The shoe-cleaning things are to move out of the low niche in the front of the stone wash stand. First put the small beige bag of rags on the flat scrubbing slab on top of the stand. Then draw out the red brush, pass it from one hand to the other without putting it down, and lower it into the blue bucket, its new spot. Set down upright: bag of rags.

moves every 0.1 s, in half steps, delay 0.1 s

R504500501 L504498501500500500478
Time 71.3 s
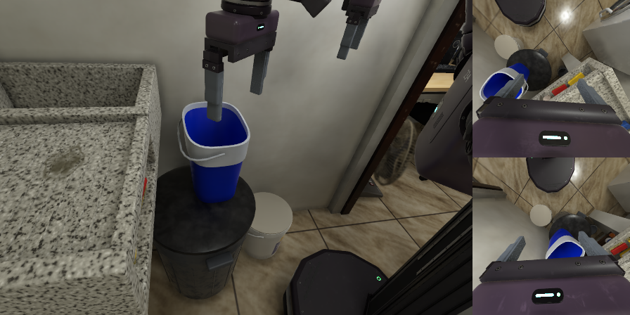C540 R573546406500600500444500417110e642481438 L503551336500600500443500418110e563483288

L501508502506498507500
L494520508515496516500e502524443
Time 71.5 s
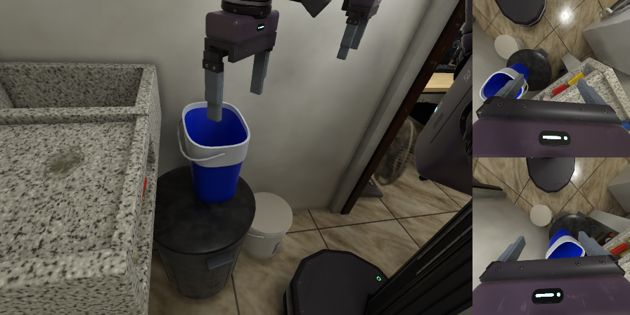C540 R573546406500600500444500417110e642481438 L503552337498600502444500417110e562484286

L489530512523496522500e504538422
L489532512526496526500
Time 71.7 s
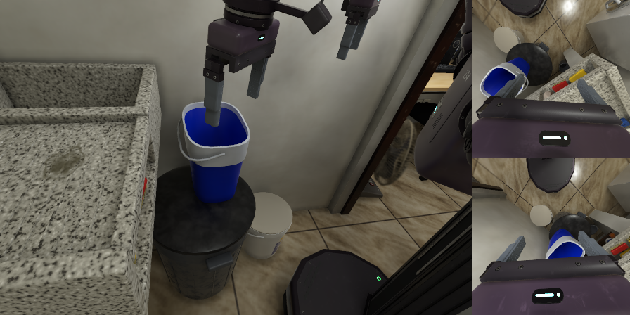C540 R573546406500600500444500417110e642481438 L502555338490599510445503416101e563488278

R502498499 L487532514526496526500
L486532517526494526500
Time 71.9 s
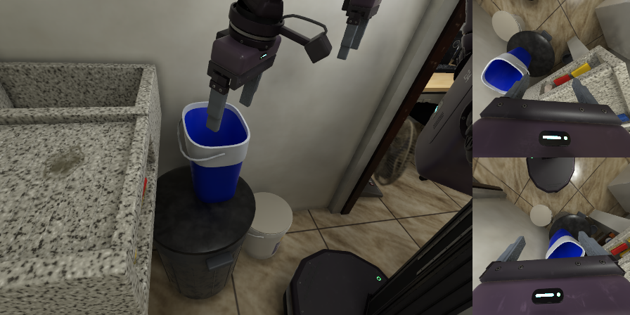C540 R573546406500600500444500417110e642481437 L500559339480596519446506416088e563495268

L485534519526494526500
L485534519525494528500
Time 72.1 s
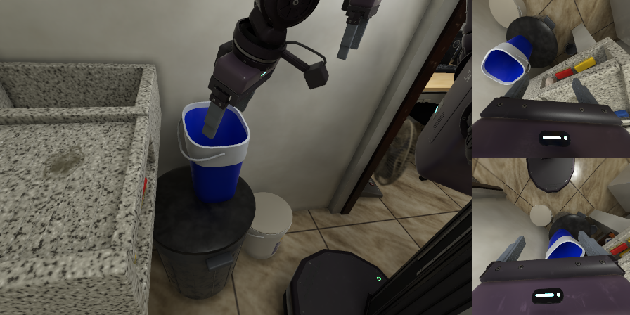C540 R573546406500600500444500417110e642481437 L498563341470591528448509415088e562504261

L483536520523492529500
L481538520523492529500
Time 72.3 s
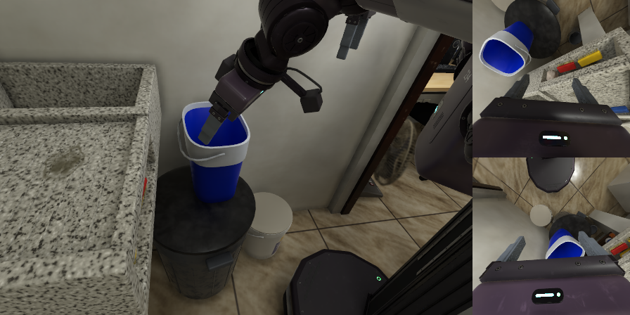C540 R573546406500600500444500417110e642481438 L495567343460585535449511415088e561513255

L479538521520492527500
L478540523519490528500e488584479
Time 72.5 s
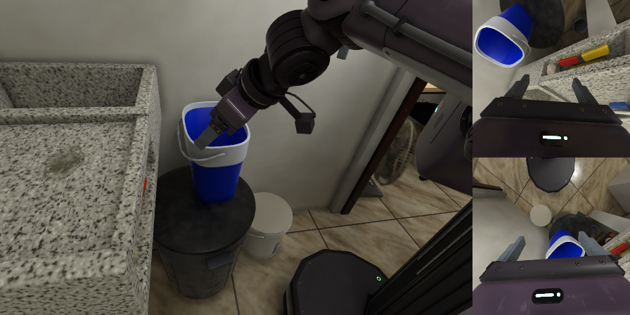C540 R573546406500600500444500417110e642481438 L494570345453579539450512414088e560519253

L475544528519488530500e496554487
L474546531517486530500
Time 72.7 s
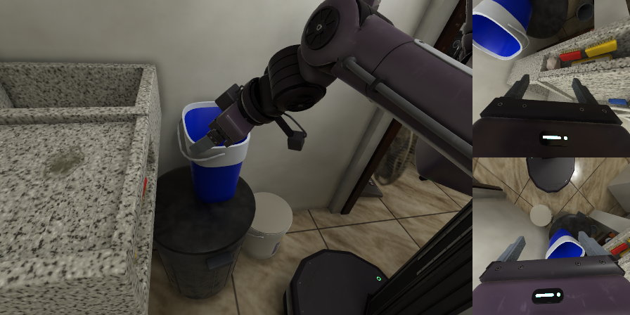C540 R573546406500600500444500417110e642481438 L490576349441568543453514413088e559530250

L470548532515484531500
L464554533513484532500
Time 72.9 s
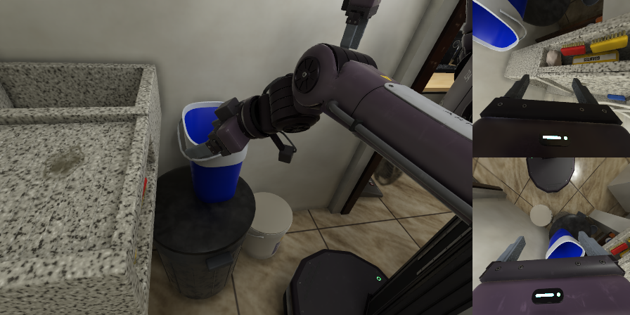C540 R573546406500600500443500418110e642481438 L486582352431558543456513411088e557535250

L461556532510482528500
L461554532507480525500
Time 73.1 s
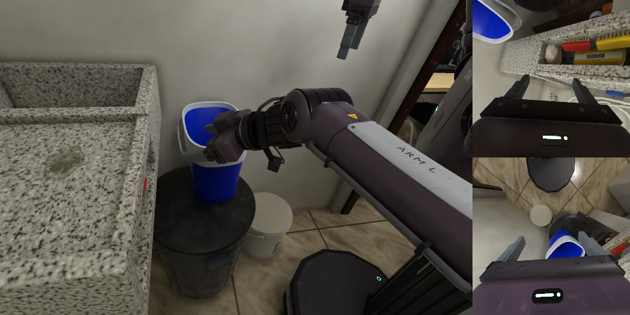C540 R573546406500600500443500417110e642481438 L482588356423549540461513409088e554547252

L461550532503478524500
L465550529499478519500
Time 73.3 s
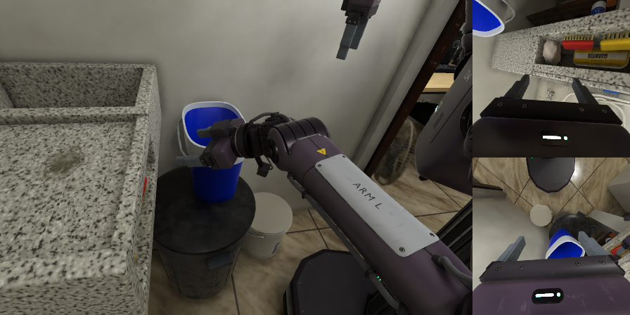C540 R573546406500600500444500417110e642481438 L477594360416541535467511406088e552562256

L466548527498480515500
L465546529496480516500
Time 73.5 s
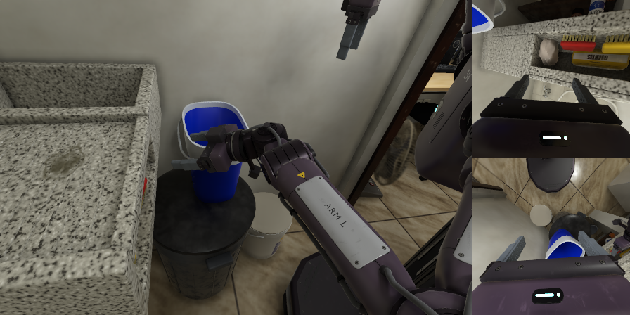C540 R573546406500600500444500417110e642481438 L473599363411537528474510404088e551573262

L461550530495476518500
L458554533495476518500
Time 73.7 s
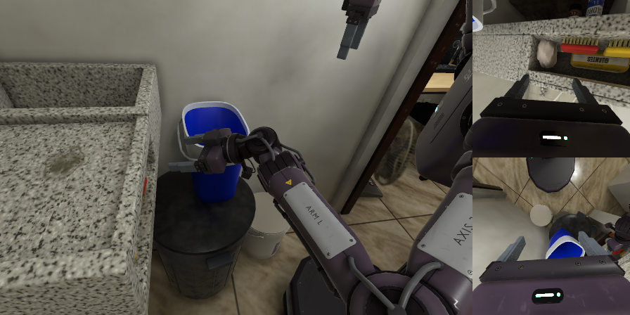C540 R573546406500600500443500418110e642481438 L469605367408533520482507402088e547580273

L455556538493474519500
L454558541492472521500
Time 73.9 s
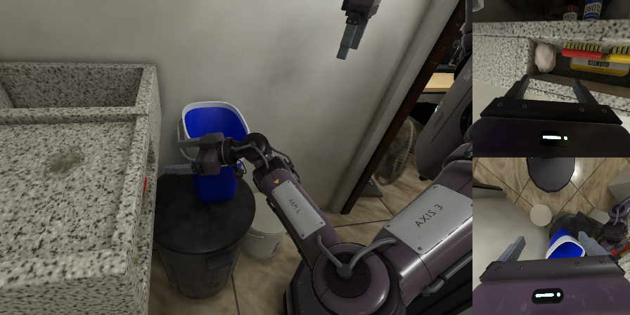C540 R573546406500600500444500417110e642481438 L464611372404527510491504401088e543585286

L461548537493474519500
L472534525496480514500
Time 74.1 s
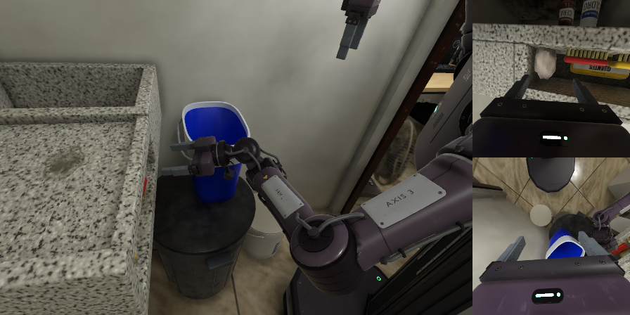C540 R573546406500600500443500418110e642481437 L459617376402521500500501400088e541589300

L484518509496488509500
hold
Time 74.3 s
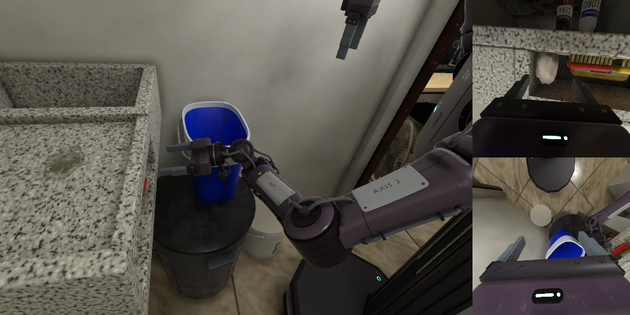C540 R573546406500600500443500418110e642480437 L457620378402518495505500400088e542591307

L501498496
hold
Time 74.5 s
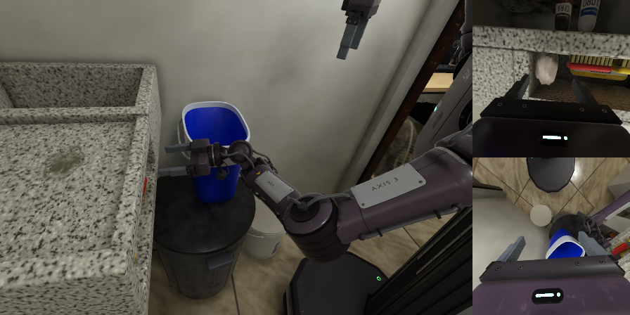C540 R573546406500600500443500417110e642480437 L457620378402517495505500400088e542591308

hold
hold
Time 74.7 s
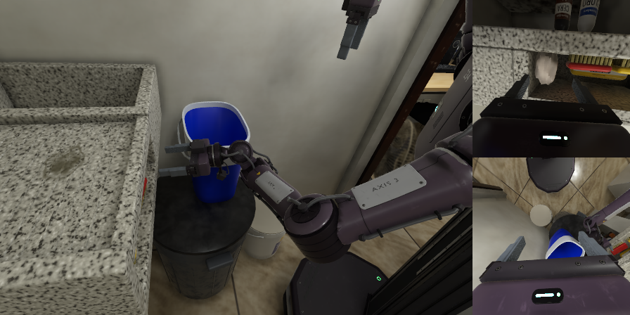C540 R573546406500600500444500417110e642480437 L457620378402517495505500400088e542591308

hold
L504496499
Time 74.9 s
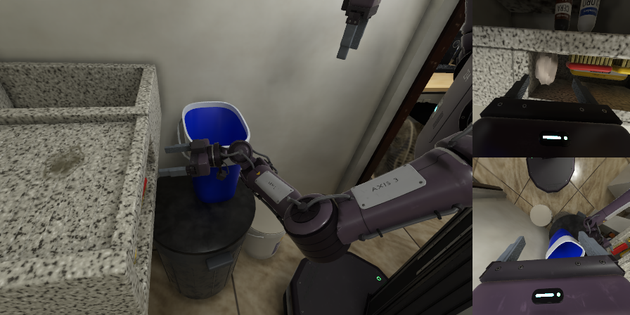C540 R573546406500600500444500417110e642481437 L457620378402517495505500400088e542591308

hold
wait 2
L492498500500504500492
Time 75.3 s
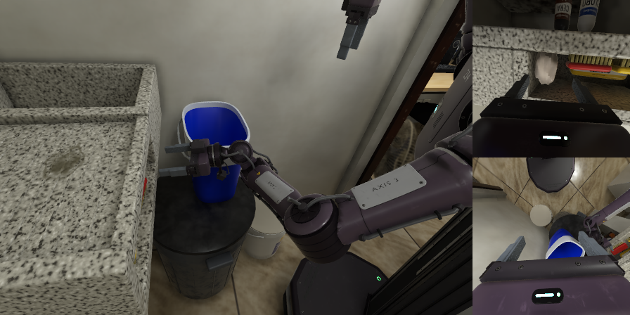C540 R573546406500600500444500417110e642481437 L457620378402517495505500400088e542591307

L481500499500506500500
L479500498500506500500e495494489
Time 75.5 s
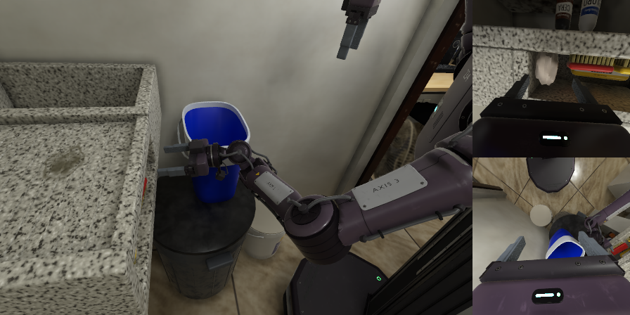C540 R573546406500600500444500417110e642480437 L455620378402517497503500400088e542591306

L477500498500506500500
L477498498500506500500
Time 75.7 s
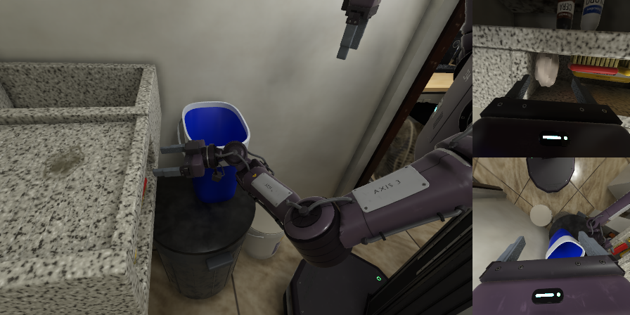C540 R573546406500600500444500417110e642481437 L452620378401517499501500400080e541590305

L477500498500506500500
L473500500
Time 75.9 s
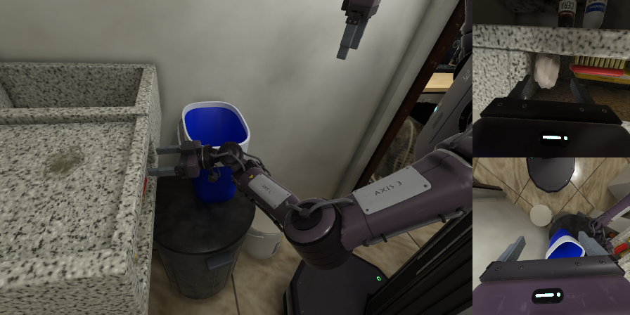C540 R573546406500600500444500417110e642481437 L449620377402517501499500400080e541590304

L469500501
L466500499
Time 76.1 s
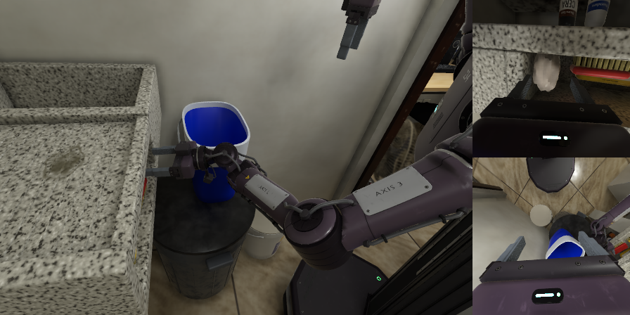C540 R573546406500600500444500417110e642481437 L445621377401517501499500400080e541590305

L466500497
L467498495
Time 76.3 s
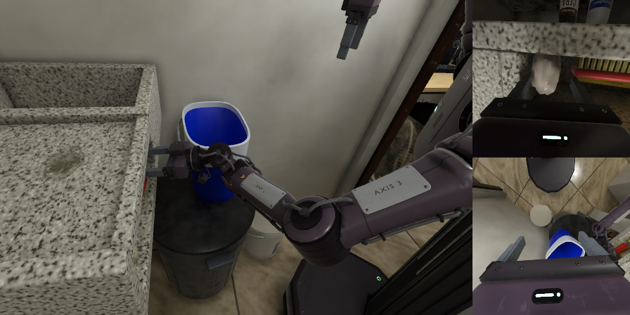C540 R573546406500600500444500417110e642481437 L441621377401517501499500400080e541590306

L467496493
L464496492
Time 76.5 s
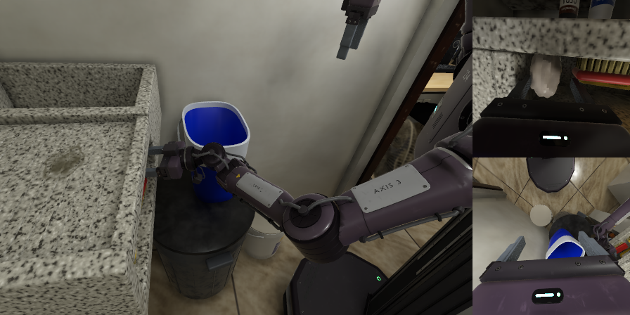C540 R573546406500600500444500417110e642481437 L437621376402517501499500400080e541590307

L465496494
L465496494
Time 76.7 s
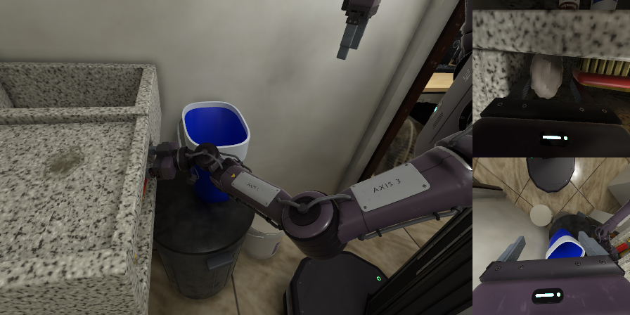C540 R573546406500600500444500417110e642481437 L433621375402517502498500400080e540589309

L467496493
L469498493
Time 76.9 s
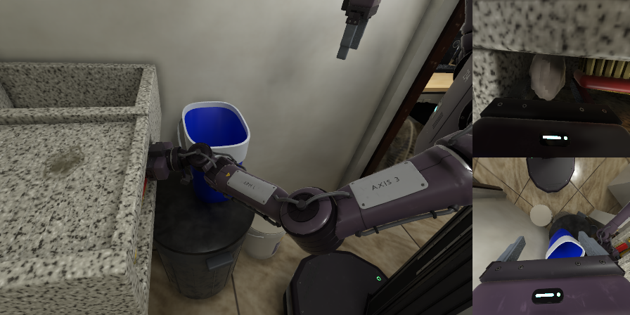C540 R573546406500600500444500417110e642481437 L429621375402517502498500400080e540589310

L474498495
L487496498
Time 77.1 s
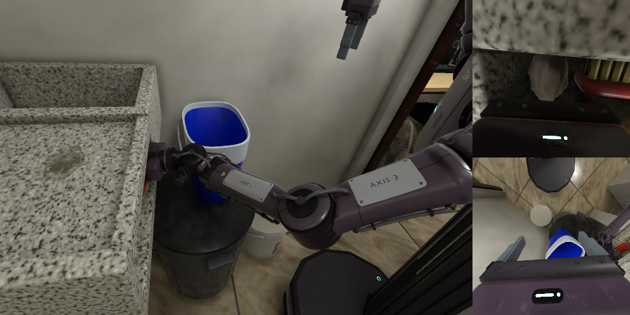C540 R573546406500600500444500417110e642481437 L425621374402517502498500400080e539588312

L498496499
hold
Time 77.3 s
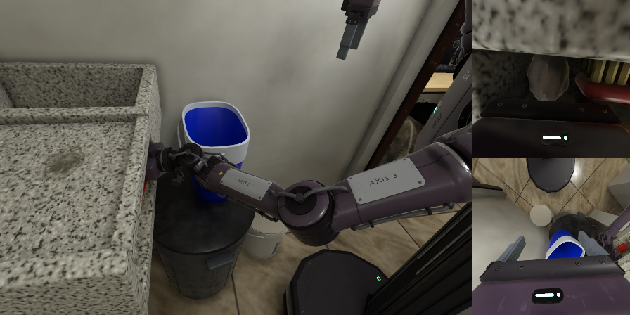C540 R573546406500600500444500417110e642481437 L425621374402517502498500400080e539588313

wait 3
L504496499
hold
hold
L504496501
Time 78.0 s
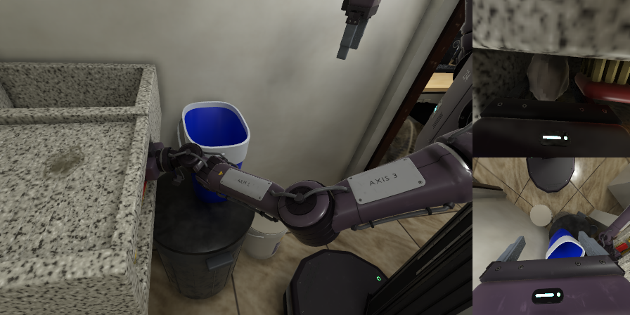C540 R573546406500600500444500417110e642481437 L425621374402517502498500400080e539588313

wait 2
L505498494500496500500
L507498488500492500500
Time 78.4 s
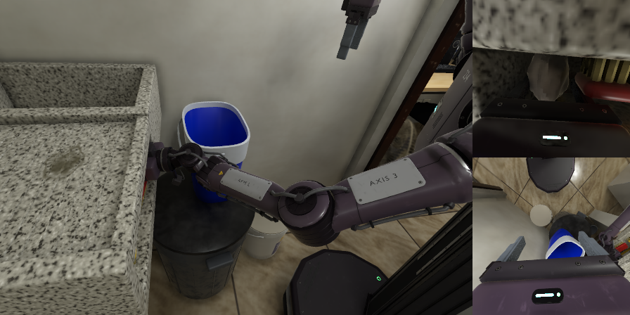C540 R573546406500600500444500417110e642481437 L425621374402517501499500400080e539588313

L506498486500492500500
L505498488500492500500
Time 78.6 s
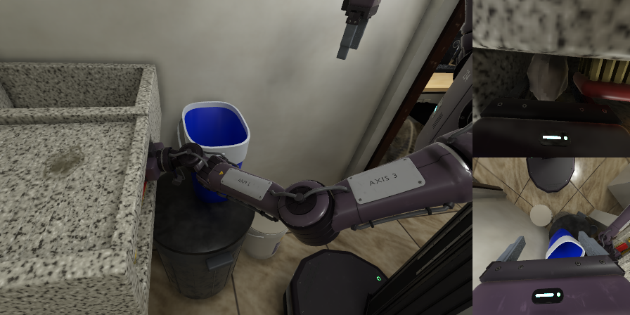C540 R573546406500600500444500417110e642481437 L425621372402517498502500400080e540588313

L501498496
L492498502
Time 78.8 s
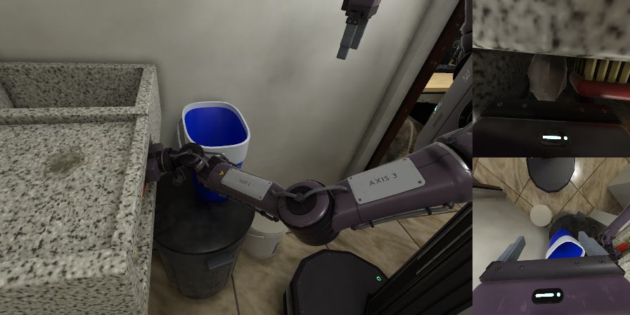C540 R573546406500600500444500417110e642481437 L425621371402518495505500400080e540588314

L481498506
L472496504
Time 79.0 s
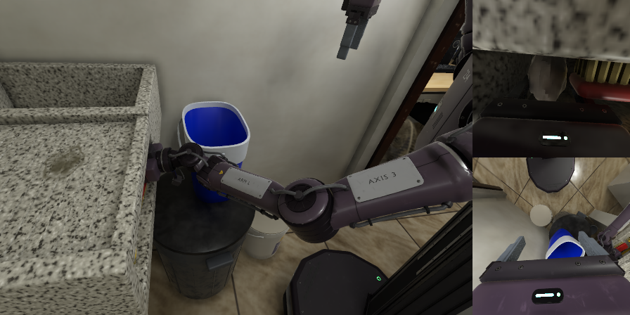C540 R573546406500600500444500417110e642481437 L424622371402518495505500400080e539588317

L471498502
L475496499
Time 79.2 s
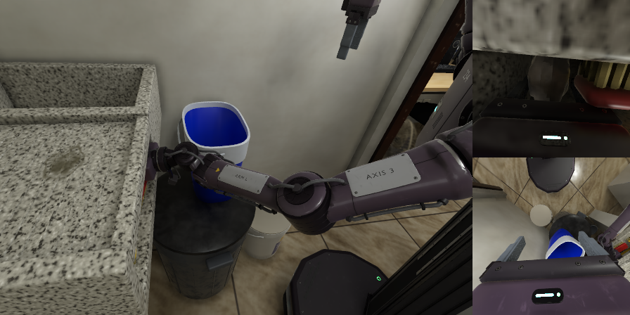C540 R573546406500600500444500417110e642481437 L420622372402517495505500400080e539586321

L487496500
hold
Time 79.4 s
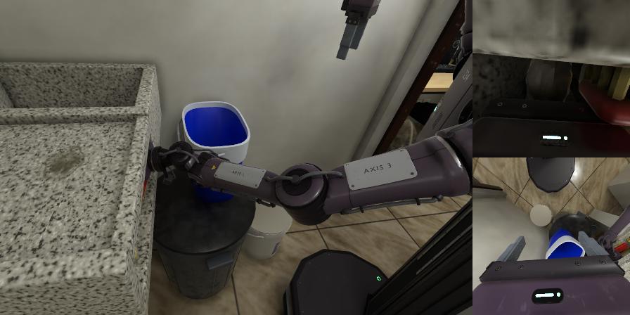C540 R573546406500600500444500417110e642481437 L417622372402517495505500400080e539585323

hold
hold
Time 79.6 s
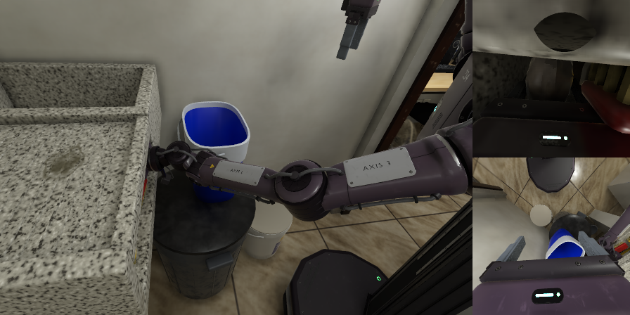C540 R573546406500600500443500417110e642481437 L417621372402517495505500400080e539585323

hold
L499498498
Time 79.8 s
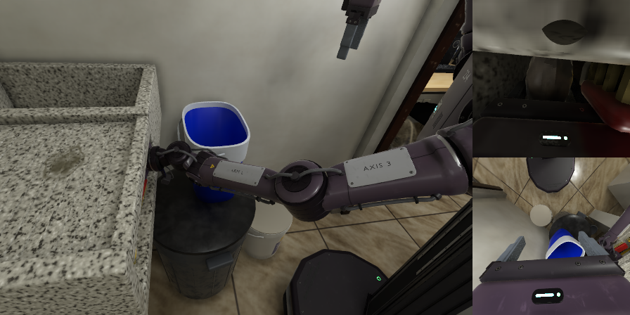C540 R573546406500600500444500417110e642481437 L417622372402518495505500400080e539585323

L495498497500500500470
hold
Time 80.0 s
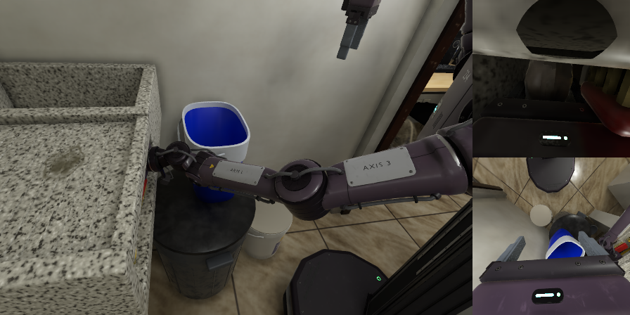C540 R573546406500600500444500417110e642481437 L416622371402518495505500400080e539585325

hold
hold
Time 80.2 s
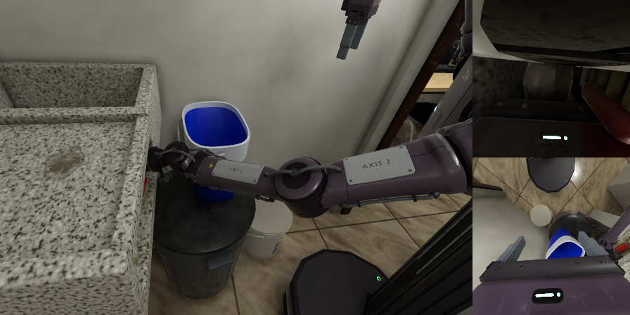C540 R573546406500600500443500417110e642481437 L416622372402518495505500400073e539585325

hold
hold
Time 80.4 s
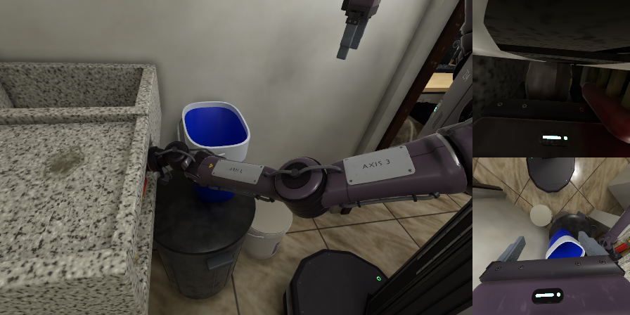C540 R573546406500600500443500417110e642481437 L416622372402518495505500400060e539585325

hold
hold
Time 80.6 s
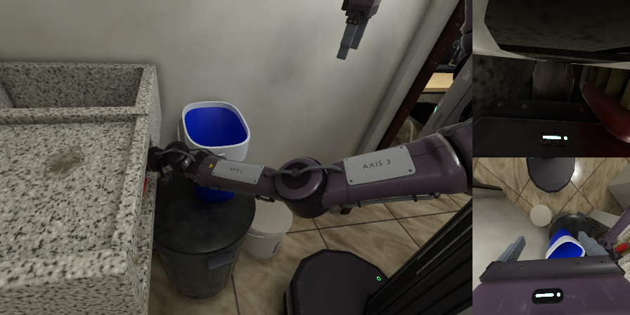C540 R573546406500600500444500417110e642481437 L416622372402518495505500400056e539585325

hold
L523494508
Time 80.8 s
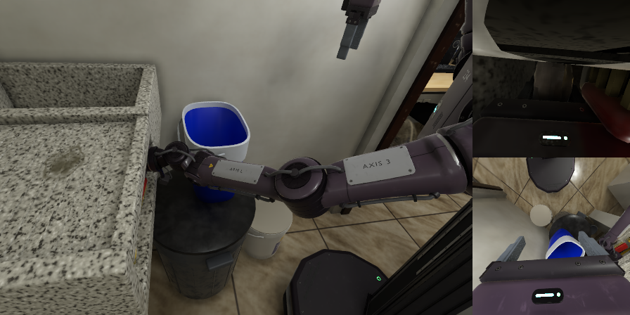C540 R573546406500600500444500417110e642481437 L416622372402518495505500400054e539585325

L542490515e501508475
L561490516501500502495e502512464
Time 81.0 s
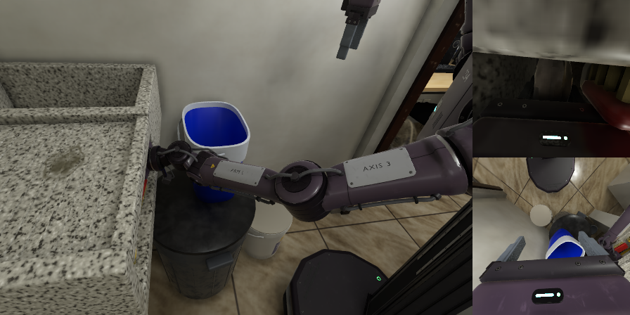C540 R573546406500600500443500418110e642481437 L420621373402518495505500400054e539586321

L575490514e505514461
L589492513e508516462
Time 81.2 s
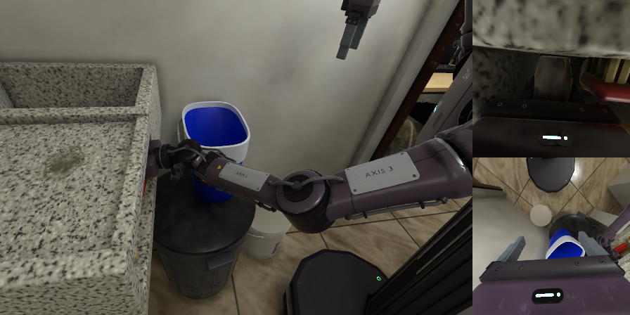C540 R573546406500600500443500417110e642480438 L428621375402517496505500400053e540588315

L596490516e507512469
L600492514e506510477
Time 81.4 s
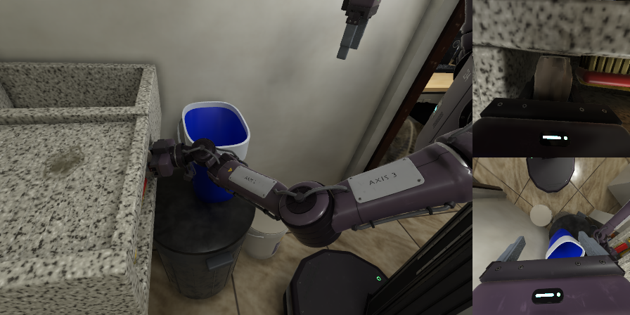C540 R573546406500600500444500417110e642480438 L438620377402517496504500400053e540589311

L600490513e502506487
L594476508e497496490
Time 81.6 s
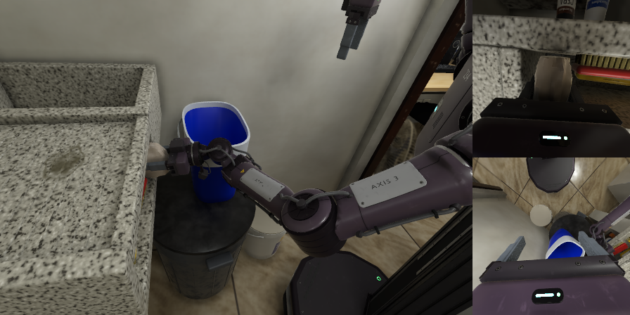C540 R573546406500600500444500417110e642481438 L446620378402517496504500400053e541589309

L585454504
L554424499498500501500
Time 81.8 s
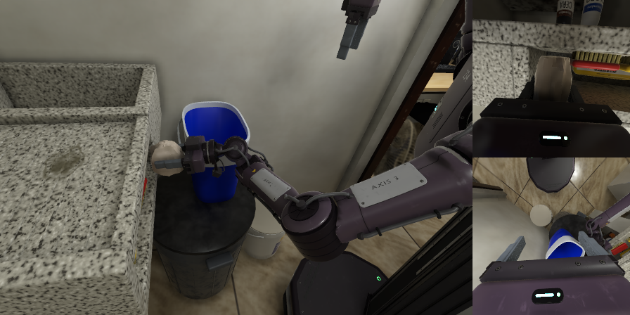C540 R573546406500600500443500417110e642480437 L458615379402517496504500400052e540588307

L522398496
L504386493501502502500e474458483
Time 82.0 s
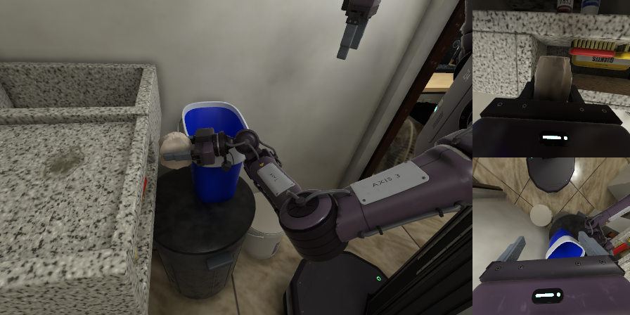C540 R573546406500600500444500417110e642481437 L461605378402518496504500400052e537584305

L500386494e475456480
L493388490500502500500e483462478
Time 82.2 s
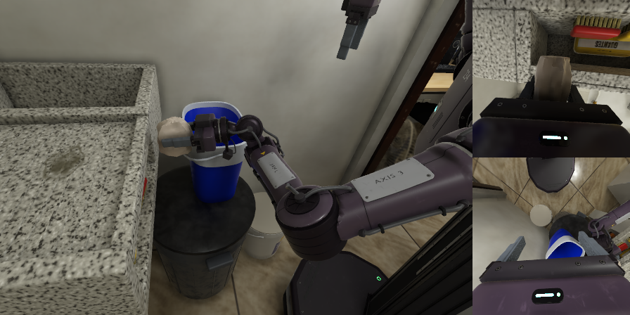C540 R573546406500600500444500417110e642481437 L461593378402517498502500400052e535579302

L480394489500502500500
L449420484501504502500
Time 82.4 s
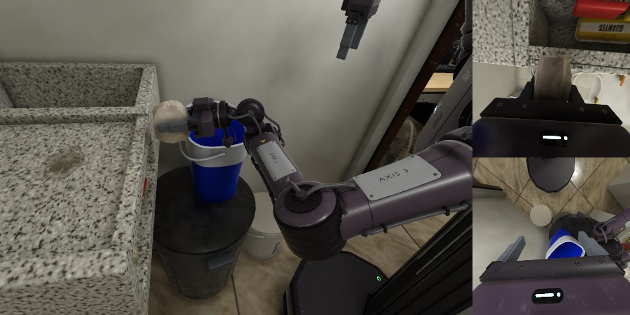C540 R573546406500600500443500418110e642480437 L458581376402518498502500400052e533576300

L419452478
L400482471
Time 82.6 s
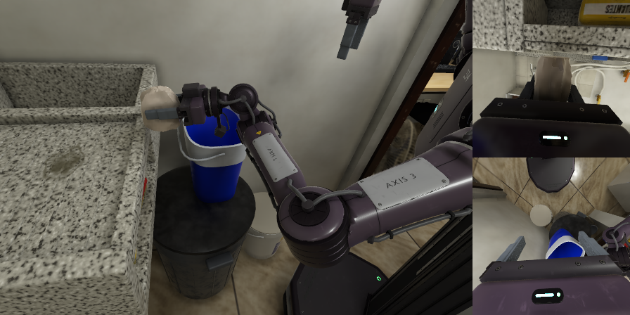C540 R573546406500600500444500417110e642481437 L449576374401517499501500400052e535579297

L398500472500504500500
L401510475
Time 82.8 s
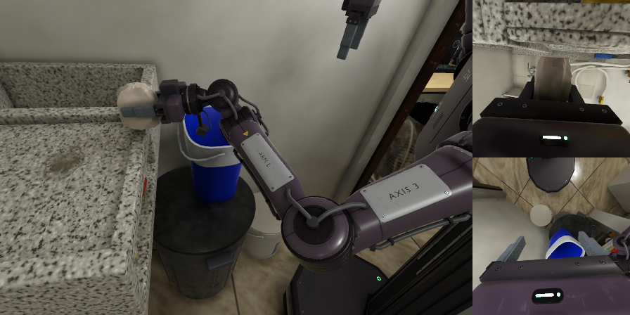C540 R573546406500600500444500417110e642481437 L437575371401517500500500400052e537582297

L410512476500504500500
L435518484
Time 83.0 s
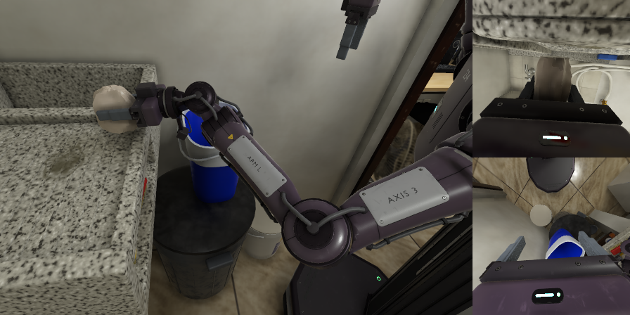C540 R573546406500600500444500417110e642481438 L427577368402517501499500400052e537583300

L462524490
L482528495
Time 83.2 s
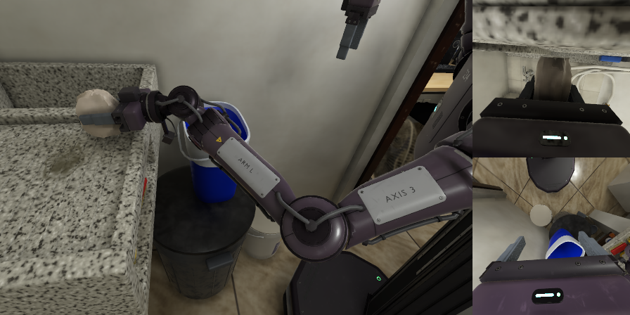C540 R573546406500600500444500417110e642481438 L422580367402517501499500400052e537583302

L491528498
L498518501
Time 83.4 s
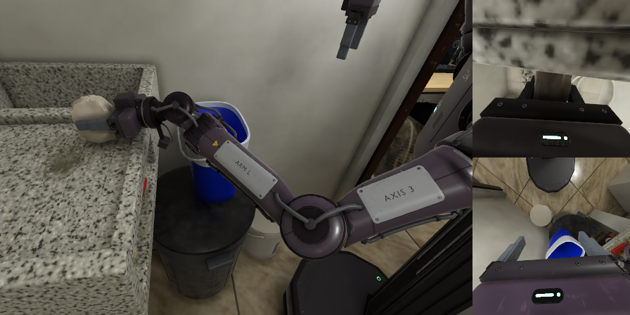C540 R573546406500600500443500417110e643481438 L420583366402517502498500400052e537584302

hold
hold
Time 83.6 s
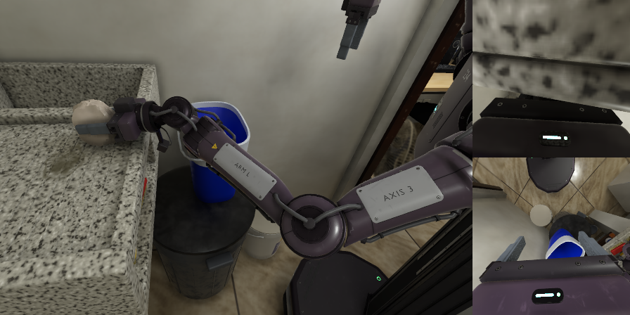C540 R573546406500600500443500417110e643481438 L420584366402517501499500400052e537584303

L504498499500502500538
hold
hold
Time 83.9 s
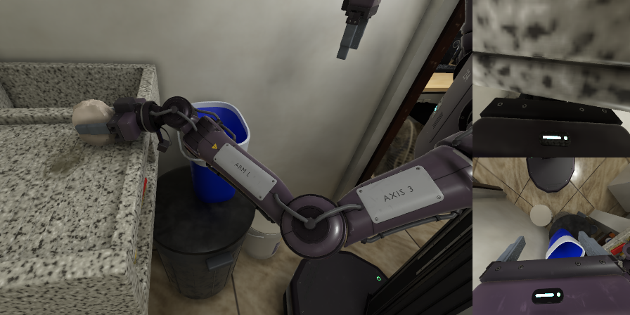C540 R573546406500600500443500417110e642481438 L420584366402517502498500400052e538584302

hold
hold
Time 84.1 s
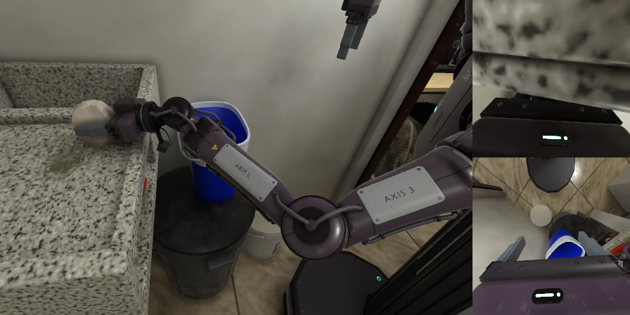C540 R573546406500600500444500417110e642481438 L420584366402517502498500400078e538584302

hold
L509496502
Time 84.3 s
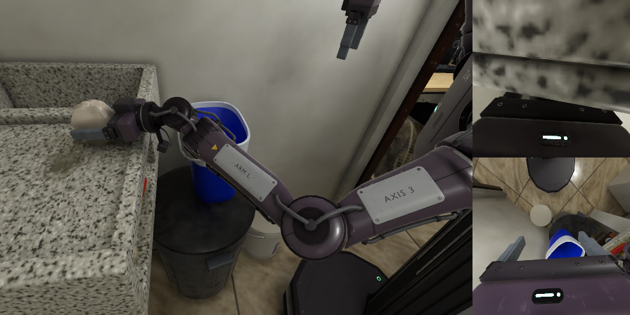C540 R573546406500600500444500417110e642481438 L420584366402517502498500400090e538584302

L534492501e502500485
L560488497e507502467
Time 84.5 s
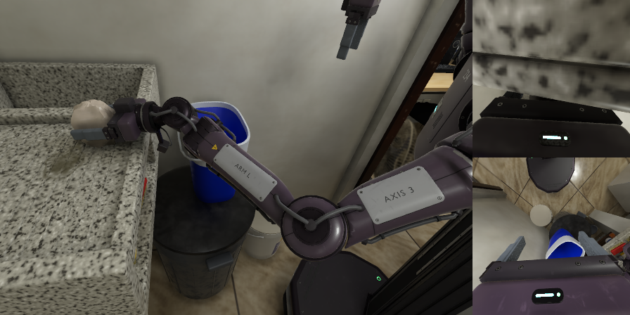C540 R573546406500600500444500417110e642481438 L421584366402517502498500400090e538584300

L580486495500498500500e510502462
L593486498499498498520
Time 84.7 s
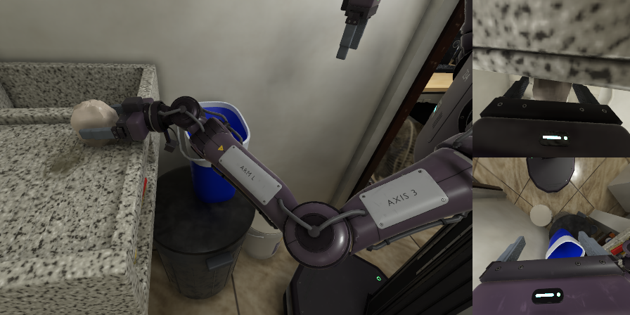C540 R573546406500600500443500417110e642480438 L429583366402517502498500400090e539584295

L597490505493496492500
L596496509489490482500
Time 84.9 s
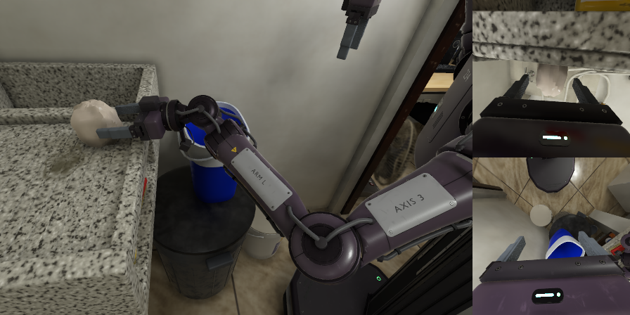C540 R573546406500600500443500417110e642480438 L436582366402518502498500400090e540584293

L587502512484488475500
L577512515483486472500
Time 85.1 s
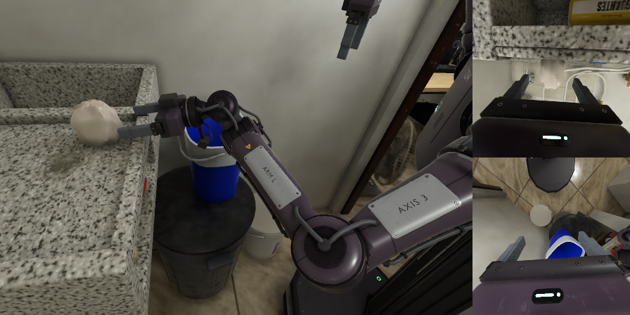C540 R573546406500600500444500417110e642481438 L449582367404526497502494400103e538581292

L570528511484480473500
L559548503488474481500
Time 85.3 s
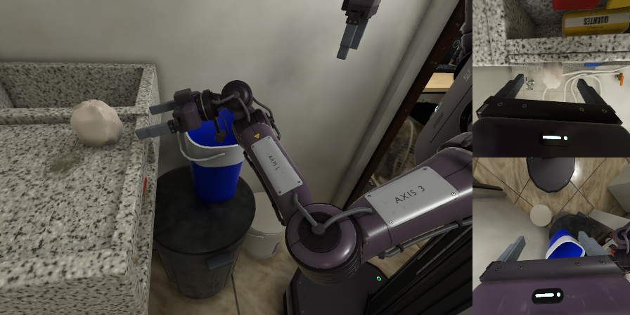C540 R573546406500600500444500417110e642480438 L457584369407536490506488401110e534574295

L535570492496468495500
L511588482502466508500
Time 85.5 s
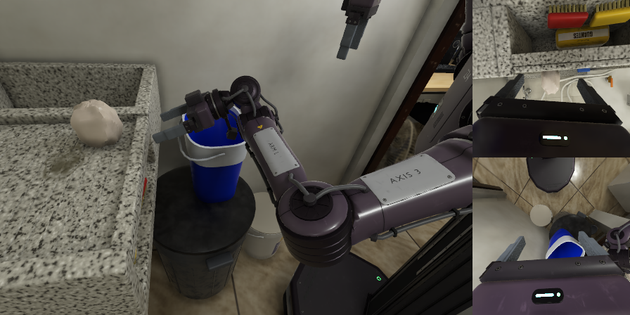C540 R573546406500600500443500417110e642480438 L461588369410540482513484402110e532571297

L496596480506468515500
L492596479509470518500
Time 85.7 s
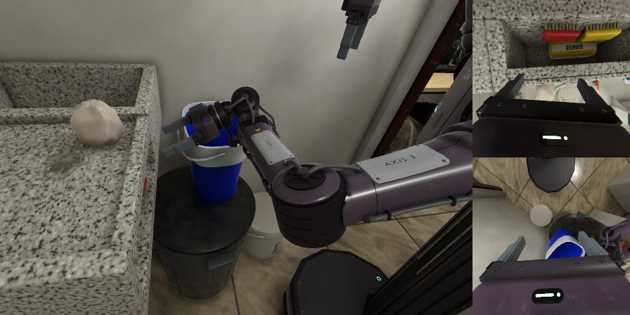C540 R573546406500600500444500417110e642480437 L462601367413537468529486405110e529567304

L494594479509470518500
L496588480507472517500
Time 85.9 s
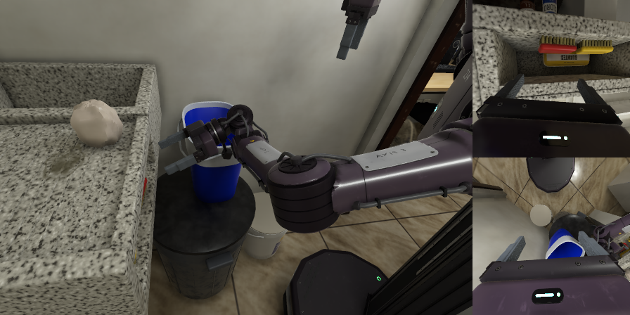C540 R573546406500600500444500417110e642480437 L461612364414532459541492409110e530571311

L500570485506478513500
L502548491505486509500
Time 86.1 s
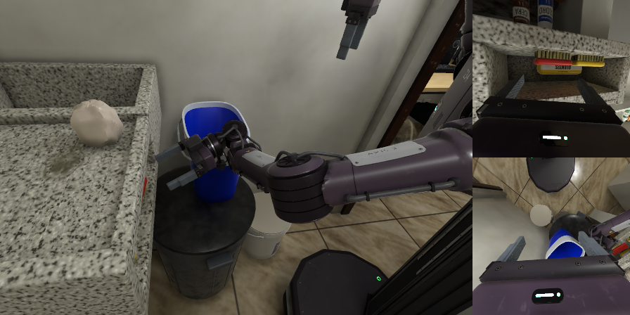C540 R573546406500600500444500417110e642480437 L460619363417528453548496413110e532574314

L503522495
L503506497501498502500
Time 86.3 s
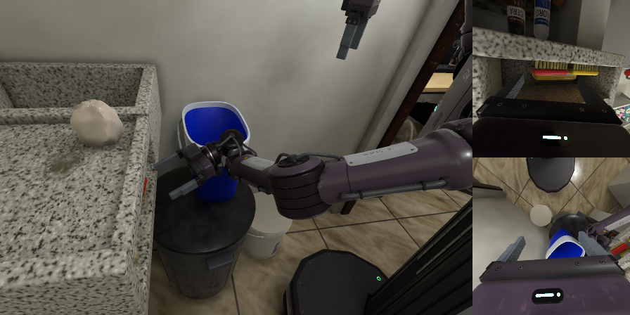C540 R573546406500600500443500418110e642480438 L460626362419526448554500416110e534578319

hold
hold
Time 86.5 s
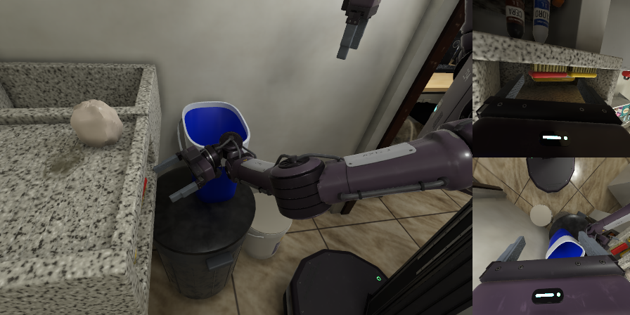C540 R573546406500600500443500417110e642480438 L460626361419525447554500416110e534578319

L476498495500494500500
L449502488500490500500
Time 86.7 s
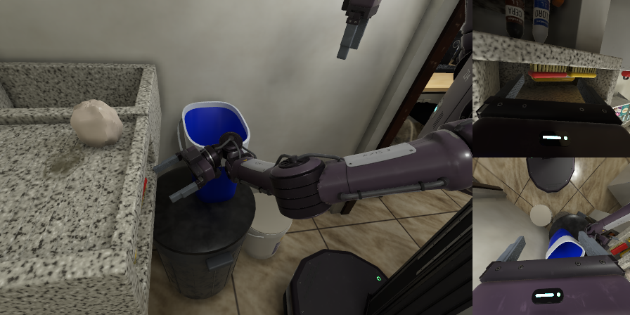C540 R573546406500600500443500417110e642480438 L459626361419525447555500416110e535580320

L436508481499488498500
L435508477500488500500
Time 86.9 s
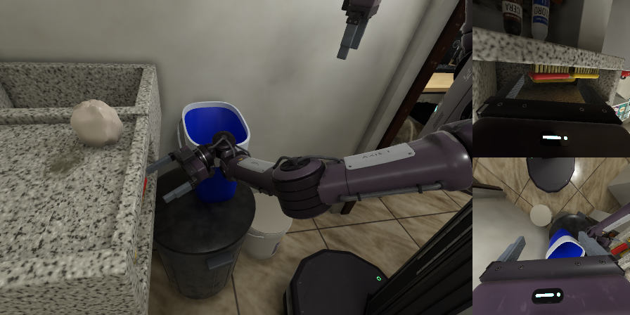C540 R573546406500600500443500417110e642480438 L454627360421525444558500419110e536582322

L444506471500492500500
L455504467
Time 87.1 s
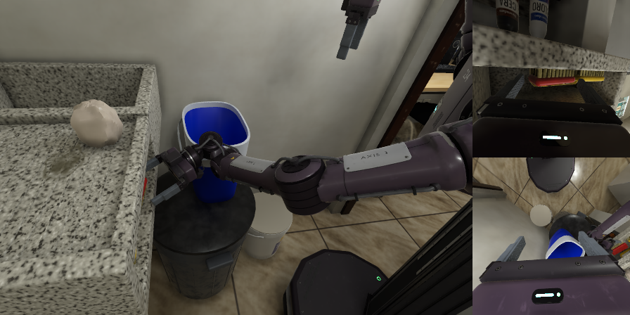C540 R573546406500600500444500417110e642480438 L446628357424525440562500422110e539584327

L461500468
L471498473
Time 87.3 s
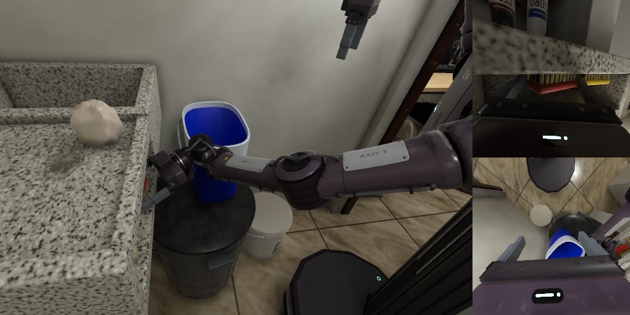C540 R573546406500600500444500417110e642480438 L440629353425525439563500423110e540584330

L496496485
L518496497
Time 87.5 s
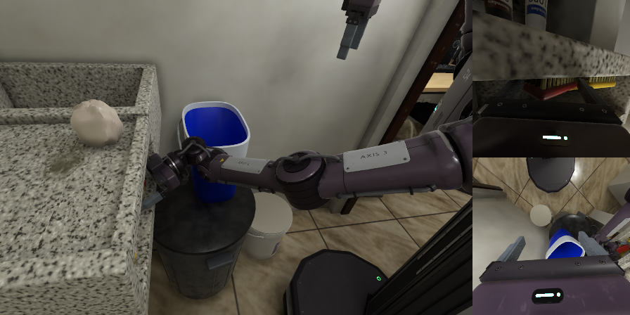C540 R573546406500600500444500417110e642480438 L437629350425526439563500422110e540584328

L534496503
L540494503500500500460
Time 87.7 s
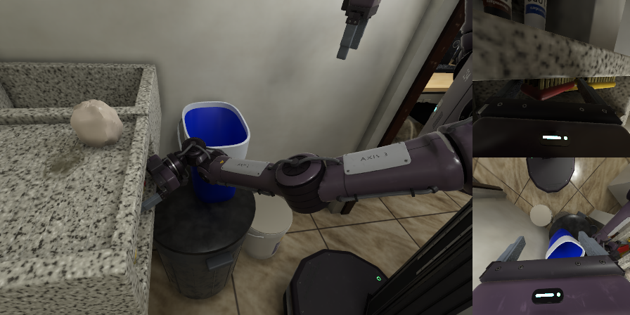C540 R573546406500600500444500417110e642480438 L439629350425526439563500422110e539585326

L542496500500500500460
L540498501500500500460
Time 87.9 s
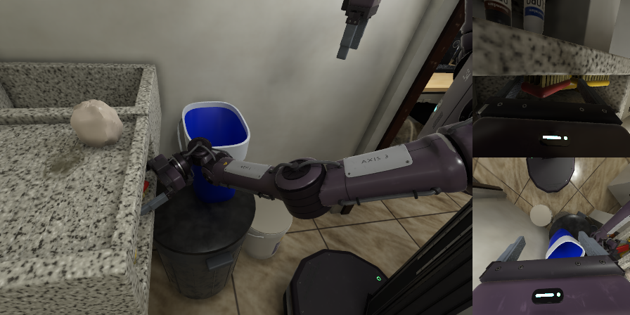C540 R573546406500600500443500417110e642480438 L444629351425526440563500422110e538585322

L536498502e494496487
L530496502500498500460e494494493
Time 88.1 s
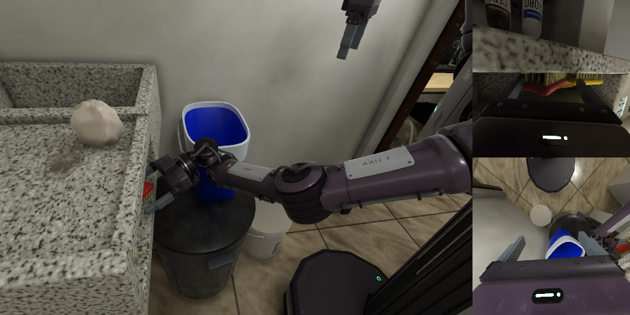C540 R573546406500600500444500417110e642481437 L448629351425526440562500422090e537584320

L517496501500498500460e498498501
L506496500499500502460
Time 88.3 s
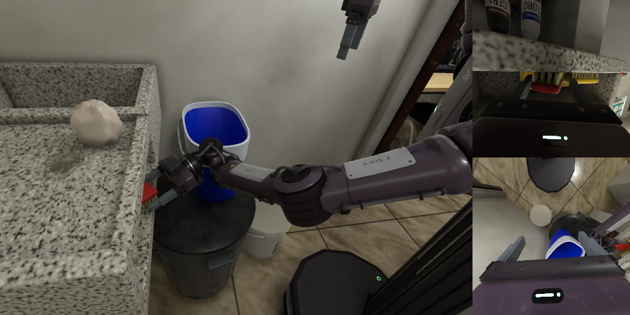C540 R573546406500600500444500417110e642481437 L450629351425526440563500422062e537583319

L504496499499500502460
L504498499500500500490
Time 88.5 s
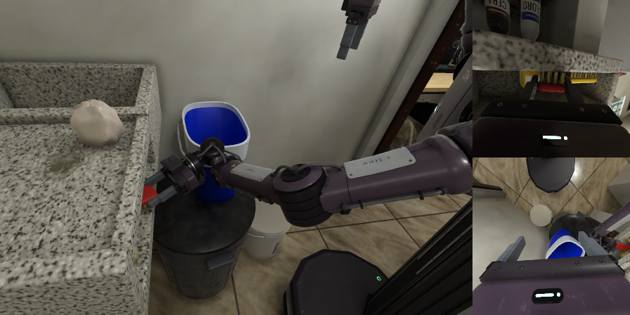C540 R573546406500600500444500417110e642481437 L450629351424525440563500422052e537583319

L502498499500500500490
L502498499500500500490
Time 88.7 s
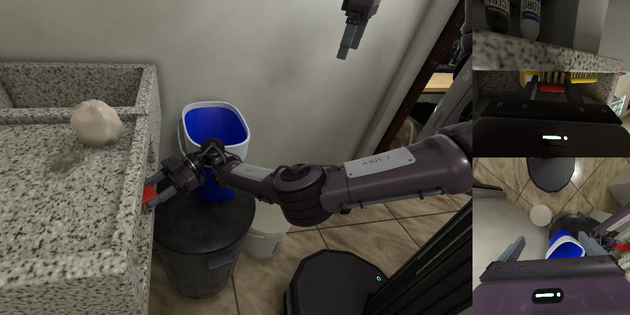C540 R573546406500600500444500417110e642481437 L450629351425526439563500422052e537583319

hold
hold
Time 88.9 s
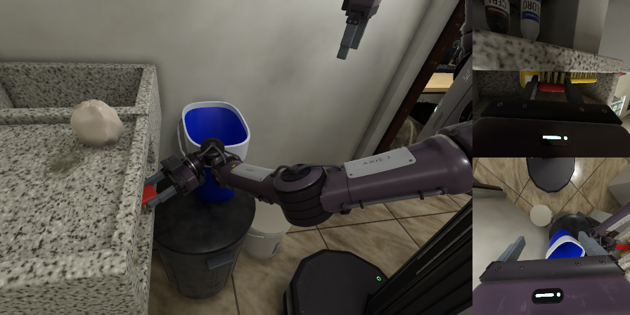C540 R573546406500600500444500417110e642481437 L450629351425526439563500422052e537583319

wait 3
R495504504497488503470e504498501 L524486510500504500500
R486508508496476507500e511498503 L548478521500512500500
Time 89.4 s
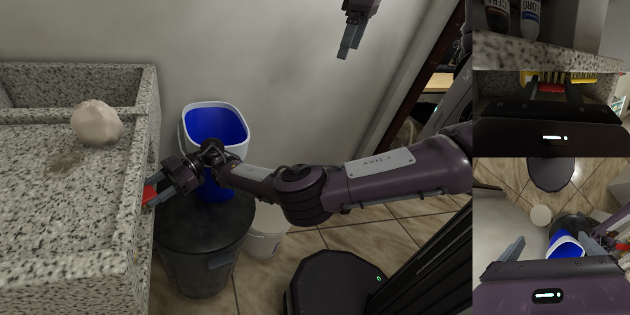C540 R573546406500600500445500417110e643480437 L451629352425526440563500422052e536582318

R482510511495470510500e507502510 L573474529501522502500
R482510511494470508500 L591478532501528502500
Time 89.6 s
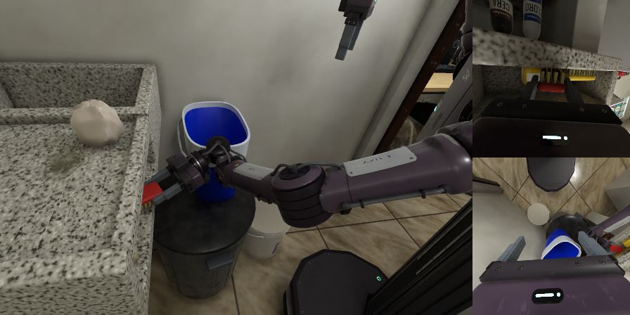C540 R570547407497600498454497411110e645480439 L457626355421526445557500418052e533577314

R483510513494470508500 L589480534500532500500
R481510514495470510500 L576480538502532499500
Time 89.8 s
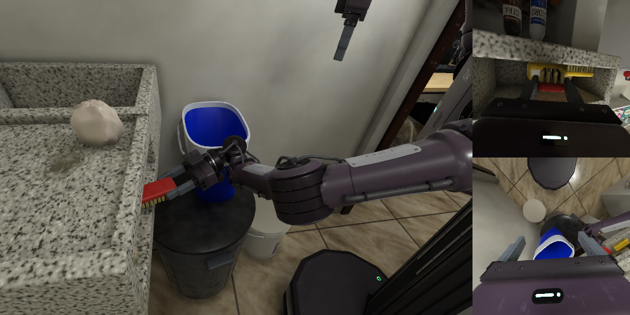C540 R568548408495600495464493407095e644481441 L467624358415526455547501412052e530569312

R481510512495468510500 L553478545506532500500
R482510509494470508500 L533478549511534501500
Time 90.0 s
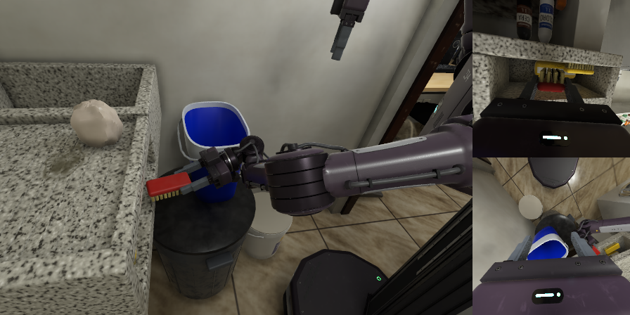C540 R566550410492599492476490403080e645483443 L474623363410527466536502407052e528564311

R482510509494470508500 L521476552513536500500
R482510511494470508500 L515474550511534501500
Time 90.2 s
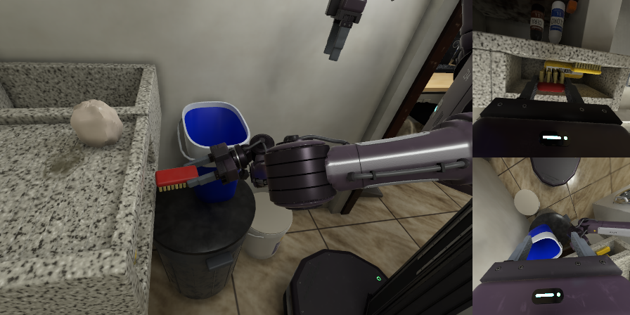C540 R563551411491599489488487402080e644484444 L477620368406528479523506403052e528562309

R482510511494470508500 L512472549511534503500
R482510509495470510500 L513472544512534505500
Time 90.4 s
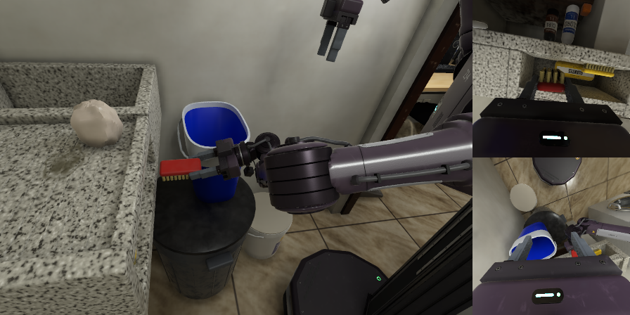C540 R561552412489598485500485401080e644485446 L478618374404529493511510401052e528562305

R482510509496470509500 L516470539512534507500
R482510511496470507500 L517470537512534507500
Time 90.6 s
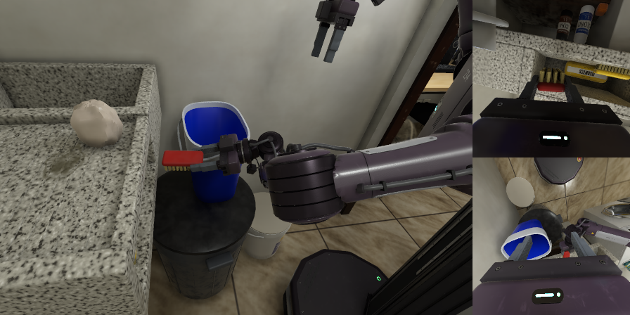C540 R559553413488598482512483402080e643486447 L479615379404527506498514401052e528563301

R482510509494468508500 L520470534513534509500
R482508509494470508500 L524474531514534511500
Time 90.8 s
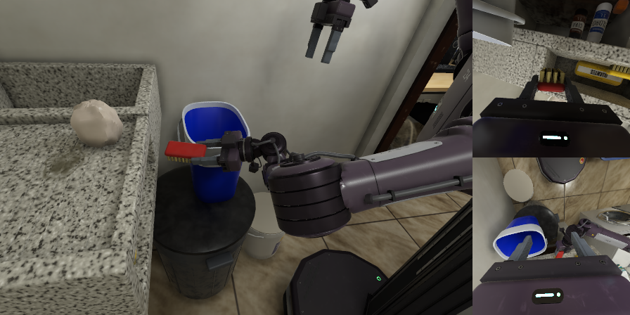C540 R556555414488597479524482405080e642487448 L480612383405524520485519403052e529564296

R482508511494470508500 L529474529514534511500
R482510511495470510500 L533474528512532511500
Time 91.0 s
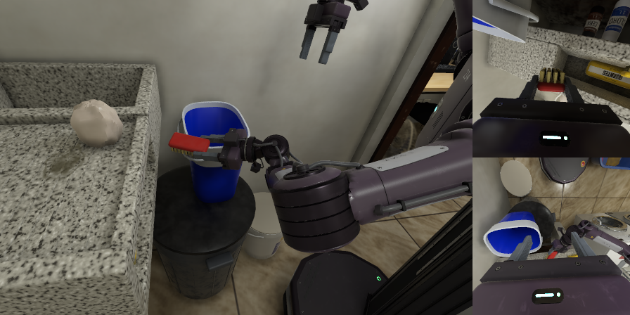C540 R554555415488596475536481409080e641488449 L482609386407519533472523407052e530563293

R484510511495470510500 L537474527512532513500
R484510511494470508500 L539474528512532513500
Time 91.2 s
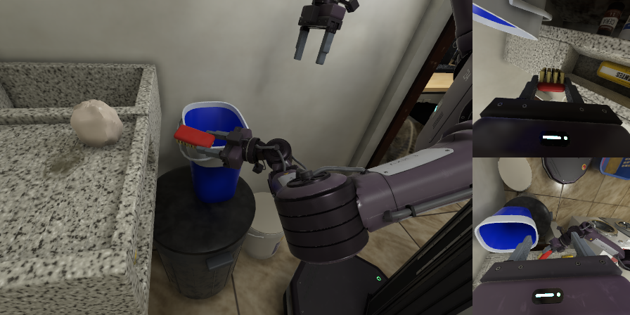C540 R552557416487595471547480414080e640490449 L486606389412513545459525412052e531562290

R484510511494470508500 L543474527515532514500e500494494
R482510511494470508500 L547474526515530514500
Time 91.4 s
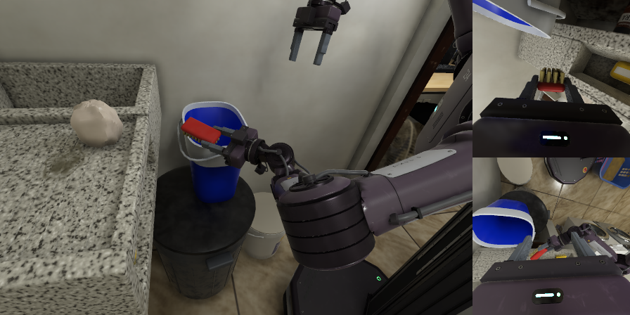C540 R550558418488594468557480420080e638490449 L490604392417507556448527419052e531562289

R482510511494470508500 L549474525513530515500
R484508511495470510500 L551476525513530515500e507512488
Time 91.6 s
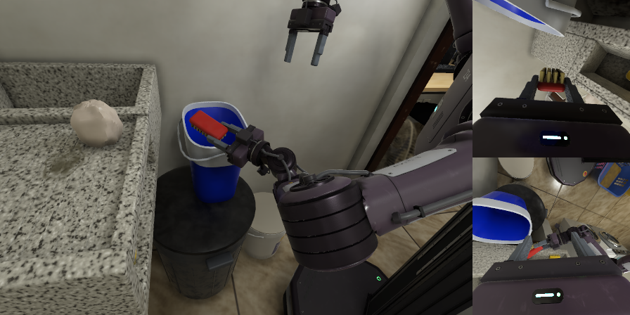C540 R547559419490593464567480428080e636491449 L495601395424499565437528427052e531562289

R484508511495470510500 L552476522515530514500e507516490
R484510511494470508500 L556476521515530514500e507516494
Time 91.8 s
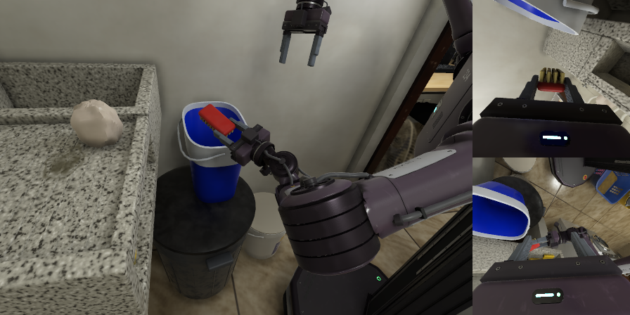C540 R545560420491592461575481437080e634492449 L500599398432492573428528436052e532564287

R484510511494468508500 L557476523515530516500e505516496
R484510511496470507500 L555478524515530516500
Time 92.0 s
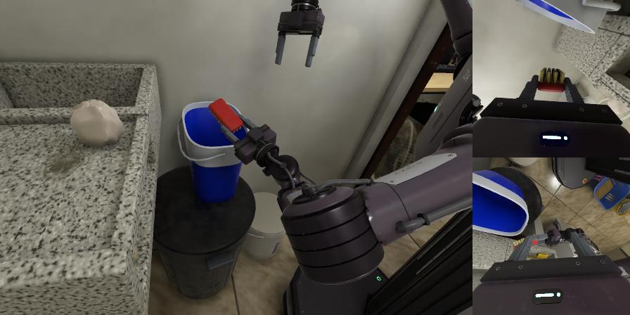C540 R543561421493590458583481447080e631493447 L506596400442484580420527447052e533565286

R484510511496470507500 L559480522513530515500
R484508511494470508500 L560478520513530515500e502512508
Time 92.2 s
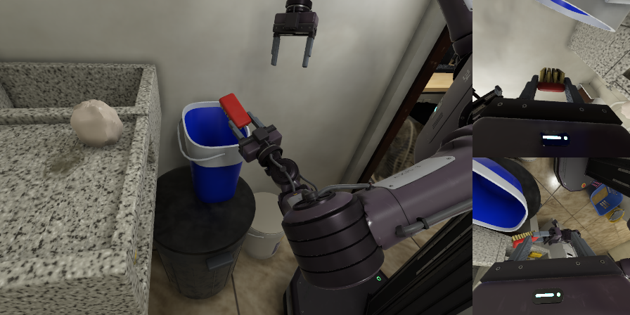C540 R541563422496590456589483457080e628494446 L512594403452476585413524458052e533566287

R486508510495470510500 L560478520515530516500e504518507
R487510512495470510500 L559480518515530516500
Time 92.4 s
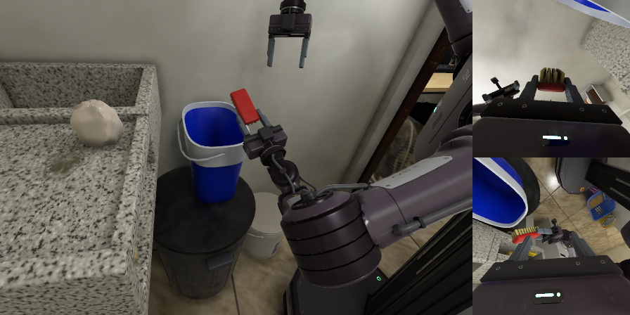C540 R539564424499588453594485469080e625495445 L519592405463469588407521469052e533568287

R485510513494470508500 L561480517515530514500
R484510511494470508500 L559480518515530514500
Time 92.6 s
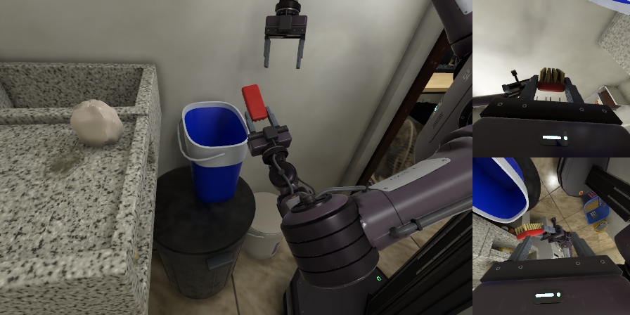C540 R537565425501587451597488480080e621497443 L525590407476463589403517481052e533569289

R486508510494474508500 L554482515513526515500
R492506509495480506500 L545486512512522511500e503518512
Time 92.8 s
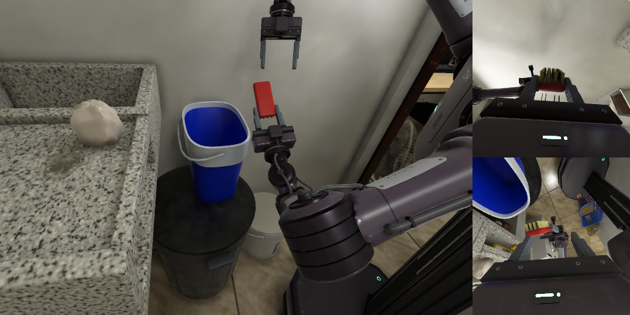C540 R535566426504586450599490492080e618499442 L531588409488457589401512492052e533570291

R497502505499488502500 L529490506506512507500
hold
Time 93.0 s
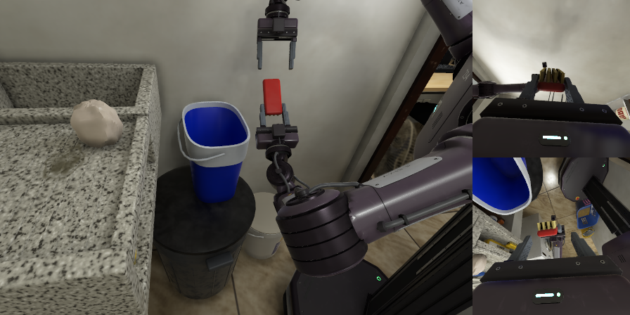C540 R534567427507586449600491499080e616500441 L535587410496453588400509500052e533572291

hold
hold
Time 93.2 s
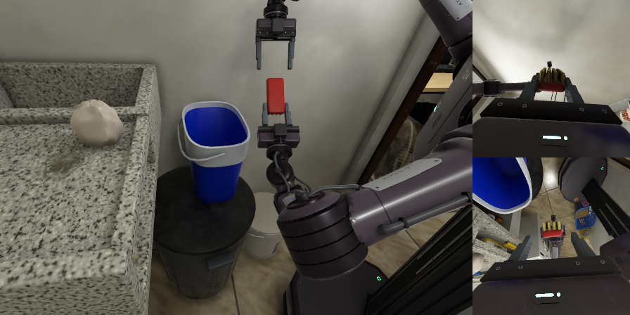C540 R534567427507586449600491499080e616500441 L536587410496453588400508500052e533572291

hold
hold
R506500500 L502498501
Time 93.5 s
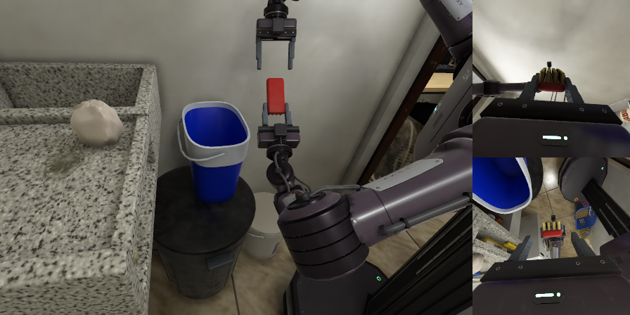C540 R534567427507586449600491499080e616500441 L536587410496453588400508500052e533572291

L501500502
R506498500
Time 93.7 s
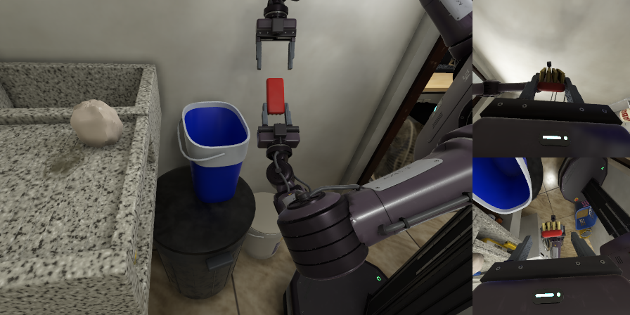C540 R534567427507586449600491499080e617500441 L535587410496453588400508500052e533572292

R504498501 L504498501
hold
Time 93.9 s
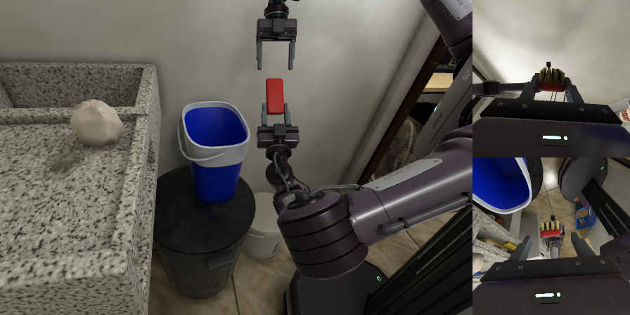C540 R534567427507586449600491499080e617500441 L535587410496453588400508500052e533572292

hold
R507518488498498501500
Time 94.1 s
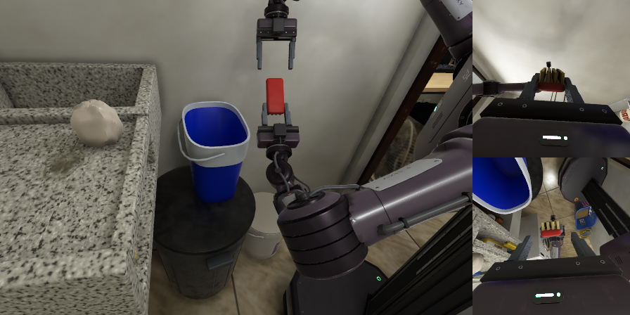C540 R534567427507586449600492499080e617500441 L535587410496453588400508500052e533572292

R507538475
R507540473498498499500
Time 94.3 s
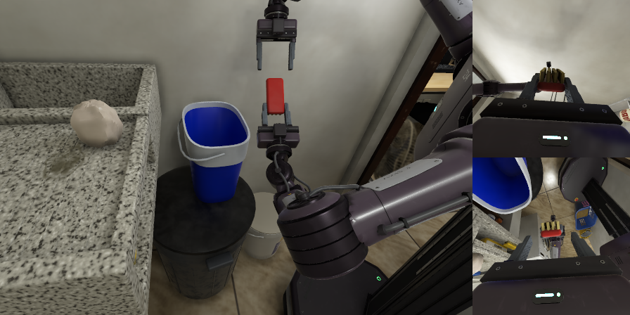C540 R534570425507585449600491500080e616501442 L535587410496453588400508500052e533572292

R506532479498498499500
R507518488
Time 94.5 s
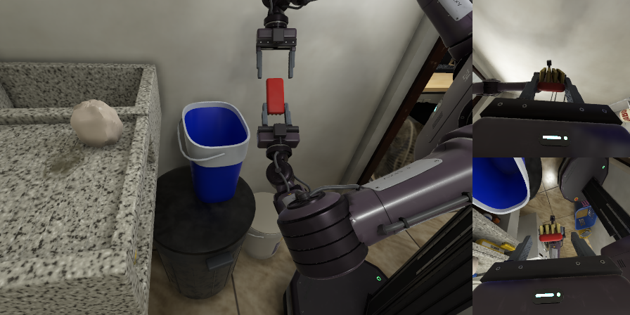C540 R535574423508585448600491501080e616502443 L535587410496453588400508500052e533572292

hold
R504498499
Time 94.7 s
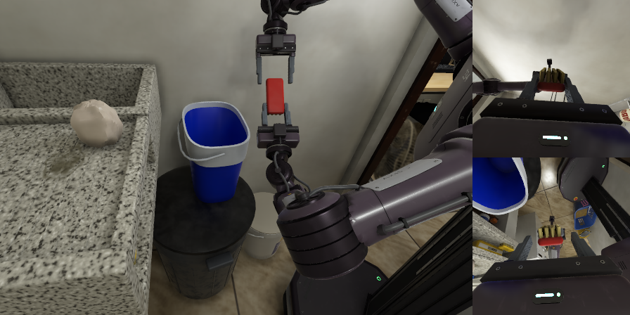C540 R535576422509585448600491501080e616502443 L535587410496453588400508500052e533572292

R504498501500500500460
R502500501500500500460
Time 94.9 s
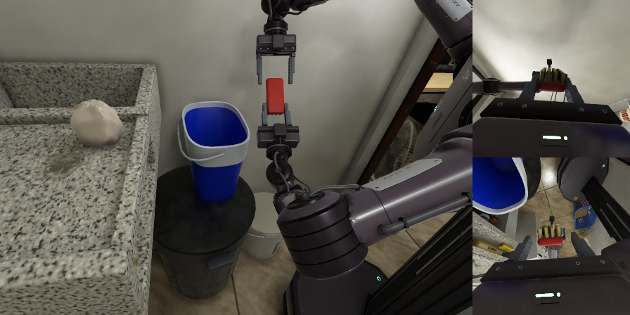C540 R535576421508585448600491501080e616502443 L535587410496453588400508500052e533572292

R502498501500500500460
hold
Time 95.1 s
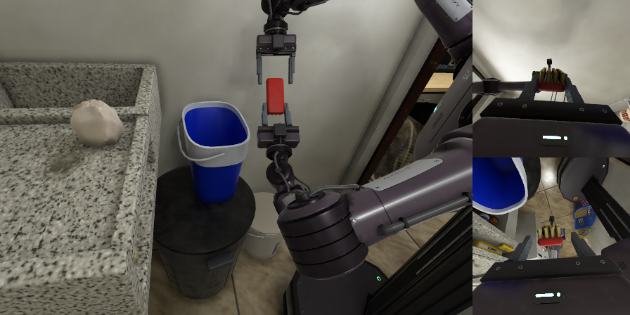C540 R535576422509585448600491501075e616502443 L535587410496453588400508500052e533572292

R504498499500500500460
R504500499500500500460
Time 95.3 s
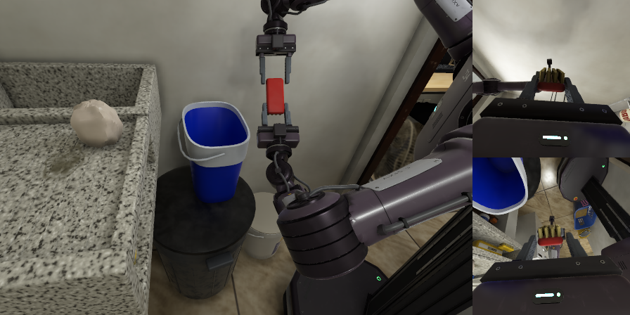C540 R535576422508585448600491501052e616502443 L536587410497453588400508501052e533572292

R506500498500500500490
R506498500500500500490
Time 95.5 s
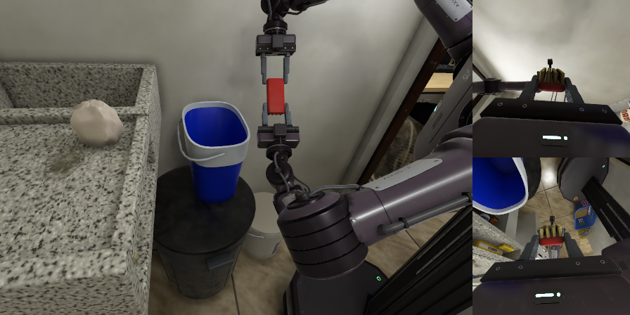C540 R535576422508585448600491501051e616502443 L536587410497453588400508501052e533572292

R504498501500500500490
hold
hold
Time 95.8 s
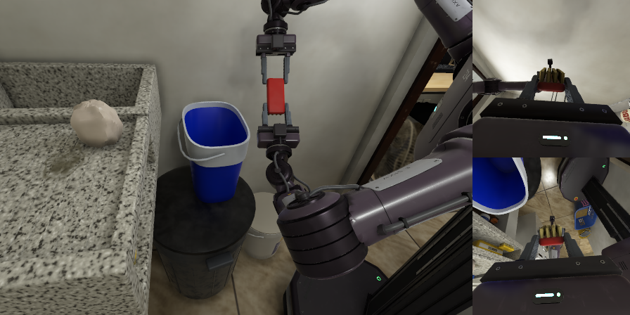C540 R535576422508585448600491501051e616502443 L536587410497453588400508501052e533572292

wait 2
L500498500500500500532
hold
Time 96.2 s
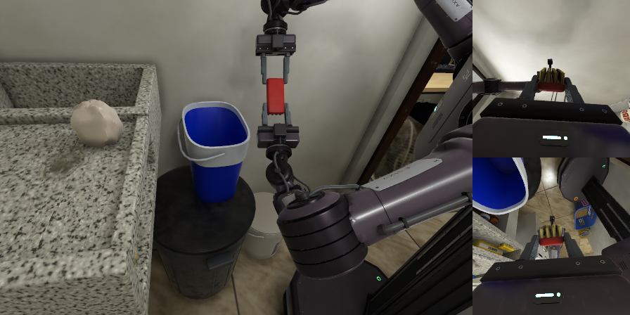C540 R535576422508585448600491501051e616502443 L536587410497453588400508501052e533572292

hold
hold
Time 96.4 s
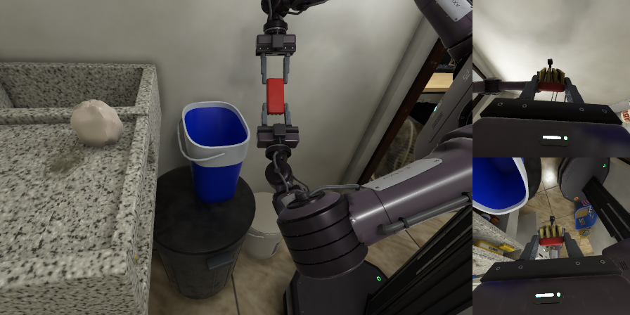C540 R535576422508585448600491500051e616502443 L535587410497453588400508501054e533572292

R504498499
hold
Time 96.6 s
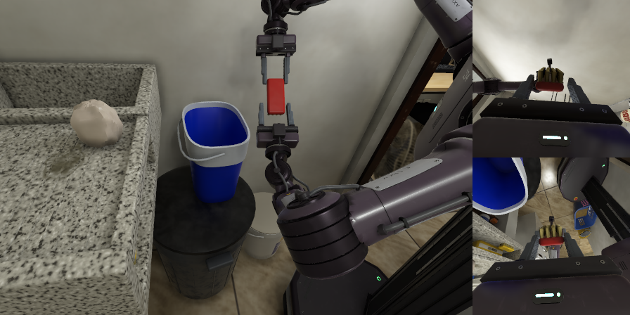C540 R535576422509585448600491501051e616502443 L535587410497453588400508501082e533572292

hold
hold
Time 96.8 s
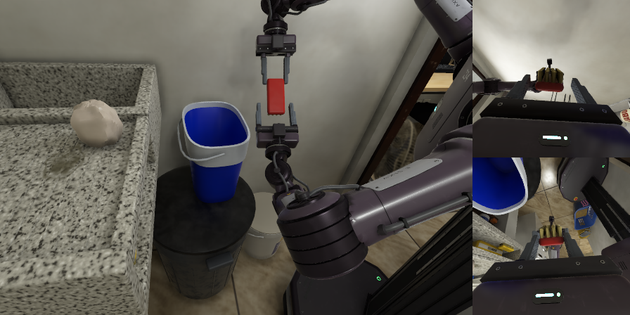C540 R535576422509585448600491501051e616502443 L535587410497453588400508501084e533572292

L505506488
L506516465
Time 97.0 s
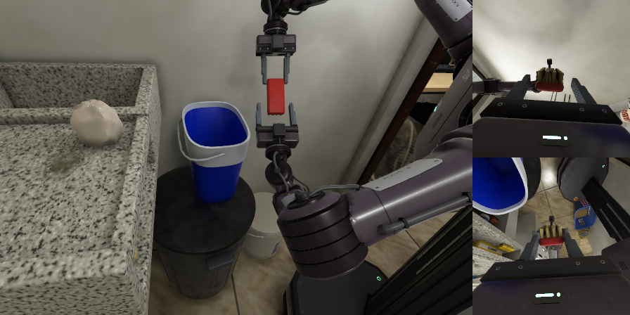C540 R535576422509585448600491501051e616502443 L535587409497453588400508501084e534572291

R492508502503498503500 L505522438
R471526506511498509500 L507520417e524502441
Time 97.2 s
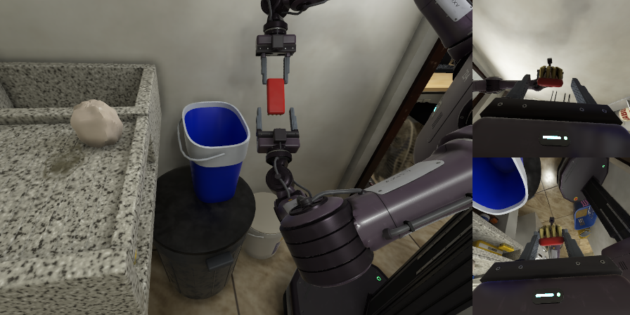C540 R534576422508585449600492501051e615503443 L536590403497453588400508501084e535572287

R446544509519498515500 L506514407e531498428
R431556514525498520500 L508506406e531488428
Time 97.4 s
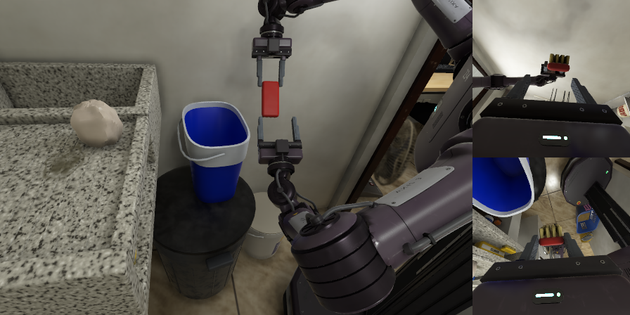C540 R528581423504589455600497502051e611505440 L536592393497453588400508500084e539571278

R422560517527498521500 L508498421
R420562519528498523500 L508496443
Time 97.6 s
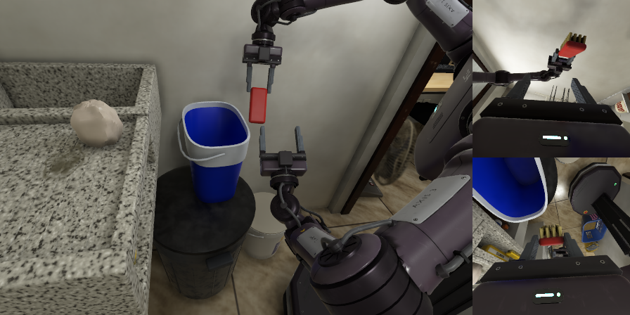C540 R519588424497593464600504503051e606509435 L537592383497453588400508500084e542569271

R422564519528496523500e449562461 L505498467
R426568517528496523500e449576463
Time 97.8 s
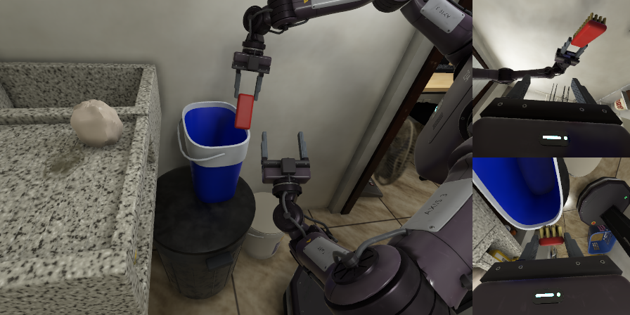C540 R510595426490596473599512505051e601515431 L537592379497453588400508501084e543567268

R434572515525498522500e454586463 L504498499
R445572512522498519500
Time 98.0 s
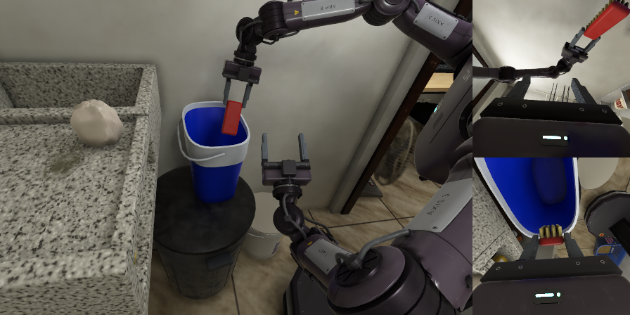C540 R502603428482597482598519508051e596523427 L537592379497453588400508501084e543567269

R455572509522498517500
R464572506519498515500e477578465
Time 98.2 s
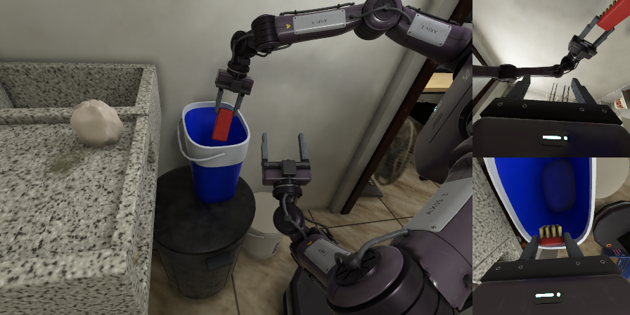C540 R497611429477597490596524510051e593530424 L537592379497453588400508501084e543567268

R474564505514500513500
R485550504509500508500
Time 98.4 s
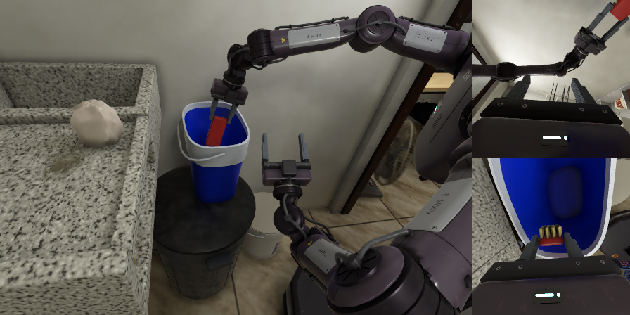C540 R493619429473596495595528512051e591538421 L537592379497453588400508501084e543567268

R495528504506500505500
R502510501503500503500
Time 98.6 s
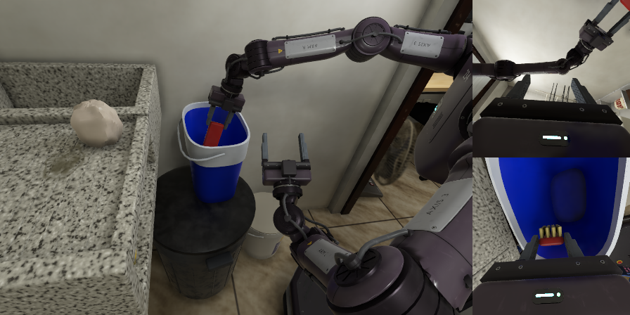C540 R491623430471596497595529513051e591542419 L537592379497453588400508501084e543567269

R506500500
hold
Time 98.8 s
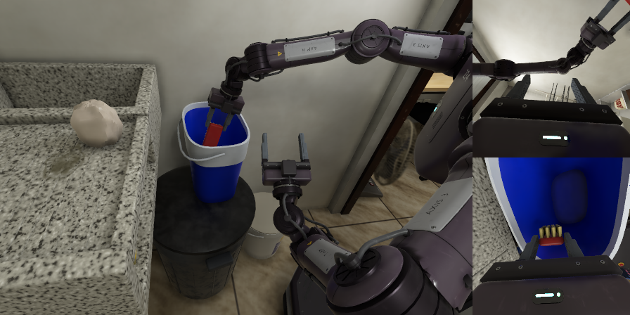C540 R491623430470595497595530513051e591542419 L537592379497453588400508501084e543567269

hold
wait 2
R508496500
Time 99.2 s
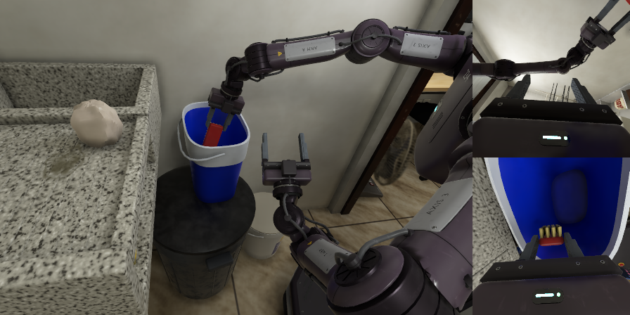C540 R491623430470595497595530513051e591542420 L537592379497453588400508501084e543567269

hold
R508496500
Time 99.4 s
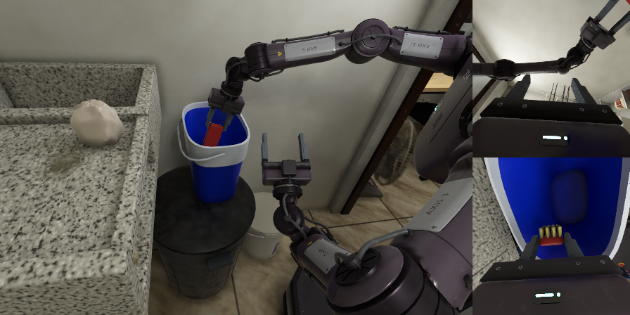C540 R492623430470595497595530513051e591541420 L537592379497453588400508501084e543567269

hold
hold
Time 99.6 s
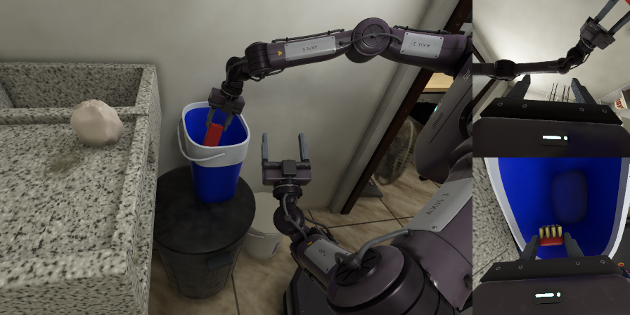C540 R492623430470595497595530513051e591541420 L537592379497453588400508501084e543567269

hold
R506502500e498518492 L502504501e499510502
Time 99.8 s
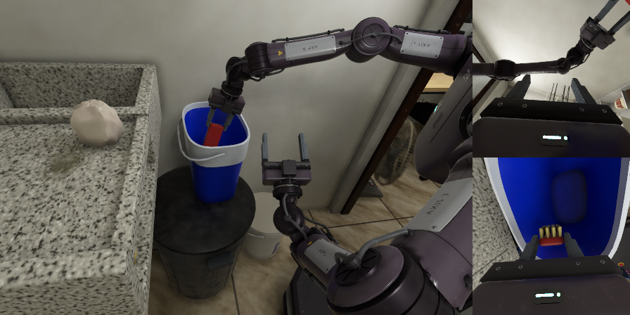C540 R492623430470595497595530513051e591541420 L537592379497453588400508501084e543567269

R506512500e498528492 L502514501e499520502
R506524498e498536494 L504524499e499530502
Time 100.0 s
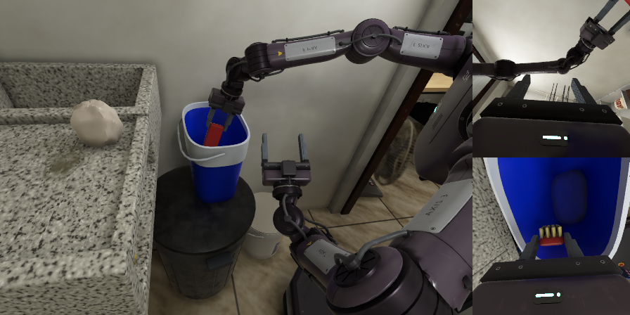C540 R492624430470595497595530513051e591543420 L537593379497453588400508501084e543569269

R506532498e498544494 L504532499e499538502
R506540500e498552494 L502540501e499546502
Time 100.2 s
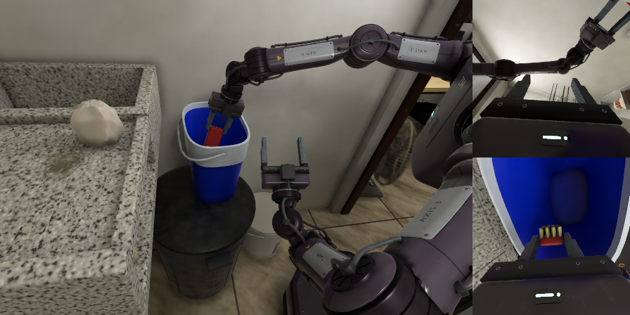C540 R492628430470595497595530513051e591547420 L537597379497453588400508501084e543573269

R506548500e498558494 L502548501e500552506
R506554500e498560492 L502554499e498554509
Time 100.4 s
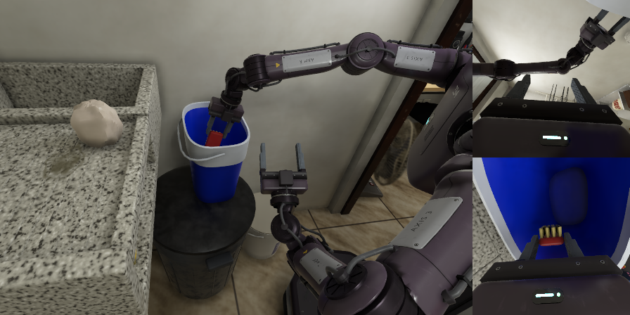C540 R492634430470596497595530513051e591552420 L537603379497453588400508501084e543578269

R506546500e498554494 L502548499e500550506
R506536500e499548496 L504538501e499544502
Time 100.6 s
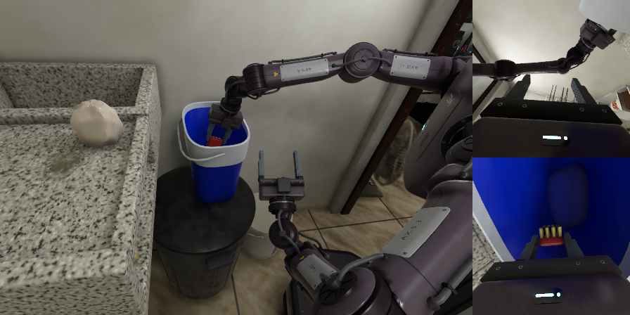C540 R492640430471596497595530513051e591558419 L537609379497453588400508501084e543583269

R506536500e499548496 L504538501e499544502
R506540500e498552494 L502542501e499546504
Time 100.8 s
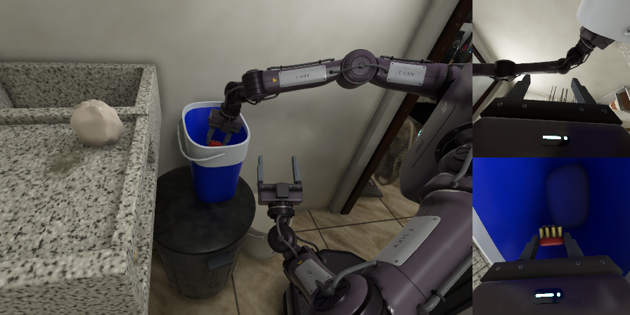C540 R492644430470595497595530513051e591562420 L537613379497453588400508501084e543588269

R506538500e498550494 L502540501e499544504
R506534500e499546496 L502534499e499540502
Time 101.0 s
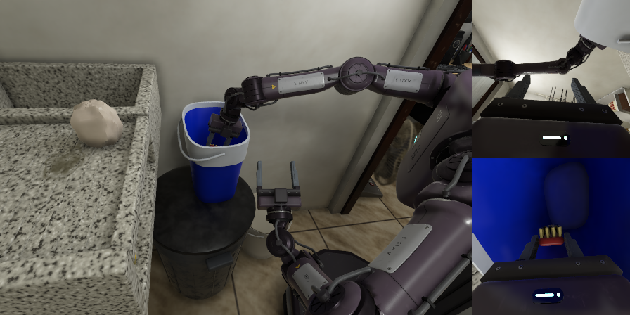C540 R492649430470595497595530513051e591567419 L537618379497453588400508501084e543592270

R506536500e499546496 L504536499e500542500
R506538500e499548496 L504540501e501544502
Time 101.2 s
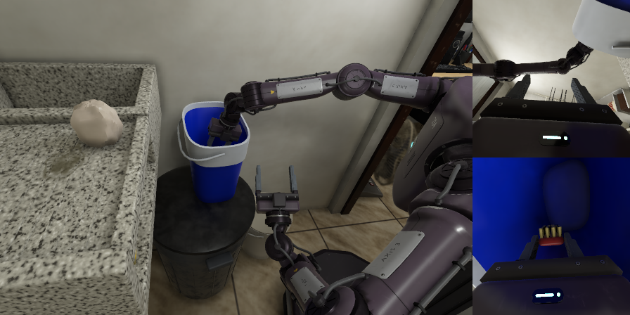C540 R492653430470595497595530513051e591571419 L537622379497453588400508501084e543597269

R506536498e499546496 L502538501e499542502
R506538498e498550494 L502538499e499544502
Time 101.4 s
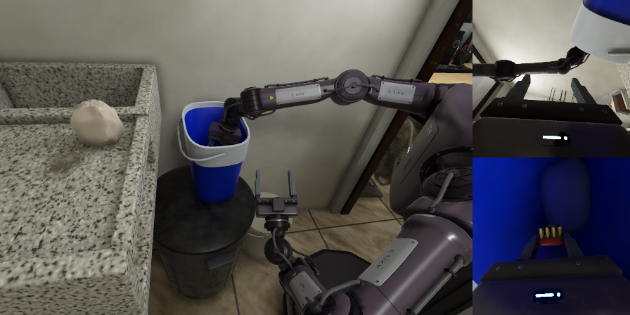C540 R492656430470595497595530513051e591574419 L537625379497453588400508501084e543599269

R504538501e499550496 L502538499e499544502
R506540500e499550496 L502542501e499546504
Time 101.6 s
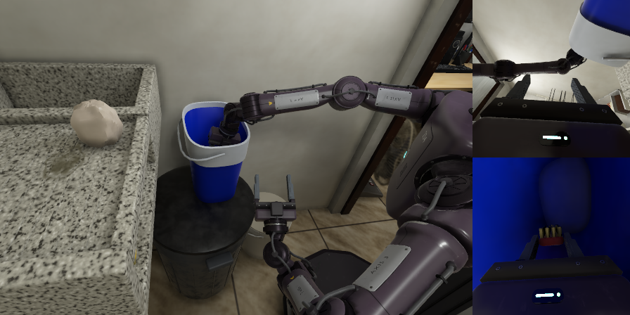C540 R492662430470595497595530513051e591581419 L537631379497453588400508501084e543606269

R506538500e499548496 L502538501e501544502
R504536501e499546496 L504538499e501542502
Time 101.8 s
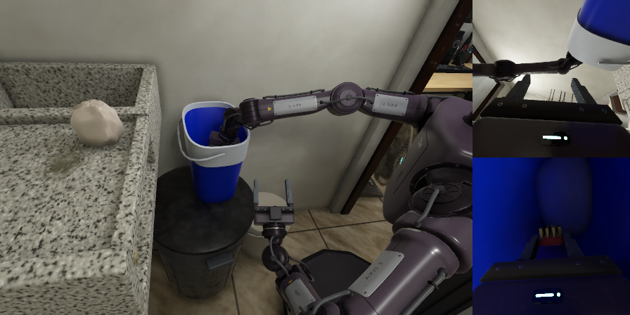C540 R492667430470595497595530513051e591585419 L537636379497453588400508501084e543611269

R506536500e499546496 L504538499e499542502
R506534498e499546496 L502536501e499542502
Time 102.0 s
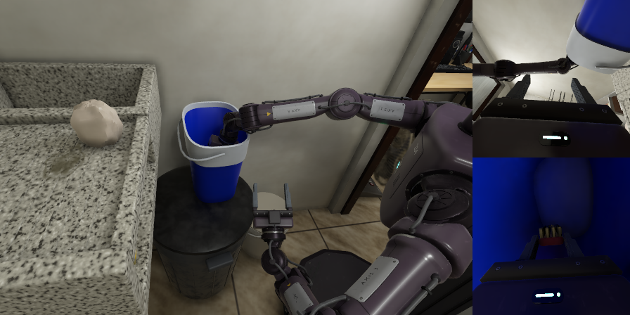C540 R492671430470595497595530513051e591589419 L537640379497453588400508501084e543615269

R504528501e499540498 L502528501e499538498
R504518501e499530498 L502518499e499528498
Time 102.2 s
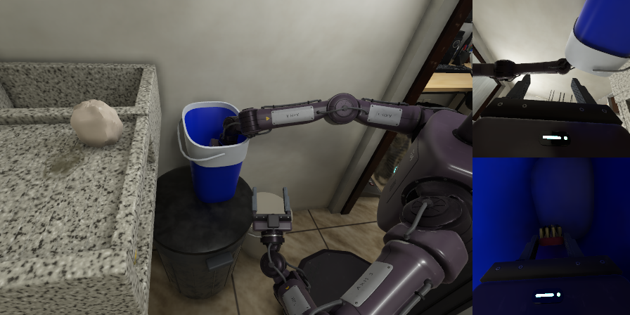C540 R492675430470595497595530513051e591593420 L537644379497453588400508501084e543619269

R506506500e499520496 L502508499
Re499512496 L502502501500500500500
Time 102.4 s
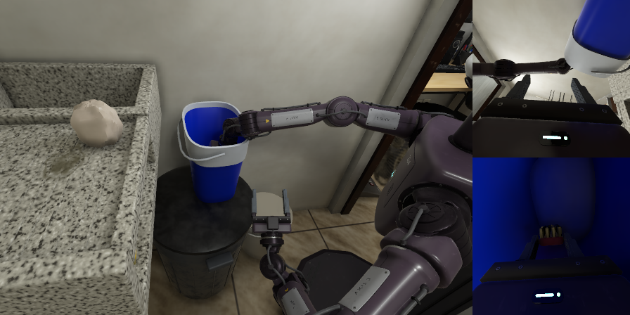C540 R492675430470595497594530513051e591594420 L537644379497453588400508501084e543620268

hold
hold
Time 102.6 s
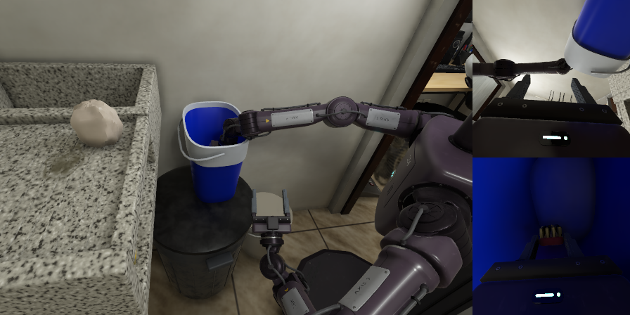C540 R492675430470595497594530513051e591594420 L537645379497453588400508501084e543620269

hold
R506504498500500500519
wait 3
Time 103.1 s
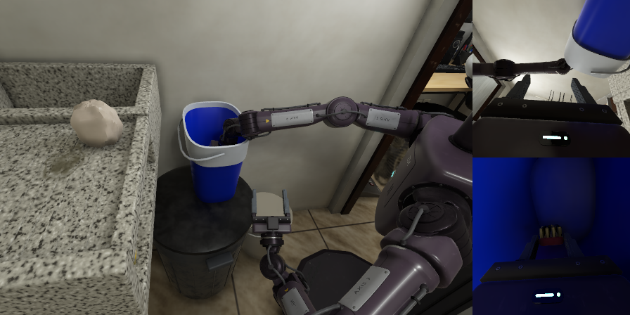C540 R492675430470595498594530513051e591595420 L537645379497453588400508501084e543620269

R508504498
hold
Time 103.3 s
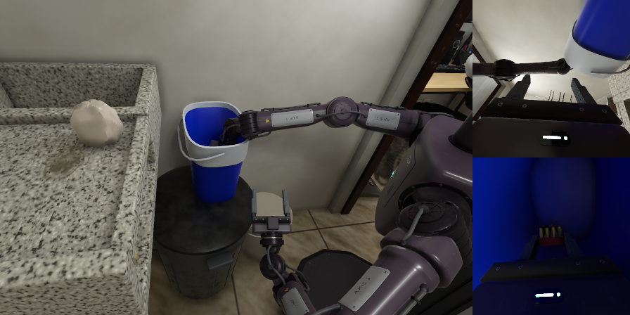C540 R492675430470595498594530513065e591594420 L537645379497453588400508501084e543620269

hold
hold
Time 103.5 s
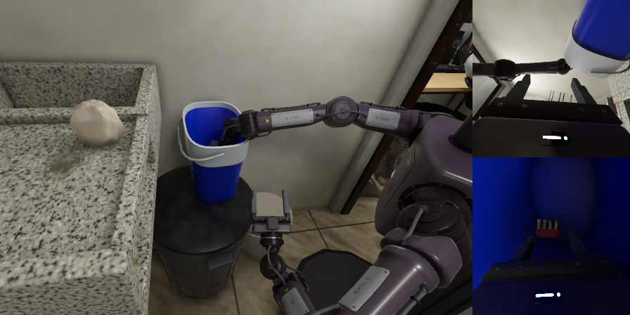C540 R492675430470595498594530513070e591594420 L537645379497453588400508501084e543620269

R508494500
R506468500500500500500
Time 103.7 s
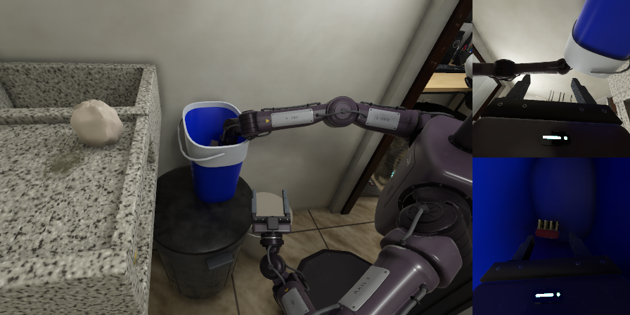C540 R492675430470595497594530513070e591594420 L537645379497453588400508501084e543620269

R504434505501500504500
R502406508502500506500
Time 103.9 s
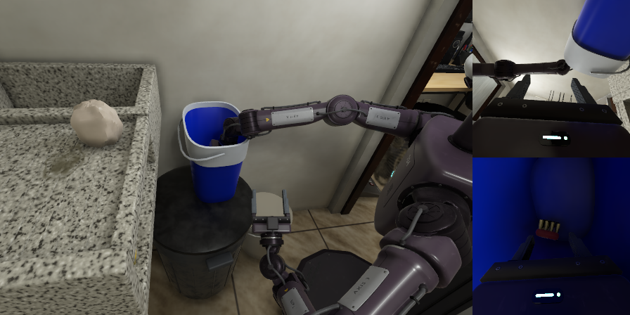C540 R492673430470595497594530513070e591592420 L537645379497453588400508501084e543620269

R505394509500500506500
R509392508500500506500
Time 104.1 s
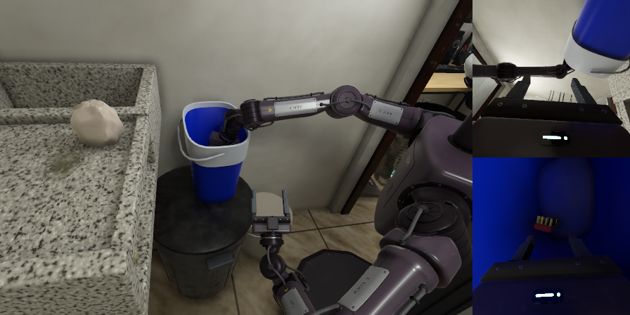C540 R491659431467594498594533513070e593581424 L537645379497453588400508501084e543620269

R512392507502500506500
R516392506502500506500
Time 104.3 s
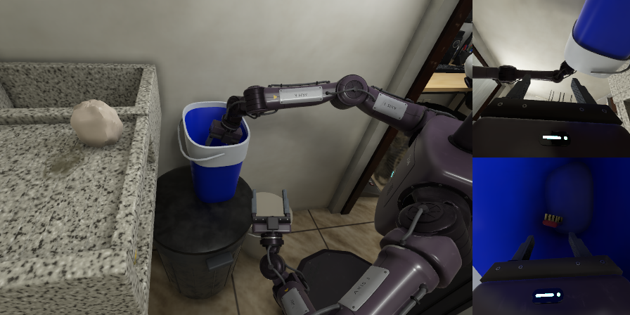C540 R492648432465594498593535513070e596573425 L537645379497453588400508501084e543620269

R520392505500500506500
R523394506500500506500
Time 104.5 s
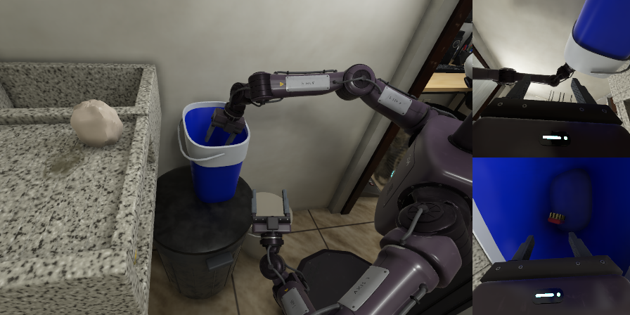C540 R493639432463593499592537513070e598570426 L537645379497453588400508501084e543620269

R523394506500500506500
R520396505500500506500
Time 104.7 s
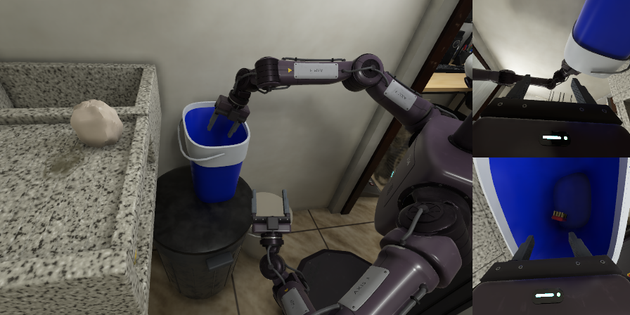C540 R496624433460592499591540513070e603560428 L537645379497453588400508501084e543620269

R520402505502500506500
R516424504502500506500
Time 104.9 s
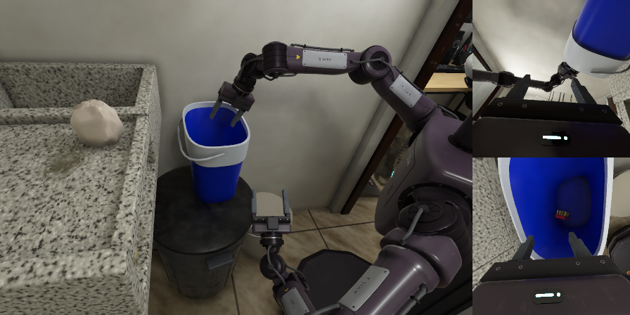C540 R497613434458591499590542513070e606555428 L537645379497453588400508501084e543620269

R511452501
R507478502
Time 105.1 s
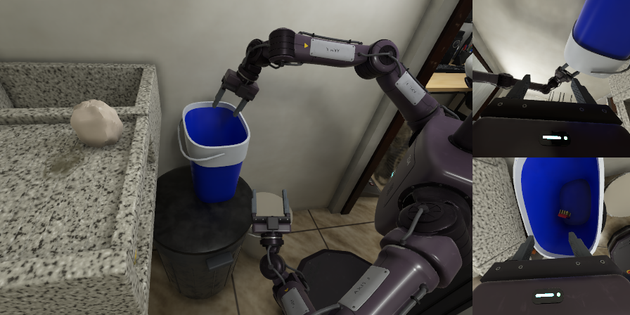C540 R499605434456590500589544514070e608553427 L537645379497453588400508501084e543620269

hold
hold
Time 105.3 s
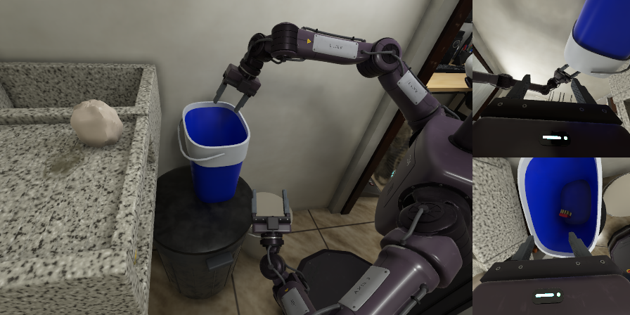C540 R499604434456590500589544514070e608553427 L537645379497453588400508501084e543620269

hold
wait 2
R502500501
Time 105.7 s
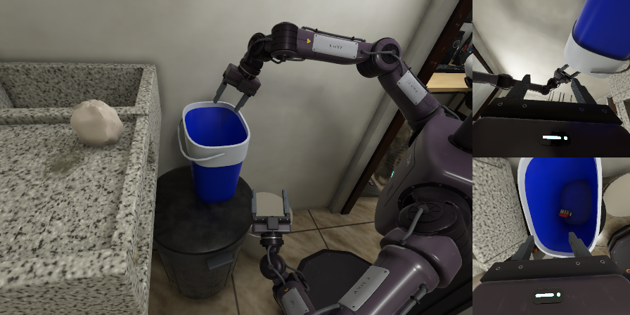C540 R499604434456590500589544514070e608553427 L537645379497453588400508501084e543620269

hold
hold
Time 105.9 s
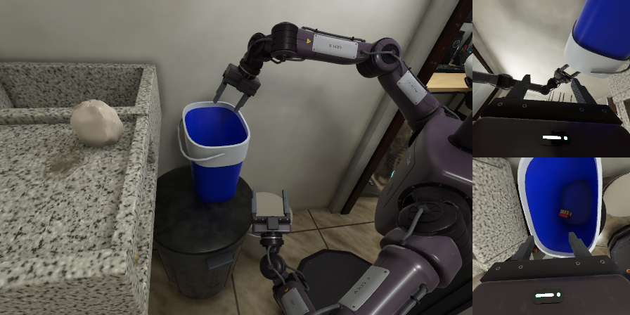C540 R499604434456590500589544514070e608553427 L537645379497453588400508501084e543620269

hold
hold
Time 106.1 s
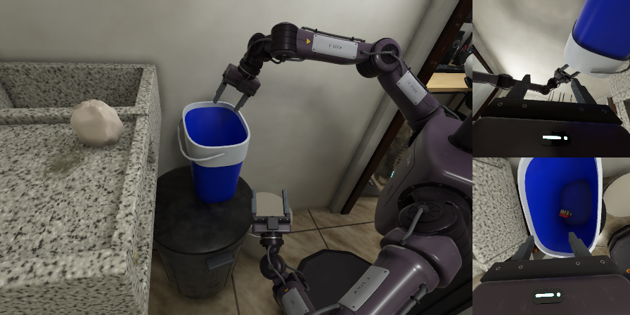C540 R499604434456590500589544514070e608553427 L537645379497453588400508501084e543620269

hold
hold
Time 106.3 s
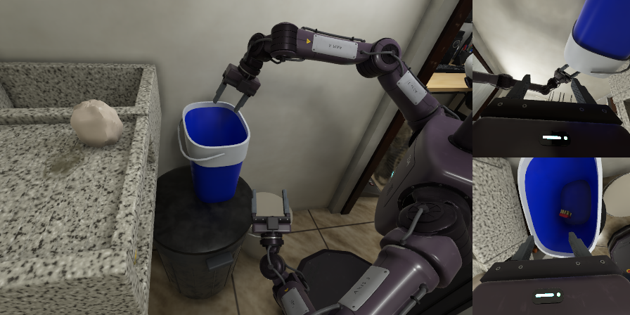C540 R499604434456590500589544514070e608553427 L537645379497453588400508501084e543620269

hold
hold
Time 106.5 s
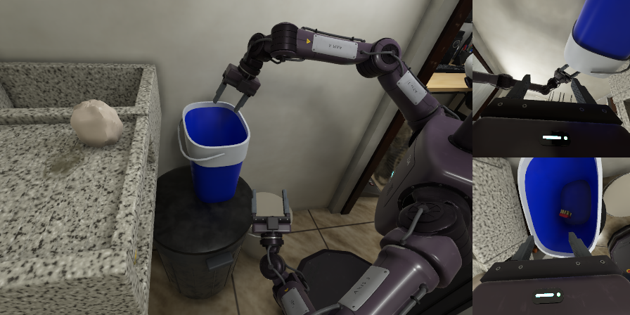C540 R499604434456590500589544514070e608553427 L537645379497453588400508501084e543620269

done
